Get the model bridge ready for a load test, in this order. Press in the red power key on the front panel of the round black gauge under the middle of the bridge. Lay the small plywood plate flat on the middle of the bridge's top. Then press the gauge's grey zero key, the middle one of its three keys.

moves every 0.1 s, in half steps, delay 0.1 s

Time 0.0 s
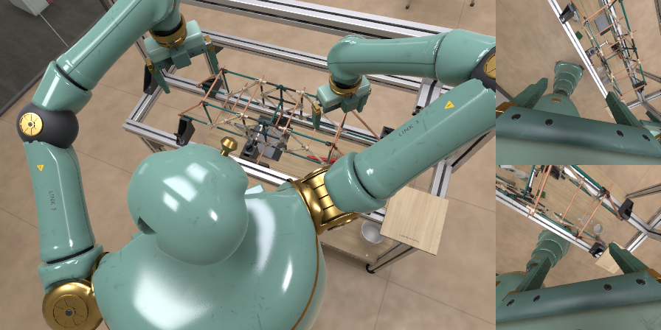C564 R534681367501600500594499535110e573589319 L447637372500600501594500535110e397604325

hold
R499524485492504502500 L492496502502498499500
R498564461479512506500 L480494508503496501500
R496592444470516511500 L469492514504494500500
R493598438470516511500 L467490515504492500500
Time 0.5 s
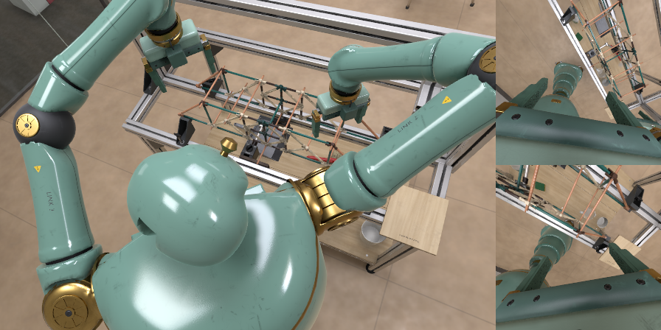C564 R534692361496599487596507528110e575594325 L443636374500600503593499538110e395603324

R490596437471514510500 L466490513504492500500
R487592435473514509500 L465490511505492502500
R485590436478514509500 L467490510505494502500
R483590437482512509500 L465490511504494500500
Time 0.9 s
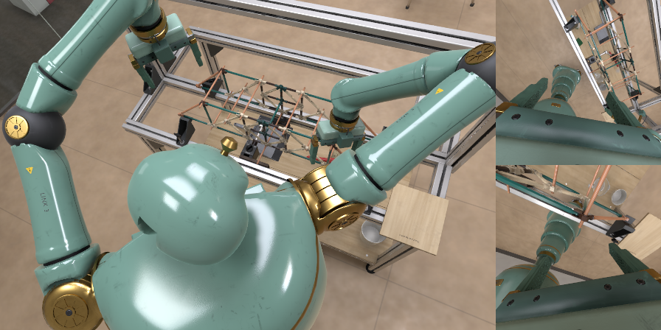C564 R531713347487594469597519516110e579609336 L437634377499600506591498542110e391603323

R479588437488510511500 L465490511504492500500
R473586435491510509500 L464490509504492500500
R472584436497508508500e532608493 L465490507505492502500
R473586438502506508500 L463492508505492502500
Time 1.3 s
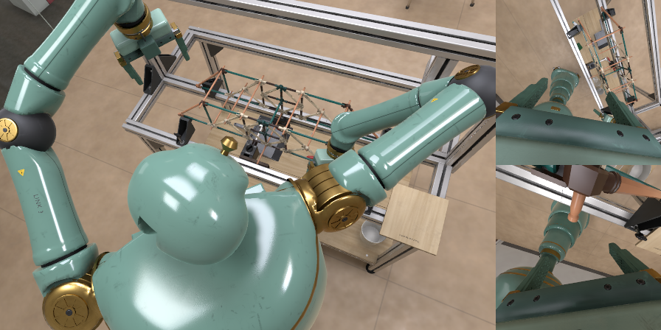C564 R526729336479591463596526508110e584624339 L430632379499600509588497547110e387602322

R474590444510506506500 L464492509504492500500
R477594451519504502500 L466492508504494500500
R480590461528500497500 L463490508505494502500
R484580470535498493500 L462490506505492502500
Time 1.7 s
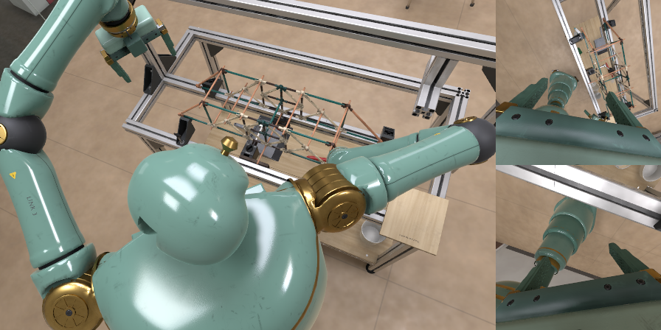C564 R521749324475593472595529508110e590651329 L423631381498599512586495551110e383602321

R487566480539496493500 L462492506504492500500
R491550487541496492500 L464492505504492500500
R495536494540496491500 L464492505504492500500
R496524497542496490500 L464492505505494502500
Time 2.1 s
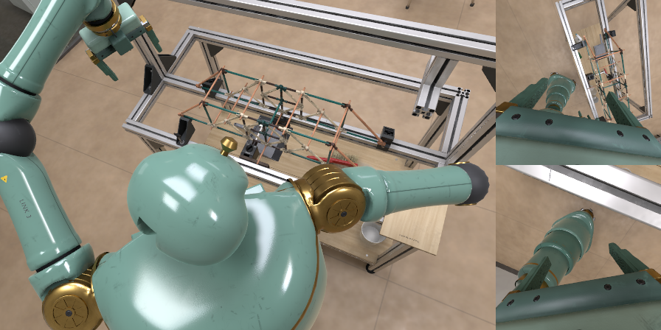C564 R518762320479598497596521517110e590669314 L415629382497599516583494556110e379602319

R500512500541496488500 L464492505505494502500
R501504502539496489500 L463492503504492500500
R500496504539496489500 L463492503504492500500e481506494
R501490506539494489500 L462494504504492503500e481508494
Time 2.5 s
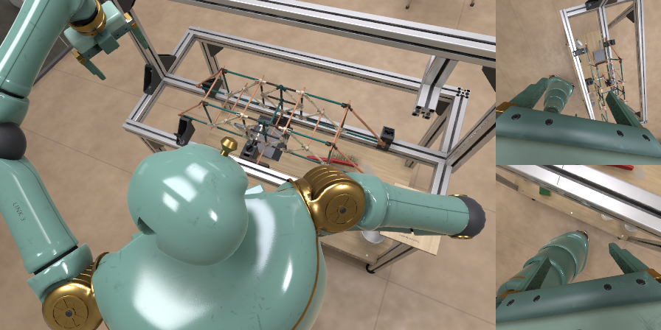C564 R517764320486596524597508524110e588677298 L407627383496598519580492560110e375602317

R503484510540494491500 L461494502504492503500
R504480512540494491500 L462492501504492500500
R504476512537494490500 L464494500504492500500
R504474512537494490500 L462494499504492503500
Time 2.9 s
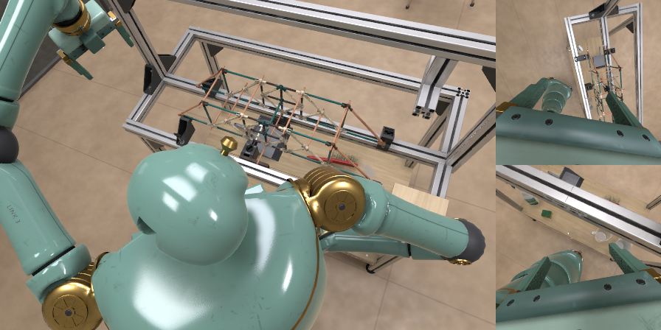C564 R517761322490586550596495528110e586679286 L399626384494598521576490564110e371603315

R502472513540494491500 L462494501504492503500
R502470513540494491500 L462494501503492501500
R501470511538494492500 L462494499504492500500
R501468511538494492500e491506482 L462494497505492502500
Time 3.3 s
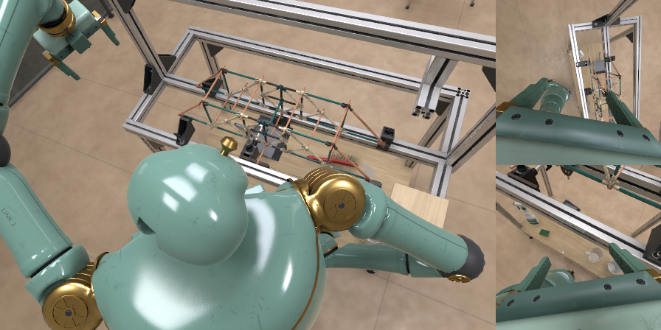C564 R517754325493567574594479528110e583680276 L390625384492597524572489569110e366603312

R499476507529496494500 L471496497
R499488503514498497500
L498498501
hold
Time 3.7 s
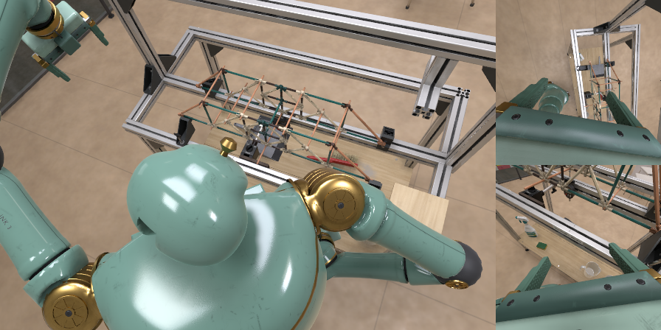C564 R517751326494557582593473526110e582681274 L387624384491596525570489570110e364603311

hold
R499490503511498499500
R498478505525496496500
R498470505535494493500
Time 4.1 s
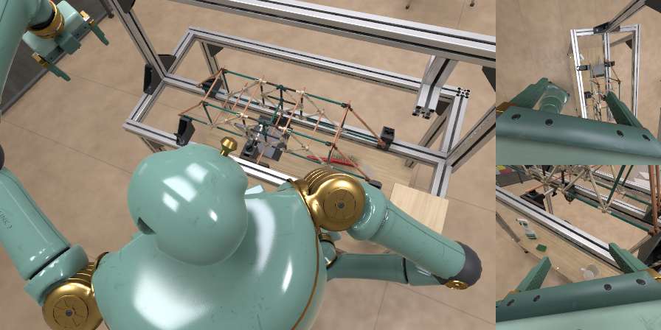C564 R517749326493553585592471526110e581681274 L387624384491596525571489570110e365603311

R498466505537494492500
R497464504539494493500
R496464502539494493500
R496464500538492494500
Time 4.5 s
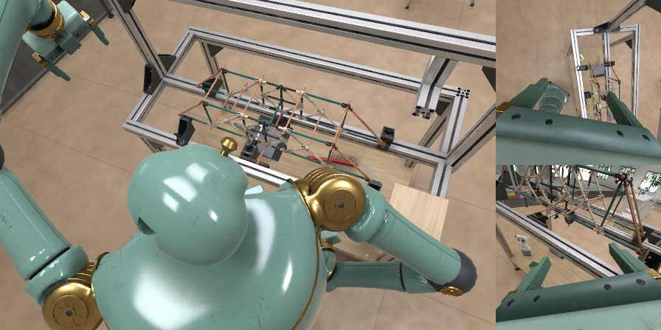C564 R516742327491529595589460520110e579683271 L387624384491596525571489570110e365603311

R496464500538492494500
R496466500539492493500
R495466498539492493500
R494466496538492496500
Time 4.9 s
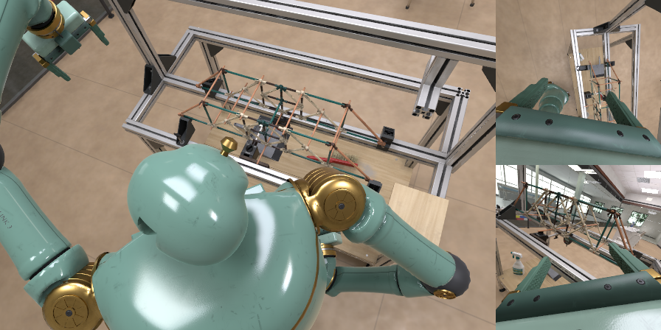C564 R515735327487502599586451513110e577685270 L387624384491596525571489570110e365603311

R494466496538494496500e489518505
R495476496528496497500
R497488499513498498500
R500496500
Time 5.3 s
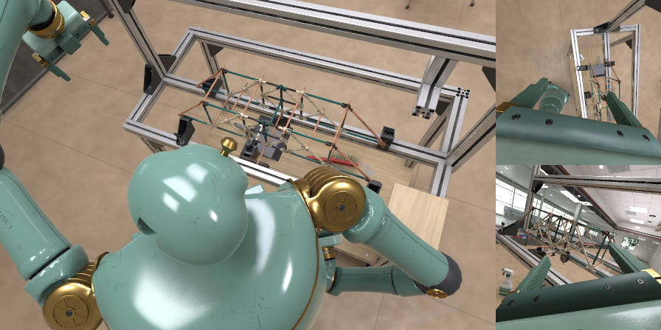C564 R514729326482480596585447504110e575688271 L387624384491596525571489570110e365603311

hold
hold
Re495496487
Re488490463
Re479486446
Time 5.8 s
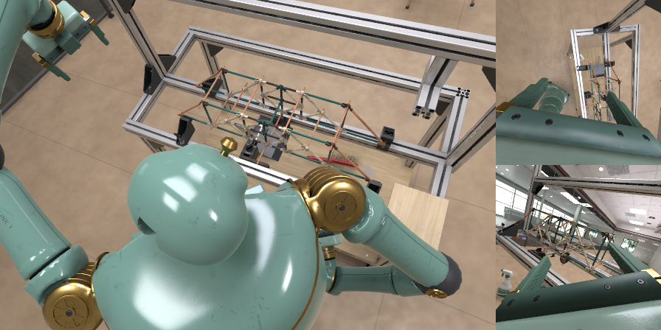C564 R514729326482480596585447504110e574688270 L387624384491596525571489570110e365603311

R501500497e474486441
Re471486443
R502500499e477490460
R502498499
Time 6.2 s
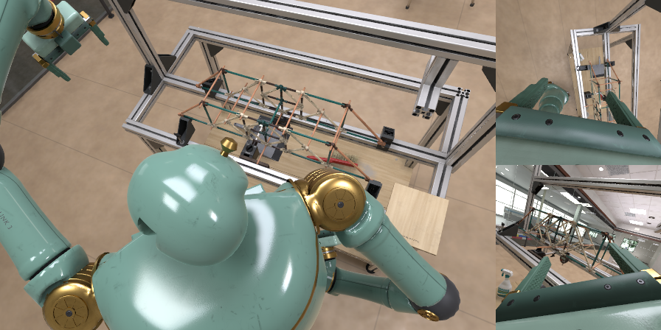C564 R514729326482479596585447504110e569685258 L387624384491596525571489570110e365603311

hold
hold
hold
R500500500
R500504500 L500504500
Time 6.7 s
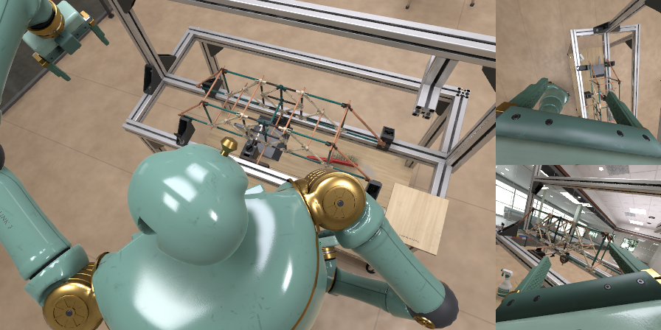C564 R514729326482480596585447504110e568685256 L387624384491596525571489570110e365603311

R500512500e504512507 L500512500e501506497
R500520500e506522512 L500520500e500512496
R500528500e506530512 L500528500e501520497
R500536500e504536512 L500536500e499528498
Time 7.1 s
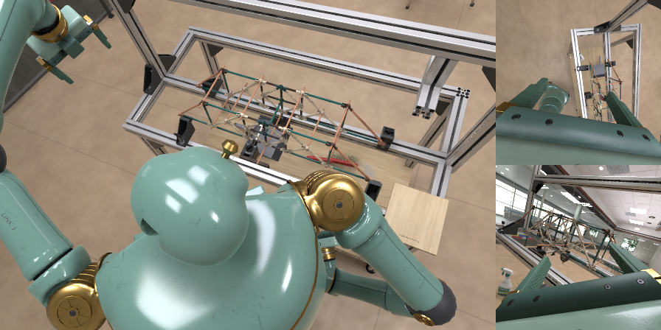C564 R514732326482480596585447504110e568687257 L387628384491596525571489570110e364605311

R500544500e501544511 L498544501e497536499
R500550500e499546512 L498552501e493540499
R500554500e497548511 L500554500e491540500
R500550500e497546511 L500552500e492540502
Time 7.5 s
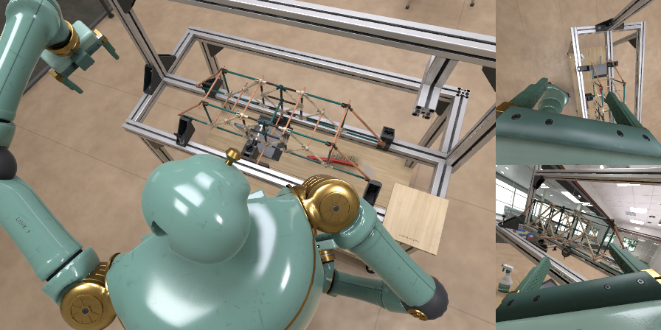C564 R514742326482480596585447504110e569696260 L386638384491596525571489570110e363612311

R500544500e499542507 L500544500e495540503
R500542500e501540506 L500540500e496538502
R500546500e500542509 L500546500e495540503
R499546498e498542510 L500548500e493542504
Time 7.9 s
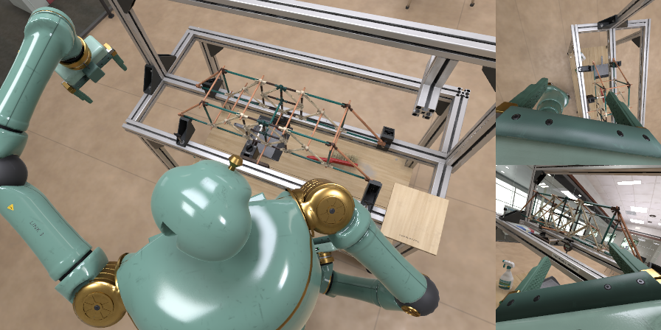C564 R514752326482480596585447504110e568706262 L387648384491596525571489570110e362620311

R500542500e499540507 L500544500e495540503
R500542500e499540507 L500542500e495538503
R500544500e498540510 L500544500e493540504
R500544500e497538508 L500542500e493538504
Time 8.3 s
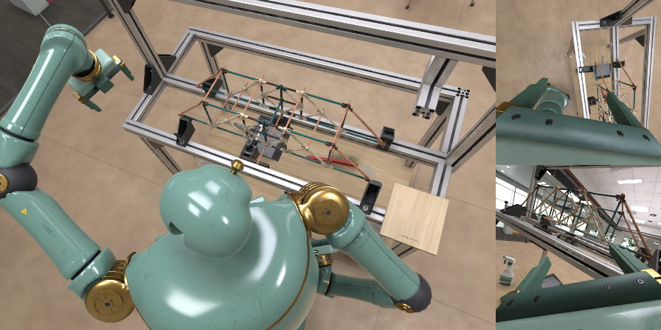C564 R514763326482480596585447504110e568717264 L387659385491596525571489570110e360631311

R500540500499500498500e497536508 L500540500497498499500e493536504
R499536498e499532507 L499536498e496534505
R499538498e497536508 L500538500500500500500e492534502
R500540500e496538506 L500542500e492536502
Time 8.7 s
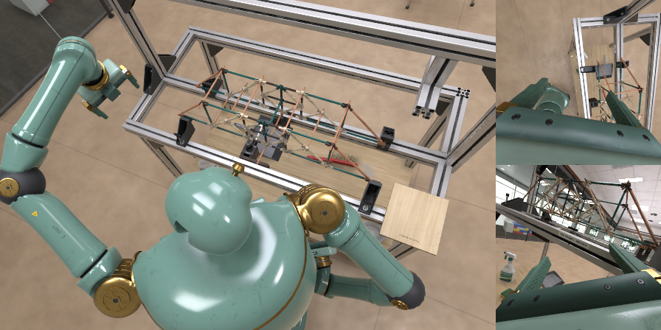C564 R514770326482480596584446505110e567722265 L386666385491597524570489571110e359637312

R500542500e496540509 L500544500e492538502
R500544500e496540509 L500544500e491540505
R500542500e496538509 L500540500e491538505
R500540500e496536509 L500538500e493536504
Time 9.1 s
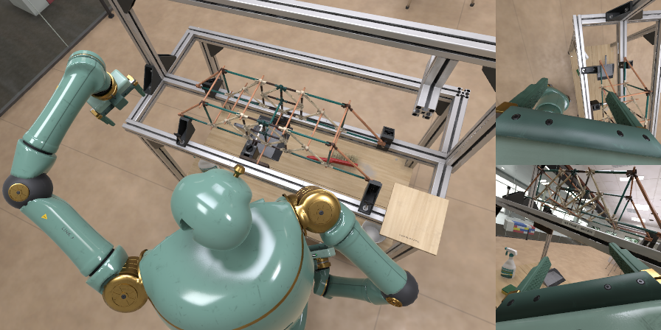C564 R514780326482480596584446505110e566731267 L386676385491597524570489570110e357645313

R500540500e496538509 L499540498e492536502
R500544500e494542510 L501546497e490538503
R500544500e495542512 L500546500e491538505
R500542500e495540512 L500542500e491536505
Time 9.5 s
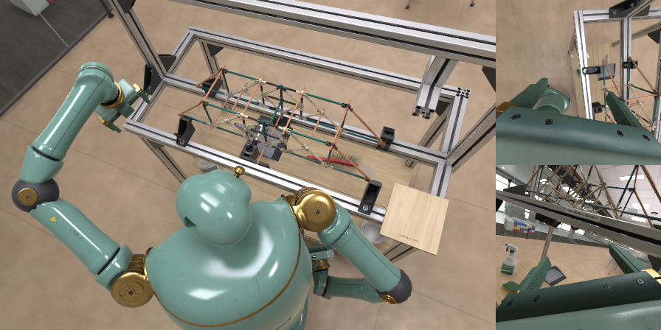C564 R514789326482480596584447505110e565739269 L386685385491597524570489570110e355653313

R500540500e496536509 L499536498e493534504
R501542497e494538510 L501538497e492534502
R499540498e495538512 L501540497e492534502
R500536500e497536513 L502534499e494532501
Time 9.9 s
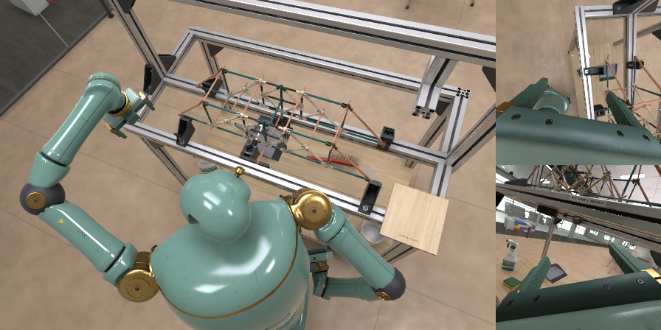C564 R514798326482480596584446505110e564747271 L386693384491597524570489570110e353660314

R500528500e499530512 L501526497e496528502
R500520500501500502500e500522509 L501516497e499518498
R500510500e498514505 L503508496e500506496
L503500496e500500496
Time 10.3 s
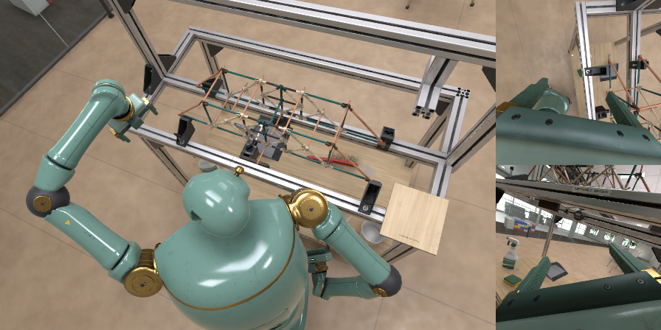C564 R514803326482480596585447504110e564753273 L386698384491597524570489570110e352666314

R502502499502500499500 L501500497e499498498
L500502500500500500500
R500500500
hold
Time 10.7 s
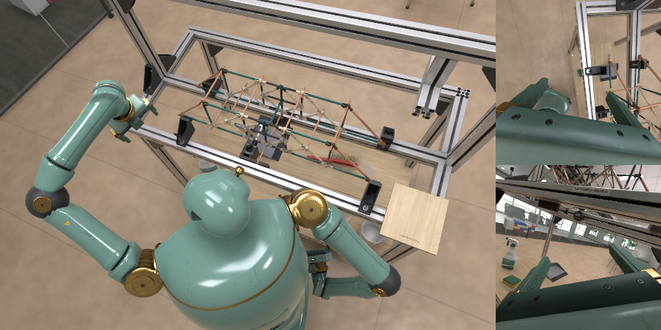C564 R514803326482479596585447504110e564754274 L387698384491596525570489570110e352665313

Re495496491
Re485490474
Re472484458
Re465482453
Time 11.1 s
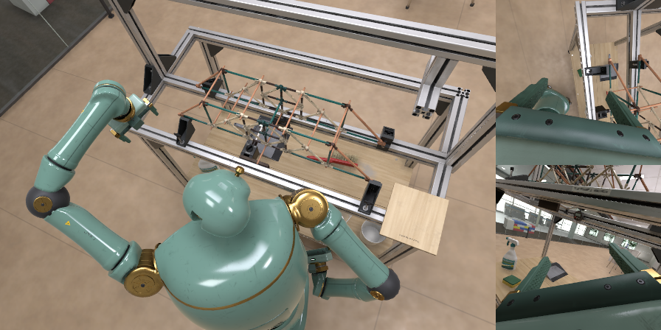C564 R514803326482479596585447504110e560752269 L387698384491596525570489570110e352666313

R501500497e464482456
Re477488473
hold
hold
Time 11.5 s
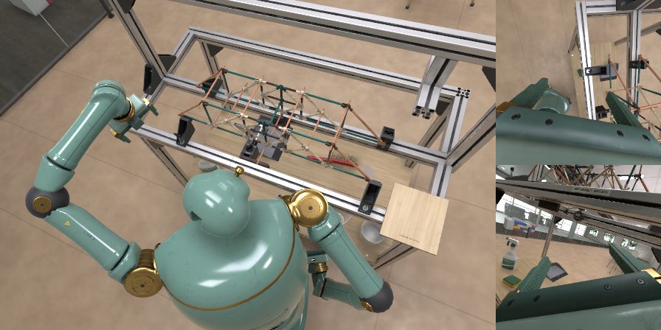C564 R514803326482479596585447504110e556750263 L387698384491596525570489570110e352665313

hold
hold
R498492539506506508500
R495484581514514518500
R491480601518518522500e471558517
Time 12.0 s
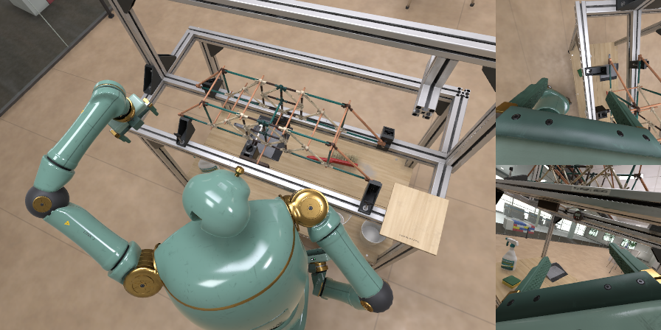C564 R514803329484477596586448502110e555751264 L387698384491596525570489570110e352665313

R490480599517518520500e465562520
R487480597517518520500e463562524
R486478595517518520500
R484476596515516520500
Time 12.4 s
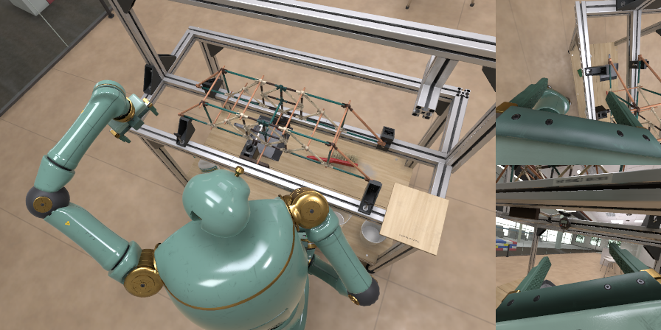C564 R512799350501464593592463485110e549764268 L387698384491596525570489570110e352666314

R481476595514514518500
R478476592512514519500
R475474591512514519500
R475472591511514517500
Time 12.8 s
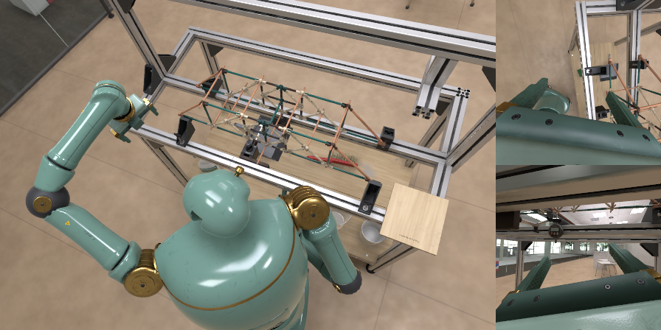C564 R508793370517455588593478471110e540777278 L387698384491596525570489570110e352666313

R472472591511514517500e435552558
R471470589508512516500e431546562
R470468585508510516500
R480468580505508511500
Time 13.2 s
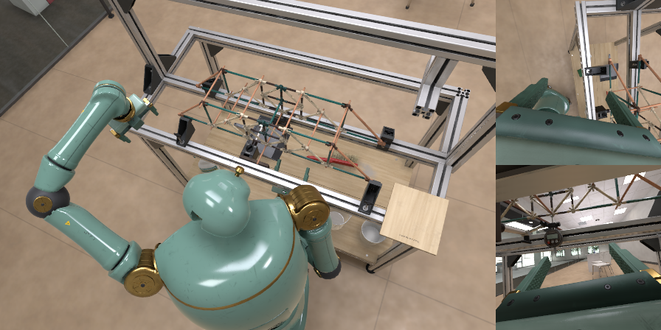C564 R503787390532450581591493460110e526789290 L387698384491596525570489570110e352666314

R493470573504506507500
R501468560500502504500
R503468546
R503480523
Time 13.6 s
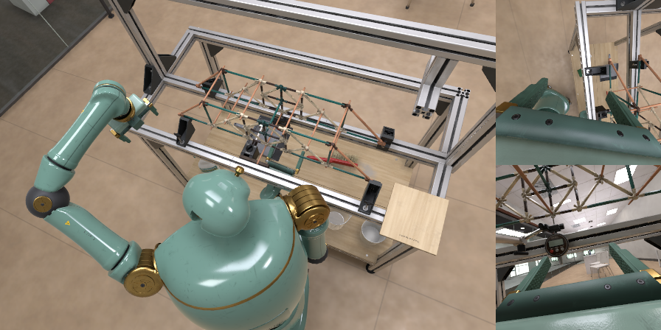C564 R500780405538450577590500456110e519793303 L387698384491596525570489570110e352666314

R502492508
hold
hold
R502492504
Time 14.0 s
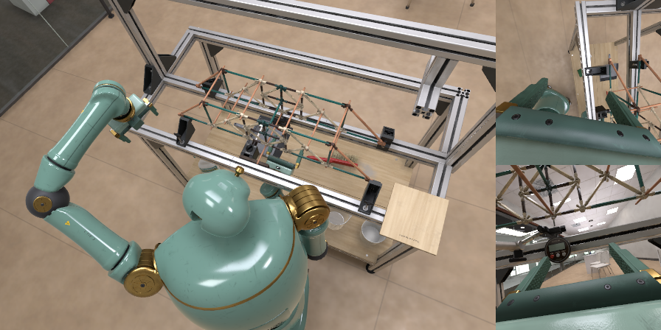C564 R501777408538450578590500456110e519794305 L387698384491596525570489570110e352666313

R505486509
R506482512
R505482513501500502500
R504488512
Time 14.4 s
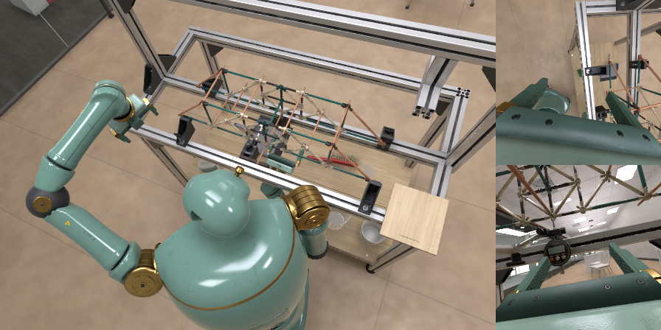C564 R502775410538450578590500456110e520794306 L387698384491596525570489570110e352666314

R504496507
R505500504
R505500504
R504500507
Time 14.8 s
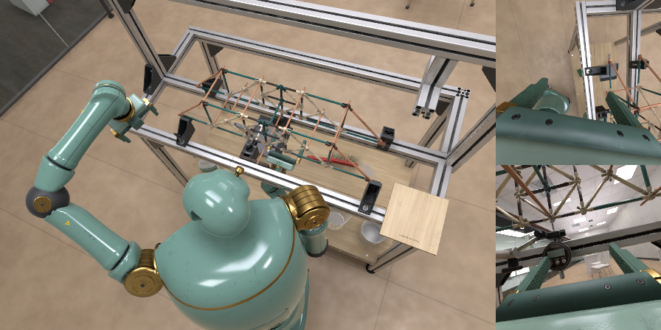C564 R503774412539450578590500456110e520794308 L387698384491596525570489570110e352666313

R504498507
R502498504
hold
hold
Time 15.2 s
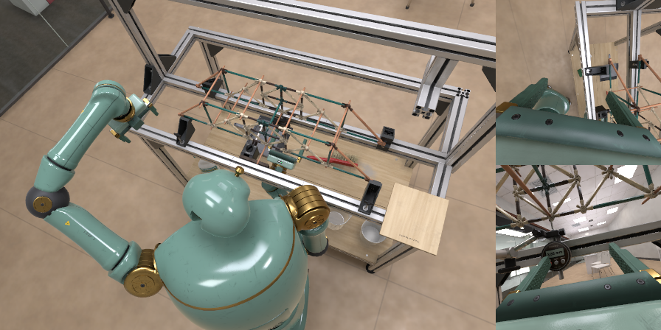C564 R503774413538450578590500456110e520794309 L387698384491596525570489570110e352666313

R493504481
R487510462
R486522442
R493532434499502498500
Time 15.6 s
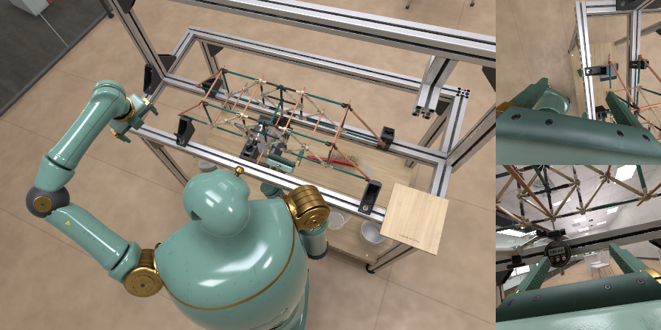C564 R501775408538450578590500456110e520794306 L387698384491597525570489570110e352666314

R517544428495504489500
R540552425489508479500
R554556425485510476500
R557554423485510474500
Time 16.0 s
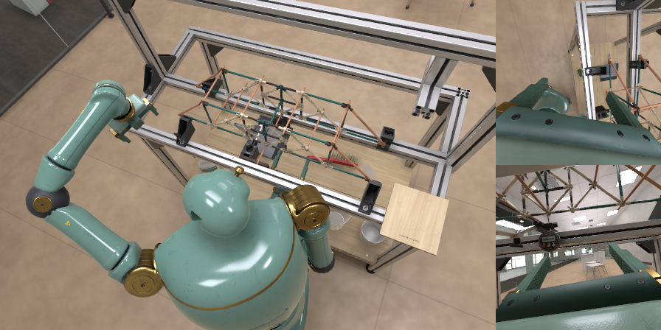C564 R506786393537452579588489453110e524790294 L387698384491597525570489570110e352666314

R559550422485510474500
R561550422483512475500
R561550422483512475500
R562548419483510475500e516462447
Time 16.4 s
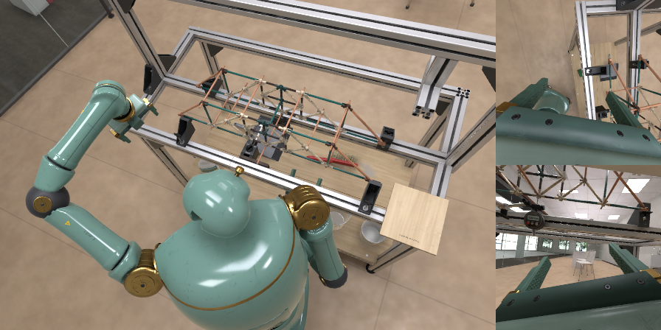C564 R518797377534455583580468450110e531783281 L387698384491597525570489570110e352666314

R562546419482510473500
R562544419480510474500
R562542419480510474500
R563542416481510476500
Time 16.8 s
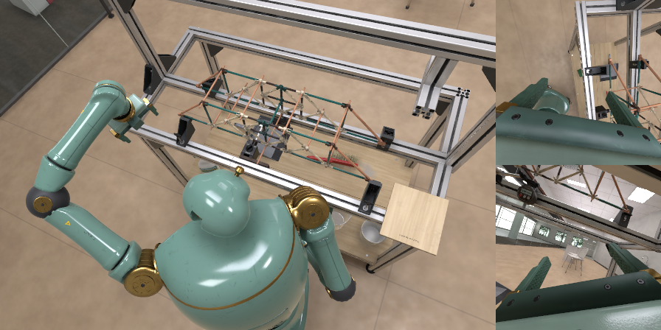C564 R532808358531462587567444452110e536772269 L387698384491596525570489570110e352666314

R563540416481510476500
R564540418480510474500
R565538417478510475500
R564536415478510475500
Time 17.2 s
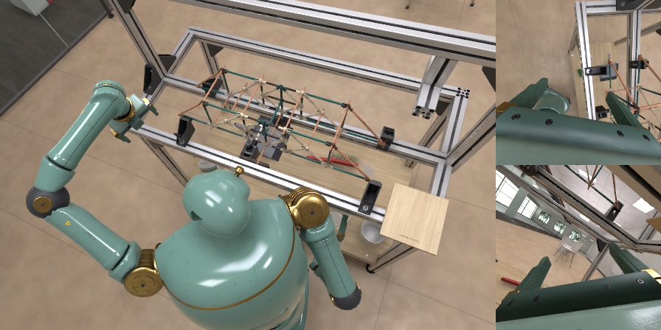C564 R543816343530468590555428456110e537768265 L387698384491597525570489570110e352666314

R564534414478510475500
R564532415478512475500
R566530414477512476500
R565528413476510474500
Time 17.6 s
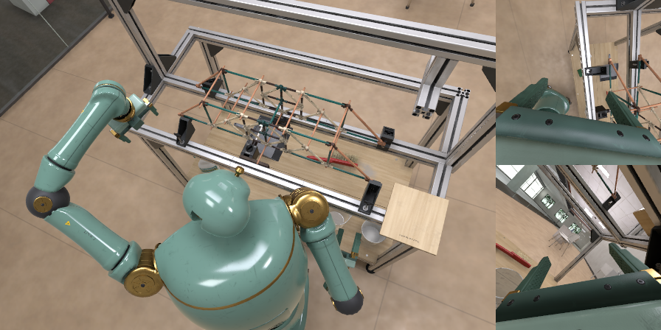C564 R556823325532477592537414466110e538764262 L387698384491597525570489570110e352666314

R565526413476510474500
R565524413476512474500
R565522413474512475500
R564518414472512476500
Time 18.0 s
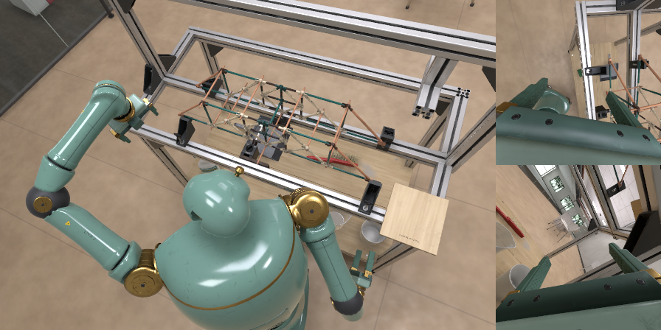C564 R570829306535488593518404481110e537764261 L387698384491597525570489570110e352666314

R563514416472514476500
R557512423475512477500
R535508455484508486500
R514504484
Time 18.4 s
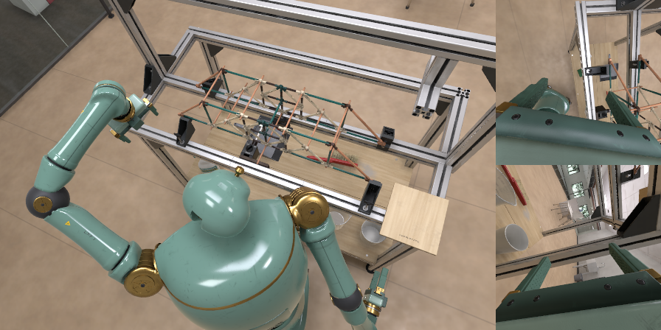C564 R582832290541499591501400499110e538767264 L387698384491596525570489570110e352666314

hold
hold
hold
R500496500 L499494498
R500488500e502486495 L501486497e504484494
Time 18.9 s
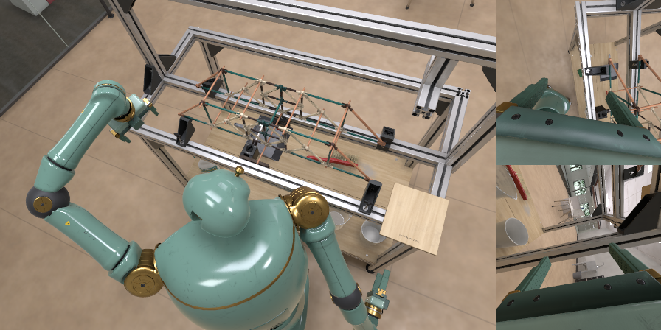C564 R583832289542500591500400500110e538768265 L387698384491596525570489570110e352666314

R500480500e505476493 L501476497e508472489
R501474502e508468489 L503468496503500501500e510466488
R501466502e511458483 L501464497e511464490
R500458500e514446479 L499456498e512456489
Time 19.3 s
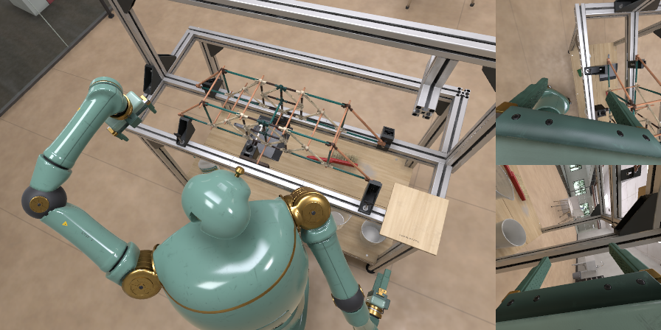C564 R583828289542500591501400500110e539763263 L387694383491596525570488570110e354661312

R500450500e517438476 L501448497e515452490
R502444499e518432470 L501442497e518450491
R502444499502500499500e518434473 L500444500e516452492
R500454500e513448482 L500454500e512458494
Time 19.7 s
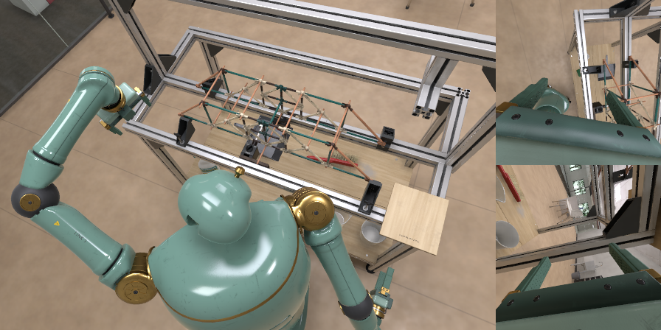C564 R583818289542500591501400500110e542750258 L387683383490596525570488570110e357651310

R500458500e511454486 L500460500e511462495
R500462500e509456486 L500462500e509462495
R500462500e510456488 L500462500e509462495
R500460500e512454487 L500458500e509462495
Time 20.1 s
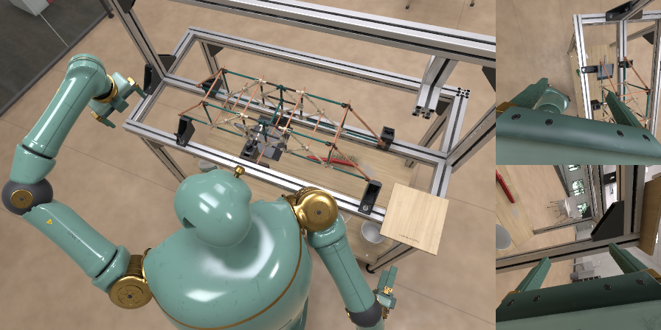C564 R583809289542499591500400499110e545739254 L387674383491596525570488570110e360642308

R500462500e510458488 L500462500e507464496
R500462500e508458489 L500462500e507464496
R500462500e508458489 L499462498e507462496
R500460500e508456489 L499460498e507462496
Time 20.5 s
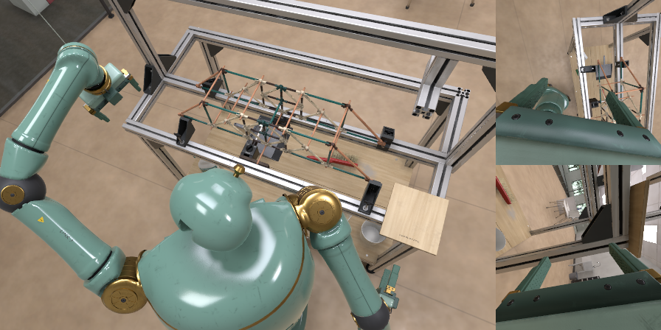C564 R583801289542499591500400499110e547730252 L387666383491596525570488570110e361634308

R500460500e508456489 L500460500e507462496
R500456500e510452488 L501458502e510462497
R500460500e508456489 L500462500e508464498
R502462499e507458492 L500462500e505464497
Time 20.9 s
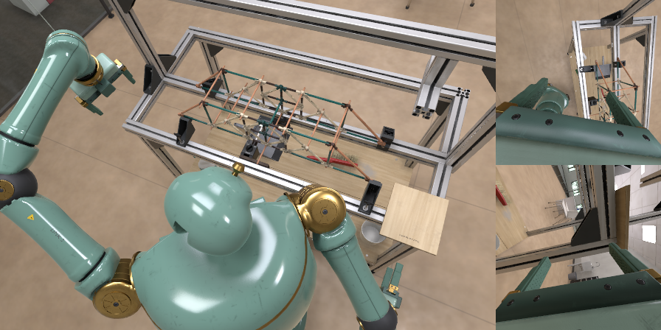C564 R583792289542499591500400499110e548721249 L387657383491596525570488570110e363626307

R500462500e505460493 L500462500e505464497
R500460500e507458492 L500460500e506462499
R500458500e509454491 L500458500e508462498
R500458500e507456492 L500460500e508462498
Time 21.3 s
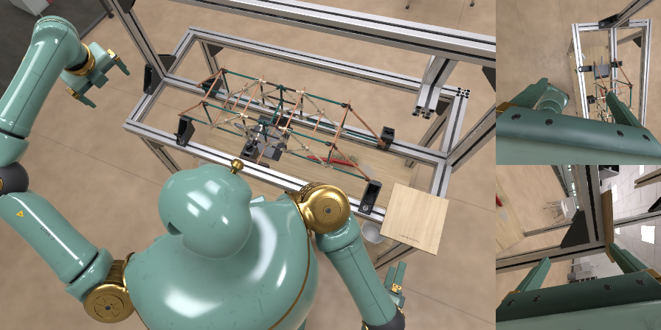C564 R583784289542499591500400499110e550712247 L387649383491596526570488570110e365619306

R500462500498500501500e505458493 L500462500e506464499
R500462500e505458493 L500462500e504464500
R500460500e506458495 L500460500e506462499
R499458498e504460495 L500460500e506462499
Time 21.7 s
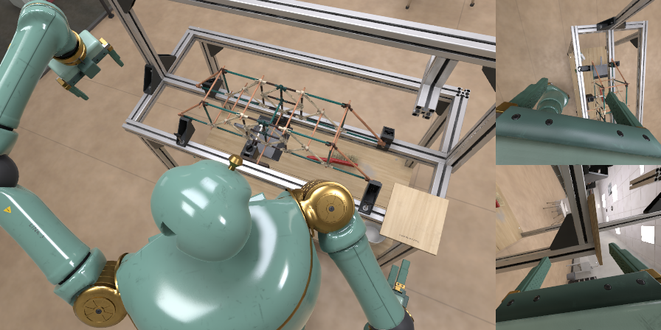C564 R583774289542500591501400500110e552701245 L387640383491596525570488570110e366609306

R499454498e505456493 L498456501500500500500e507460501
R502456499e506456495 L498458501e507460501
R502458499e506458495 L500460500e505462502
R500460500e504460495 L500462500e504464500
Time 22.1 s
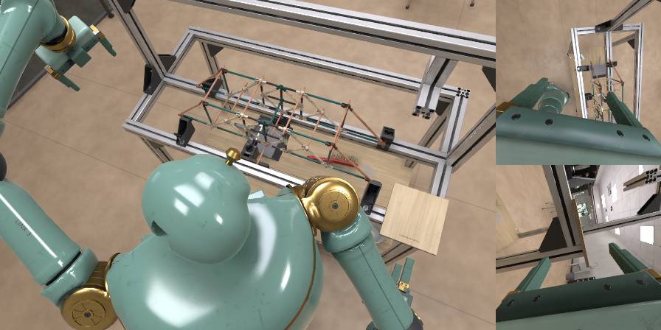C564 R583766289542500591501400500110e553694244 L387632383491596525570488570110e367602306

R500460500e503460496 L500462500500500500500e504464500
R500464500e502464499 L500464500e503466501
R500468500e501470502 L501468502e499468503
R500476500e499478503 L501478502e498474501
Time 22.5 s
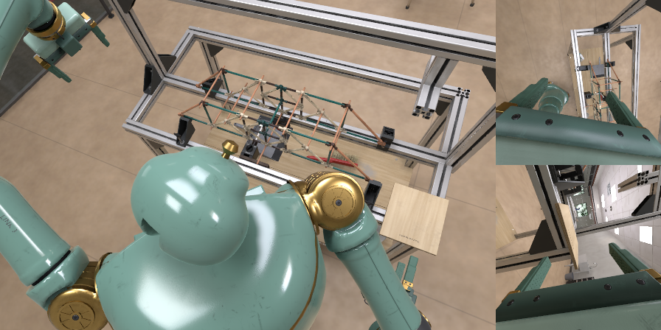C564 R583758289542500591501400500110e553685244 L387624384491596525570489570110e368595306

R500484500e499486503 L500486500e498484501
hold
hold
hold
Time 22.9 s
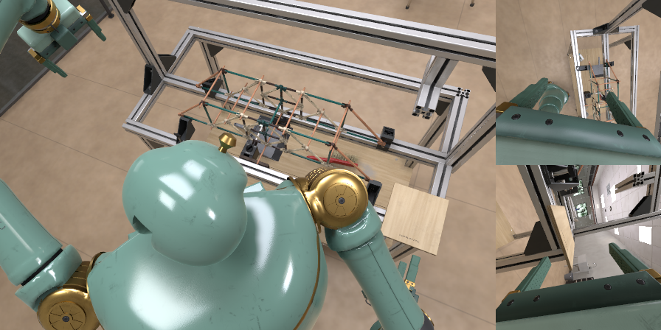C564 R583755289542500591501400500110e553682244 L387621384491596525570489570110e368591306

R502518521500498500460
R505536540500496500460 L500498500
R508542550501496502460
R509536547499496503475
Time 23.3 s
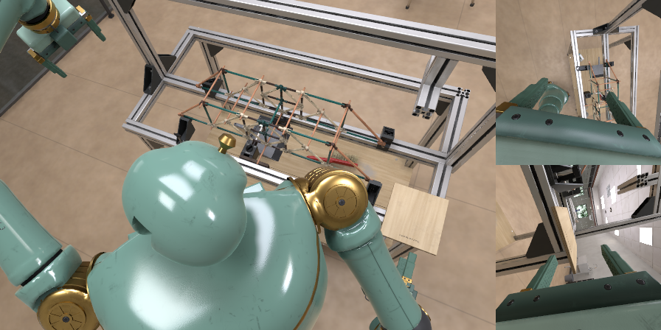C564 R583758293541500591500400499070e553686247 L387621384491596525570488570110e368591306

R510524542
R511512535
R513504529
R512502528
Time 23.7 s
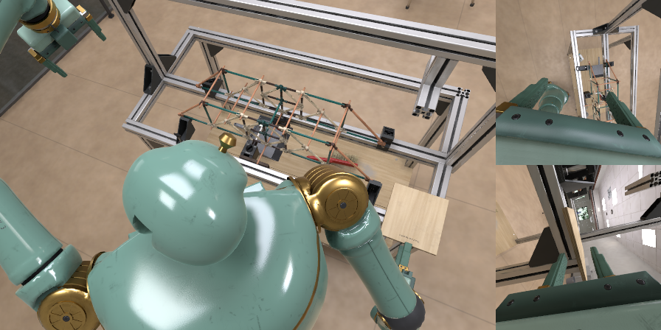C564 R585764302539500592501400500045e554692254 L387621384491596525570489570110e368591306

R507500519
hold
hold
hold
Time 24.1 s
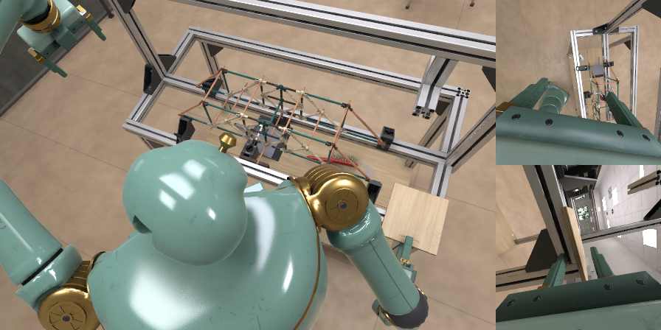C564 R587764306539500592501400500045e556692255 L387621384491596525570489570110e368591306

hold
R500500500500500500460
R500500500500500500460
R500500500500500500473
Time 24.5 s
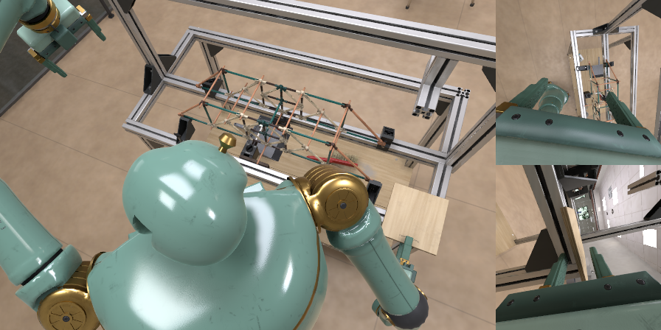C564 R587764306539501592501400500027e556692255 L387621384491596525570489570110e368591306

hold
hold
R500496500
R500490500
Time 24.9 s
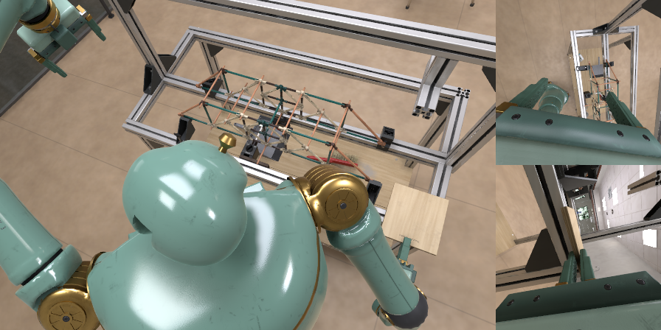C564 R587764306539500592501400500008e556692256 L387621384491596525570489570110e368591306

R500478500
R500468500
R500462500
R500462500
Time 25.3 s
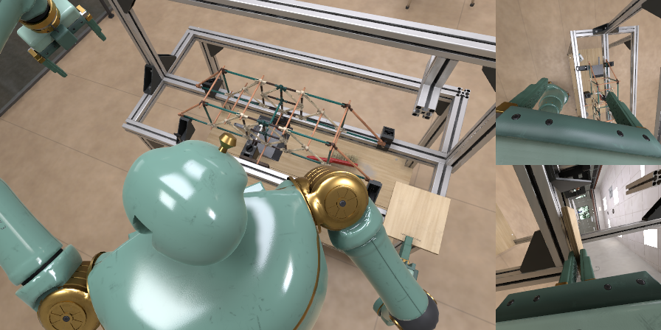C564 R587760306539501592502400501008e559687253 L387621384491596525570489570110e368591306

R500474500
R500488500
hold
hold
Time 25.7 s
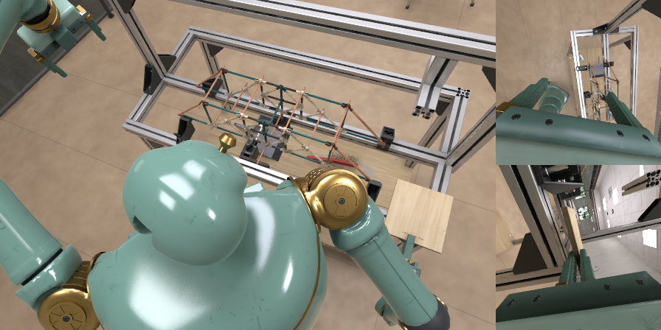C564 R587755306539501592502400501008e561682250 L387621384491596525570489570110e368591306

R489466505515510499500
R479434511526520498500
R472422516528526497500
R468428525528526497500
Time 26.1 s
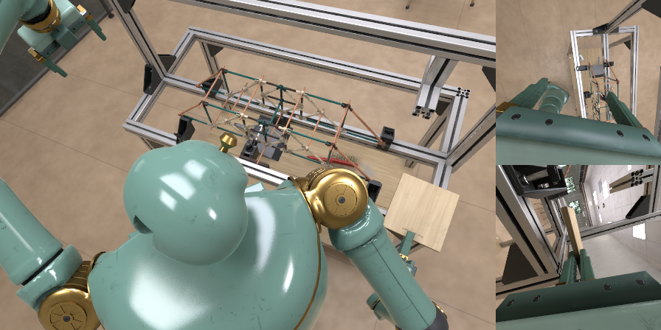C564 R585747308548491587501401490008e559681247 L387621384491596525570489570110e368591306

R464438539524528499500
R459444552520530499500
R455444561512530501500
R452442565506530504500
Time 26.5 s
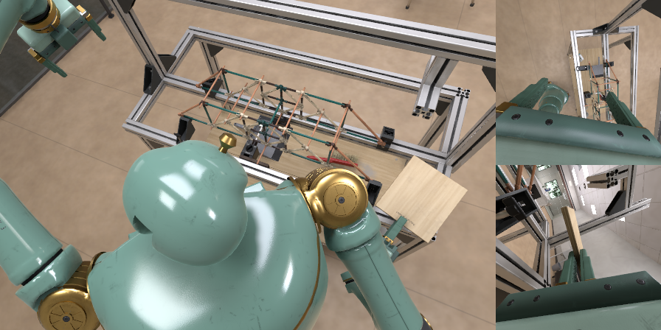C564 R577734317566479572496403475008e552681242 L387621384491596525570489570110e368591306

R452438565500524509500
R455434566496520509500
R457434569493514508500e493524517
R456438572493512508500e495534525
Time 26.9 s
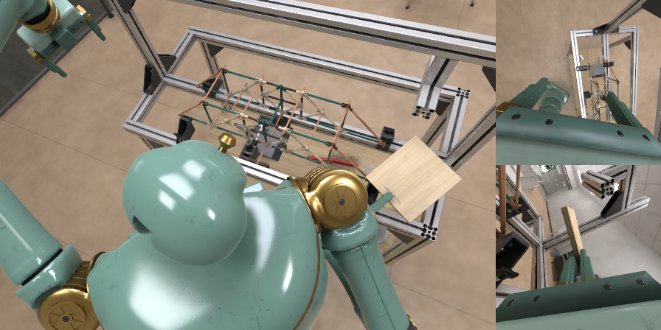C564 R568721331580486559499403478008e546685243 L387621384491596525570489570110e368591306

R455440575493508508500
R449444576493504508500
R442448575494502505500
R436450573495500503500
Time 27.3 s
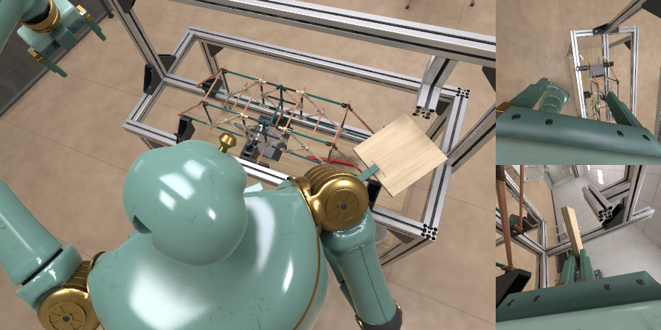C564 R558708346584495555505401484008e543695250 L387621384491596525570489570110e368591306

R430456570493496504500e468558573
R425460568493492504500
R419466566492488502500
R414470564492486502500
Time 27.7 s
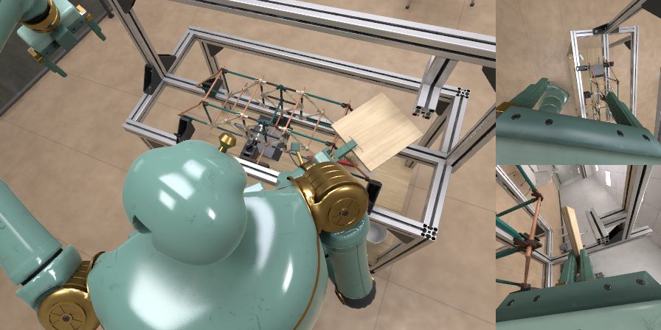C564 R543699361582501557509401490008e535707265 L387621384490596525570489570110e368591306

R408474563493482499500
R406480562494480496500e465526572
R402490559495478494500
R400498556495474491500
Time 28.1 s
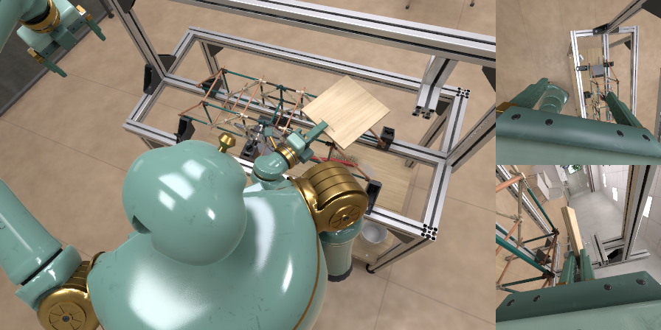C564 R524694374574504567509400497008e525714280 L387621384491596525570489570110e368591306

R397506548496472493500
R393512541498470492500
R391522533501470493500
R392530526503470492500e490502532
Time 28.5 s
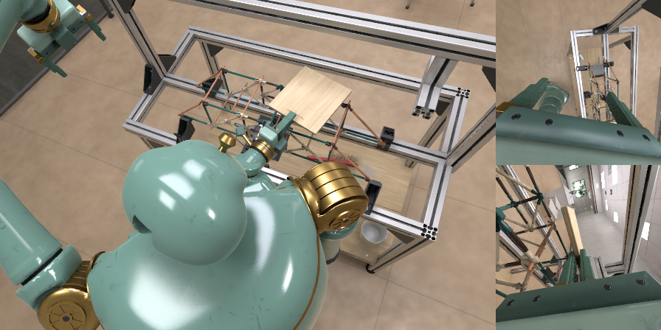C564 R502695384560502580504400500008e519717291 L387621384491596525570489570110e368591306

R392536517504468494500e491502527
R400538506503470496500e489500519
R436526502501482497500
R475510499
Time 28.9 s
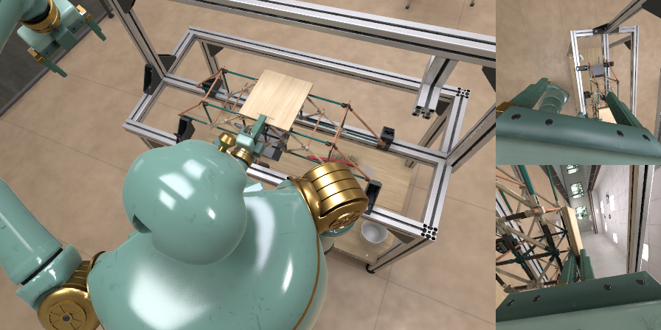C564 R481702387543499590500400499008e516717296 L387621384491596525570489570110e368591306

hold
hold
hold
hold
R502506499503498501500
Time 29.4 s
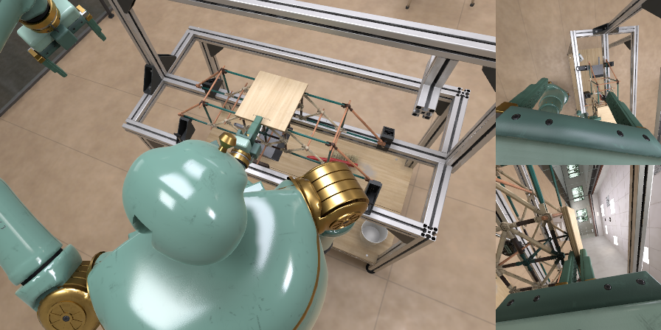C564 R479703387542499591500400499008e515717297 L387621384491596525570489570110e368591306

R503512501
R503516501503498501500
R501514502503498501500
R500512500503498501500
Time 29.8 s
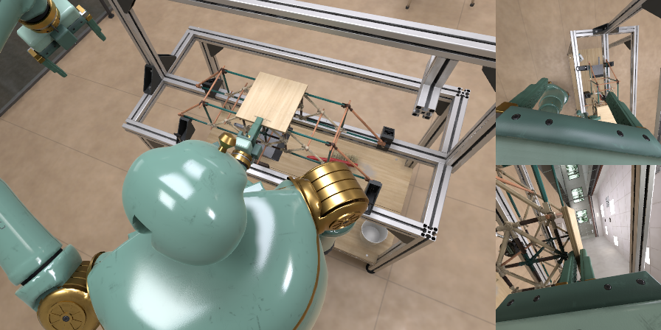C564 R480705387541499591501400498008e517717296 L387621384491596525570489570110e368591306

R500510500
R500508500
R502506499
hold
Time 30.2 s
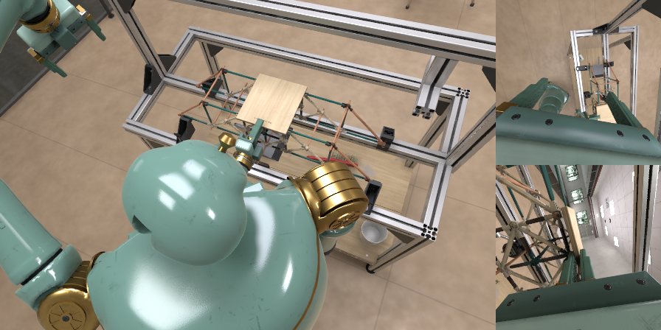C564 R480708388540498592501400498008e517717296 L387621384491596525570489570110e368591306

R499500498
hold
hold
hold
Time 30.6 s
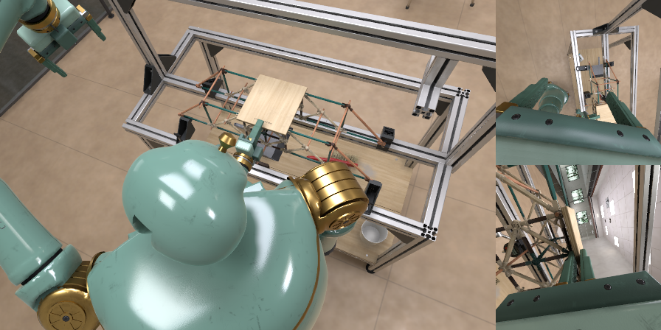C564 R480709388540498592501400498008e517717296 L387621384491596525570489570110e368591306

hold
R502498499
R502496499
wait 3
R499500498500500500526
hold
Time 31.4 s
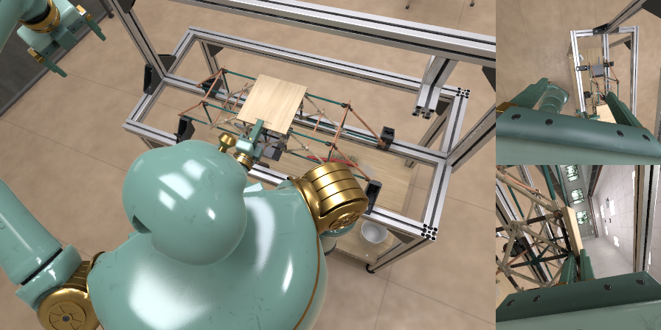C564 R480708388540498592501400498008e517717296 L387621384491596525570489570110e368591306

hold
hold
R499498494
R494498485
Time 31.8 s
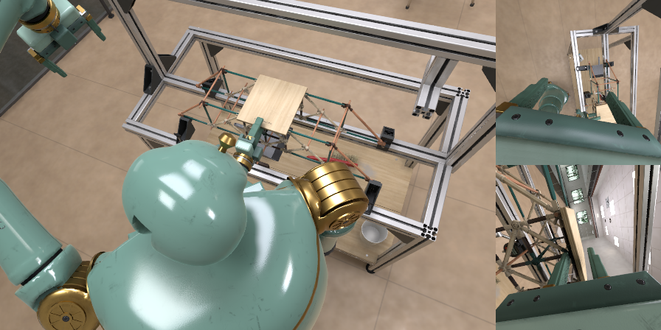C564 R479708387540498592501400498034e517717296 L387621384491596525570489570110e368591306

R486500469
R480500452
R493502447503496505500
R525506456506488517500
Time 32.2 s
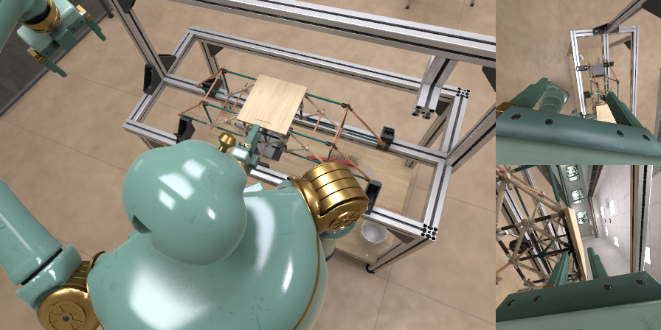C564 R476708380539499592502400498034e516717292 L387621384491596525570489570110e368591306

R550512466509482527500
R558514468508482529500e601484473
R558514468508482529500
R555514467510482529500
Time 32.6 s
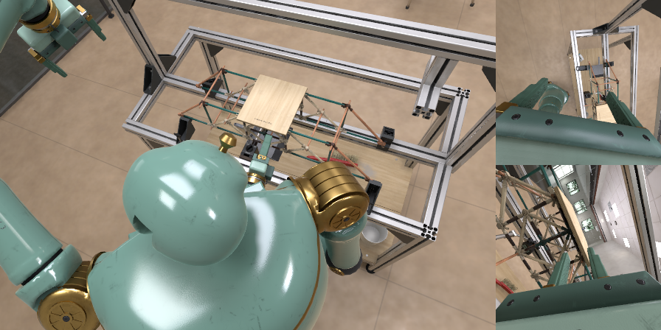C564 R486711372528500596521402494034e532714284 L387621384491596525570489570110e368591306

R554512465510482529500
R553512464510482529500
R551514463510480529500
R546514458510480529500
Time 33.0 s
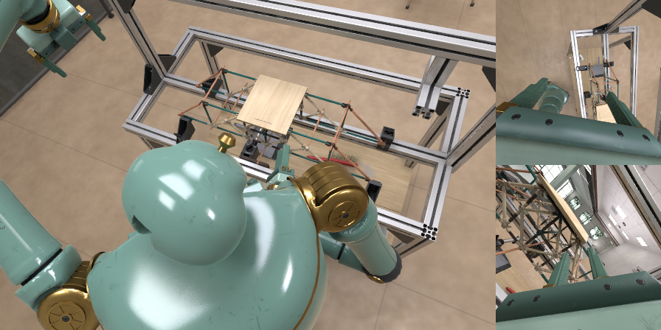C564 R497714365514498599542410492034e552706279 L387621384491596525570488570110e368591306

R542514451510482529500
R539518440510482529500e561448487
R534520431508482529500e550452488
R531522425508482529500
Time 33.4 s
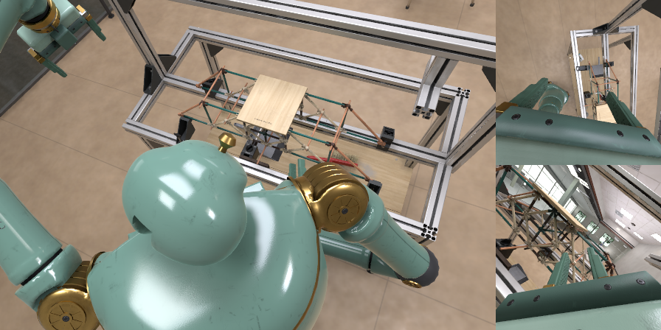C564 R506718353500493600561421494034e567695276 L387621384491596525570488570110e368591306

R528522423511482530500
R524522420511480530500
R523522418510480529500
R523522418510482529500
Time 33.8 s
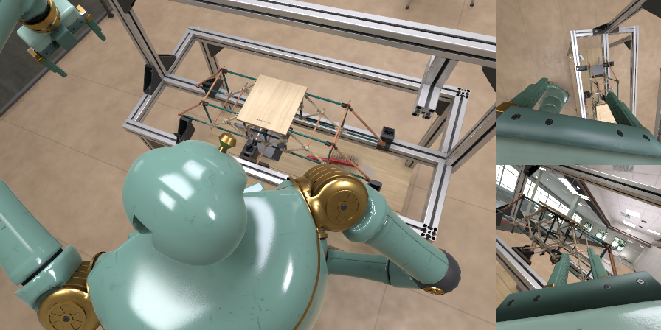C564 R512723337488485598577437500034e574687272 L387621384491596525570488570110e368591306

R519516436507486523500
R509508469
R501502493
hold
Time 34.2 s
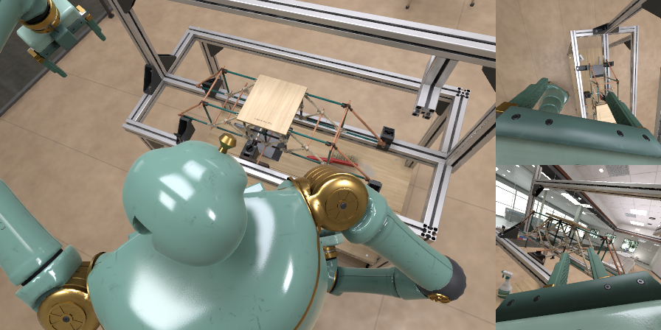C564 R515726326482479596585447505034e574684268 L387621384491596525570488570110e368591306

hold
hold
hold
R500504500 L500504500
R500510500e499512503 L500512500e499514503
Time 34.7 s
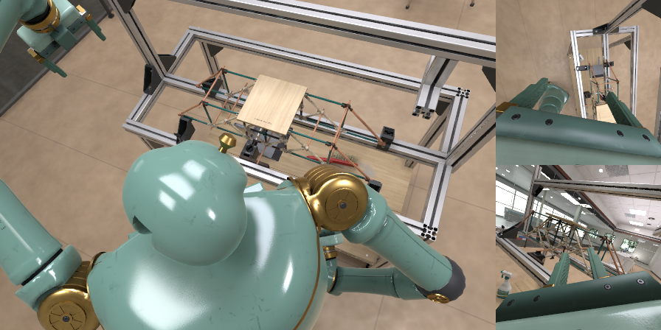C564 R514726326482479596585447504034e574685268 L387621384491596525570488570110e368591306

R500520500e501520502 L500520500e497524504
R500528500e500528500 L500528500e497532504
R500534500e497532499 L500534500e497536504
R500542500e497538499 L500542500e496542505
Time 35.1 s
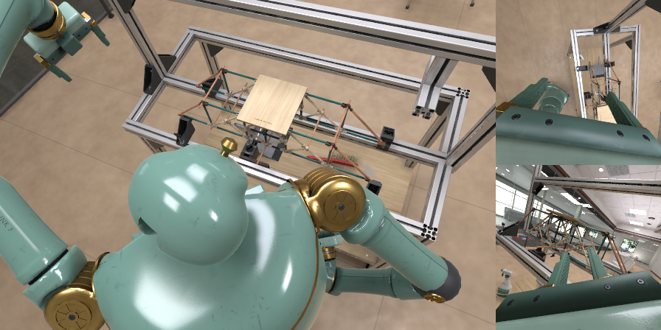C564 R514731326482479596585447504034e574688268 L387626384491596525570489570110e367596307

R500548500e496544500 L498548501e493546504
R500554500e492548502 L498556501e488550504
R500552500e494546501 L500554500e490548503
R500548500e494544501 L500550500497500499500e493546504
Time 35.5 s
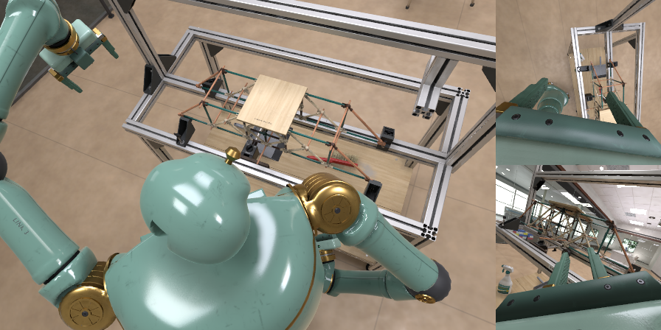C564 R514743326482479596585447504034e572700268 L387639384491596525570489570110e365608307

R502544499e496540502 L500544500e494542505
R500540500e497536504 L500540500500500500500e493538504
R500538500e499534503 L500536500e494536501
R500536500e499534503 L499536498e495538503
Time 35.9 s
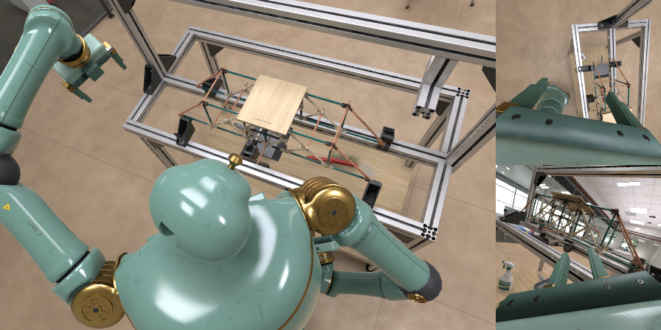C564 R515751326482479596585447504034e571706269 L387647384491596525570489570110e364615308

R500540500e496536502 L500542500e493540504
R500540500e496538502 L500542500e493540504
R500542500e497540504 L498544501e493542504
R499546498e496542505 L500546500e491544505
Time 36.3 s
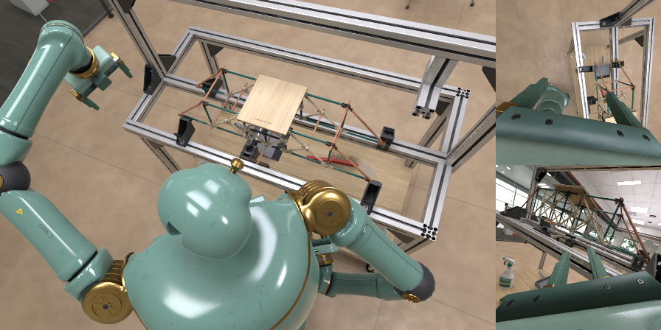C564 R515759326482479596585447504034e571714269 L386655384491596525570489570110e362623309

R500544500e496540505 L500544500e492542506
R500540500e497536504 L500540500e494540505
R500542500e497538504 L500542500e493540504
R500546500e496540505 L500544500e491542505
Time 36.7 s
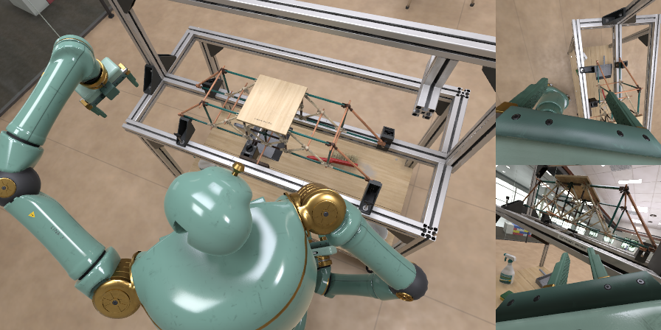C564 R514769326482479596585447504034e570723270 L386665385491596525570489570110e360632310

R500546500e495540507 L499546498e489542505
R499542498e496536506 L499542498e491540505
R501540497e496536506 L500540500e492540506
R502542499e496536505 L500542500e492540506
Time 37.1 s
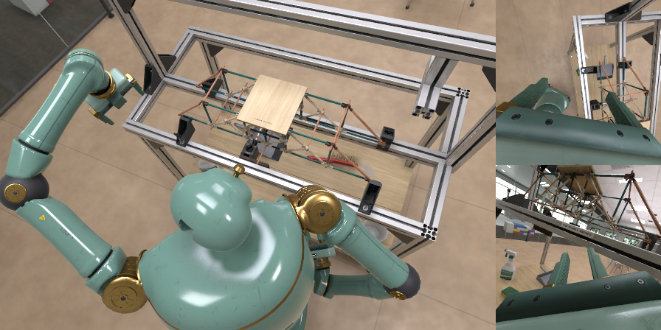C564 R514778326482479596585447504034e569731271 L386674385491596525570489570110e358641310

R500544500e494538505 L500544500e491540505
R500544500e495538507 L500544500e491540505
R500542500e495538507 L500542500e492540506
R500544500e493538508 L501542497e489540505
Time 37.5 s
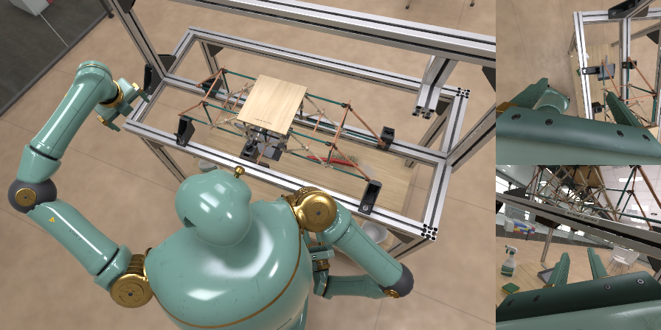C564 R515787326482479596585447504034e567739273 L386683385491596525570489570110e356649311

R500542500e492536506 L501540497e491538505
R499542498e492536506 L501540497e491536505
R499540498e493536508 L501540497e491536505
R500538500e495534507 L502536499e493534504
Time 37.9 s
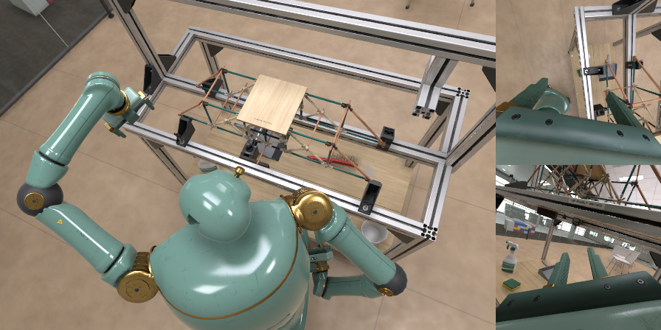C564 R514797326482479596585447504034e565749274 L386693384491596525570489570110e354659312

R500532500e497530508 L502530499e496532505
R500524500e499524507 L501522497e498526501
R500516500e500516504 L500512496e499514498
R502508499
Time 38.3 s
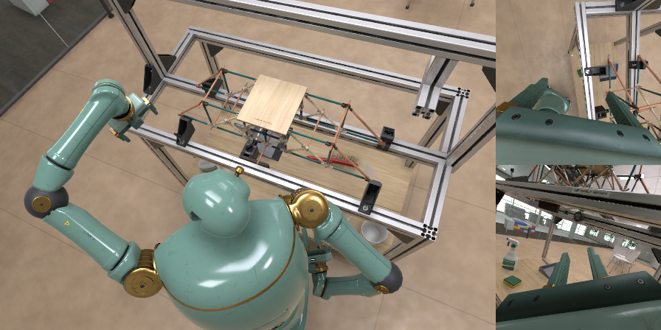C564 R514803326482479596585447504034e565754276 L387698384491596525570489570110e353664313

L501500497
hold
hold
hold
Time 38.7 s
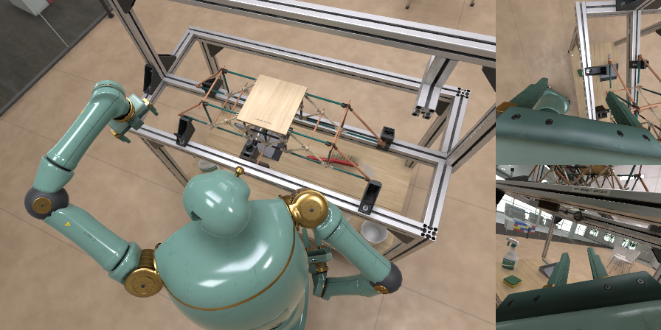C564 R515803326482479596585447504034e565754276 L387698384491596525570489570110e353664312

hold
Re493494486
Re479486464
Re466480448
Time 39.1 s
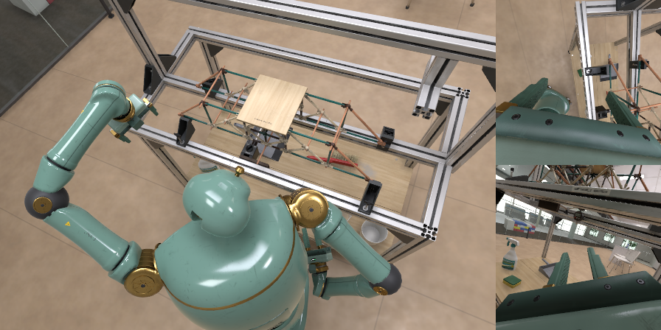C564 R515803326482479596585447504034e564754275 L387698384491596525570489570110e353664313

R501500497e463482449
Re460484453
Re473488469
hold
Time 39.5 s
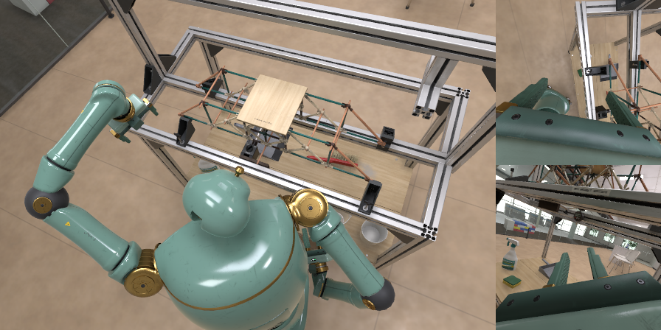C564 R514803326482479596585447504034e556750263 L387698384491596525570489570110e353664313

hold
hold
hold
R495490543509508509540
R488480587516516519540
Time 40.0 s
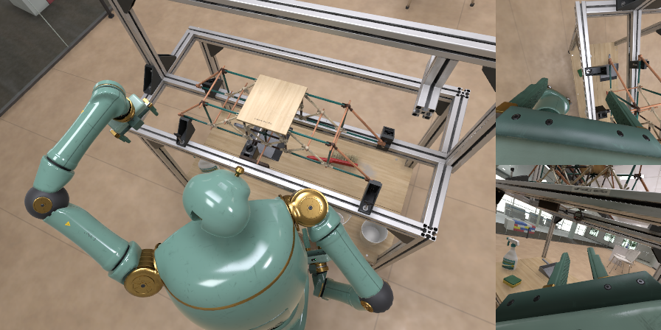C564 R514803326482479596585447504034e555750263 L387698384491596525570489570110e353664313

R483474608518518522540e469560518
R483474608518518522536e464564523
R484472605517518520500e460566527
R481472604515518521500
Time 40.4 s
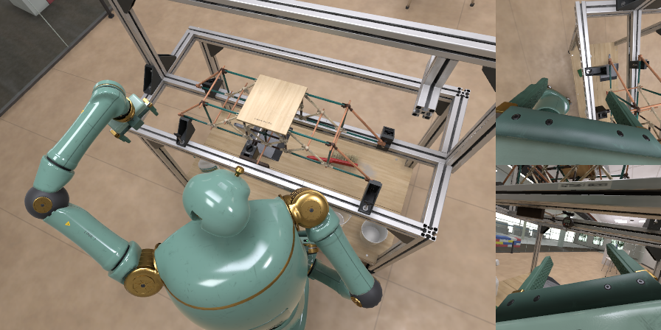C564 R512799346498465594591460488110e550761267 L387698384491596525570489570110e353664313

R481470604515518521500
R480468602515518521500
R480466602515518521500
R478466601513516520500
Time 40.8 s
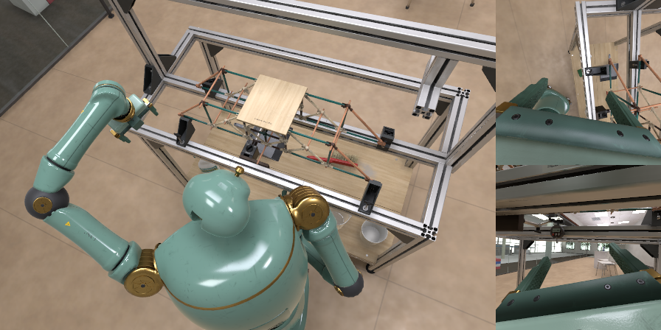C564 R508792368516455588593477472110e540776275 L387698384491596525570489570110e353664313

R477464600513514520500
R478462597512514519500
R485464593508512516500e436542569
R492464585505510511500
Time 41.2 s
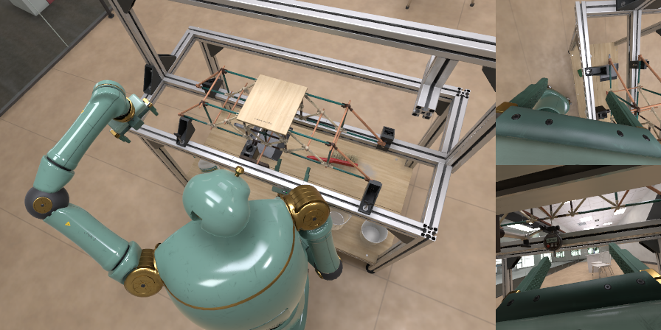C564 R504784389532450580591494459110e527788290 L387698384491596525570489570110e353664313

R501464572502504508500
R505466554
R504478529
R501490511
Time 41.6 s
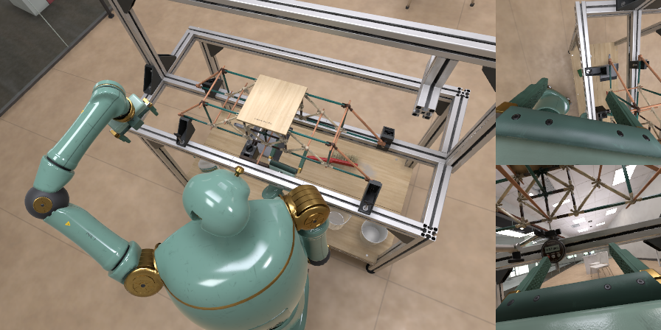C564 R503776405539450577590501456110e521793302 L387698384491596525570489570110e353664313

hold
hold
hold
hold
R504496507
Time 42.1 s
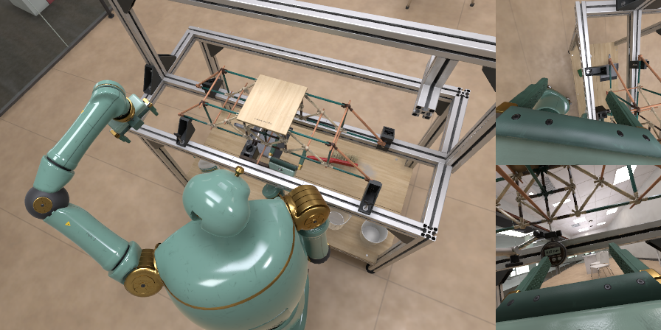C564 R503776406538450578590500456110e521793302 L387699384491597525570489570110e353664313

R507492514
R509490518
R511490517
R509494513
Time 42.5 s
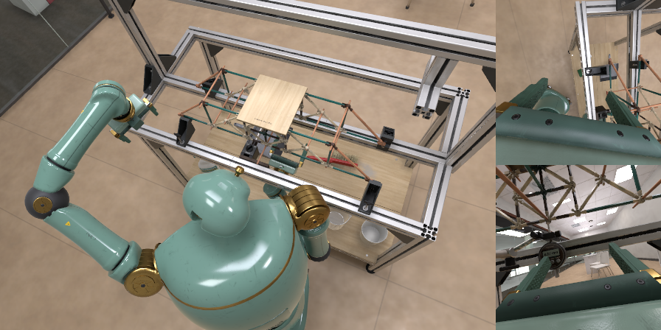C564 R505774409539450578590500456110e521794305 L387699384491597525570489570110e353664313

R505496509
R503498505
R503500505
R504500507
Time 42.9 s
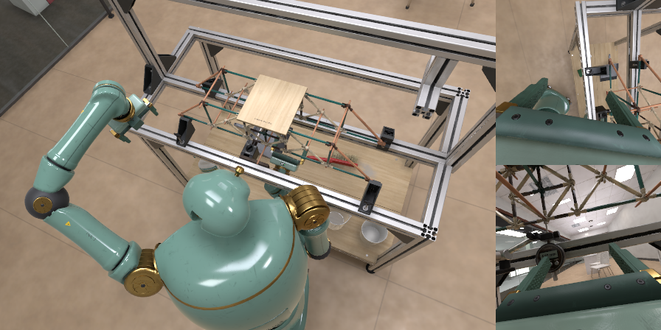C564 R506774411538450578590500456110e522794306 L387699384491597525570489570110e353664313

R504500507
hold
R503498501500502500500
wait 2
R495504487
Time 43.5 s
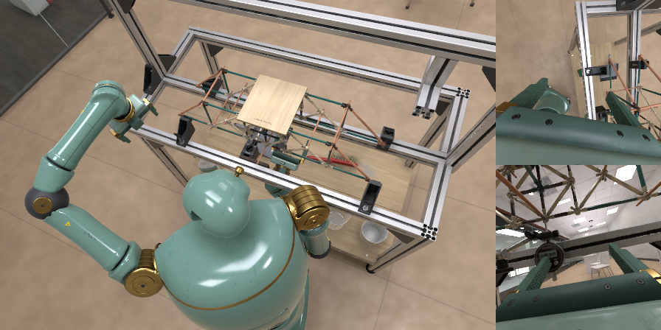C564 R506774412538450578590500456110e522794306 L387699384491596525570489570110e353664313

R490508471
R488510463
R487510466
R493508477
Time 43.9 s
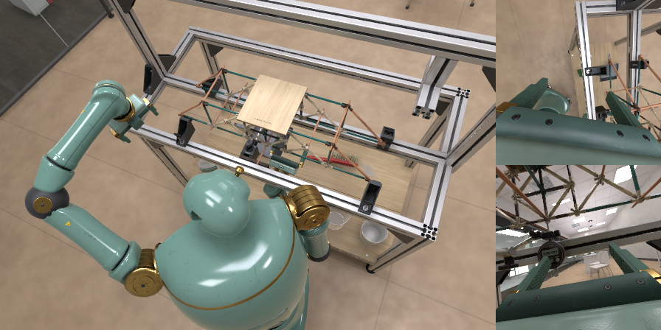C564 R504775407539450578589500455110e521793303 L387699384491597525570489570110e353664313

hold
hold
R500498500
R500500496
R500514473
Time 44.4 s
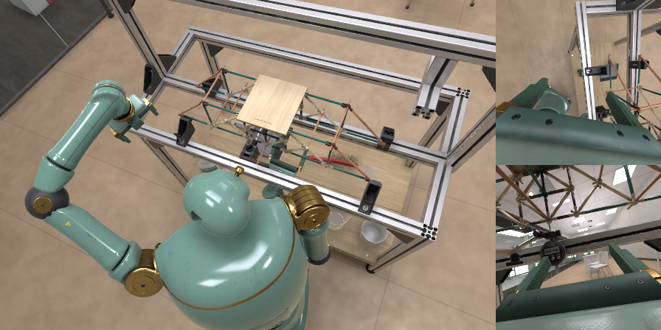C564 R503776404539450577589500455110e521793301 L387699384491597525570489570110e353664313

R499530446499498498500
R504536424495494491500
R511536411492488484500
R512536406490486480500
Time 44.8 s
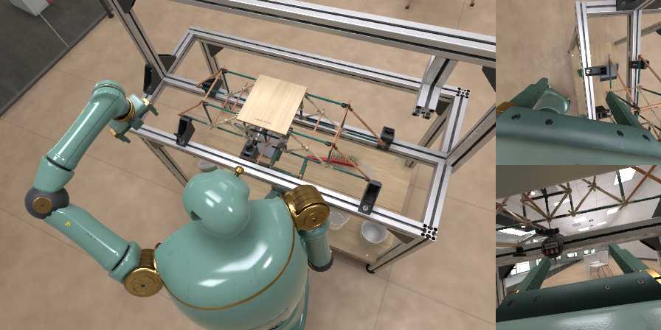C564 R503782395536451579590497457110e524790293 L387699384491597524570489570110e353664313

R514534405487486480500
R515532407487484480500
R516532404487484480500
R516532404487484480500
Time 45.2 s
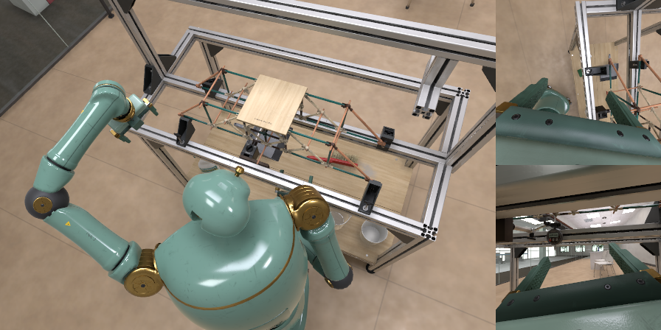C564 R506789375520454587593481468110e537779279 L387699384491597524570489570110e353664313

R516530404485484480500e542438454
R518528403485484480500
R518528403485484480500
R518526403485484480500
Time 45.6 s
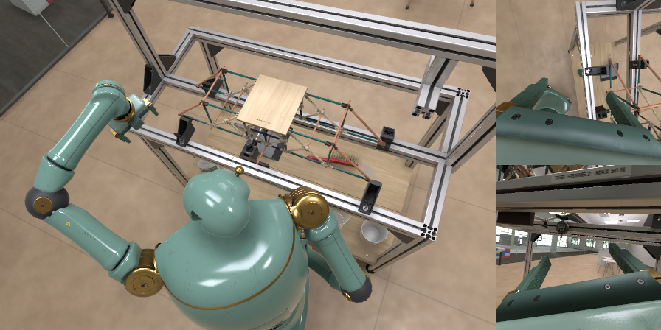C564 R510797352501464593592463484110e549763268 L387699384491597525570489570110e353665313

R518526403485484480500
R520524402485484480500
R520522407485484480500e518452482
R513514442489490488500
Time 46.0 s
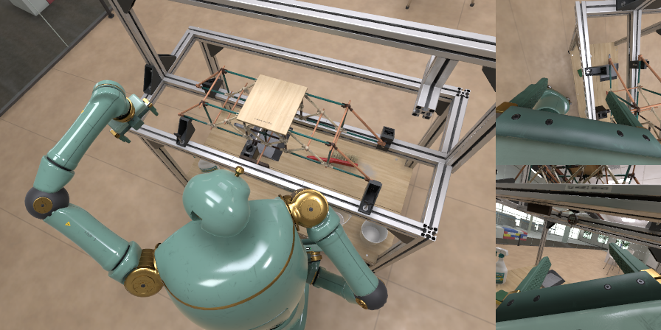C564 R513802334488474596587451498110e554754265 L387699384491597525570489570110e353665313

R504506478
hold
hold
hold
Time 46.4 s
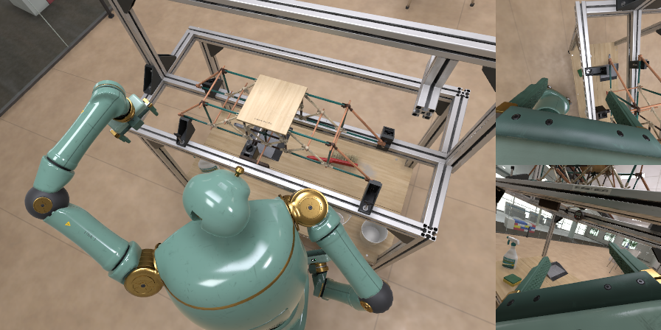C564 R514804326482480596584446504110e555750263 L387699384491597524570489570110e353665313

hold
R501500502
hold
hold
R500500500
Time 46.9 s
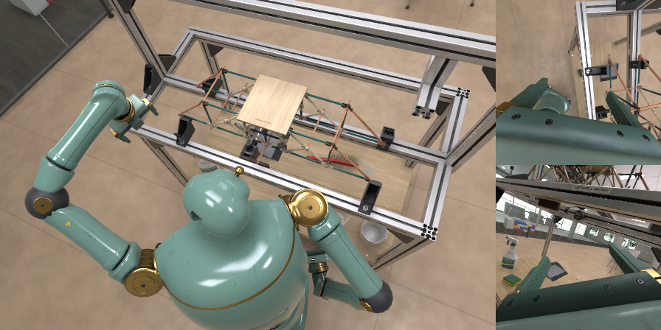C564 R515804326482479596584447504110e555750263 L387699384491597525570489570110e353664313

hold
hold
hold
hold
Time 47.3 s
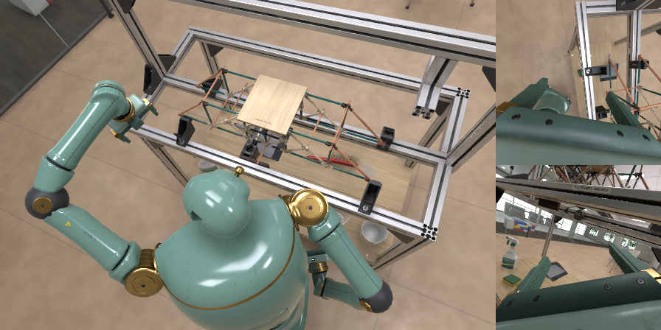C564 R515804326482479596584447504110e555750263 L387699384491596525570489570110e353664313

hold
hold
hold
hold
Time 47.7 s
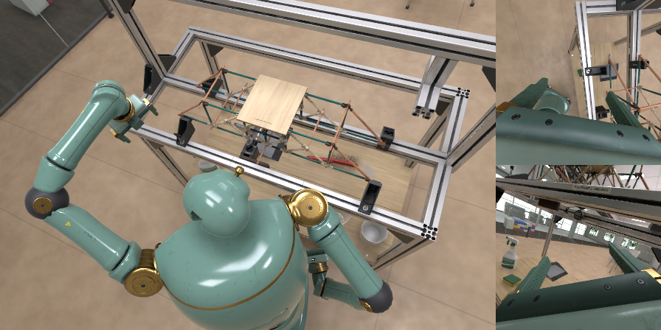C564 R515804326482479596584447504110e555750263 L387699384491596525570489570110e353664313

done
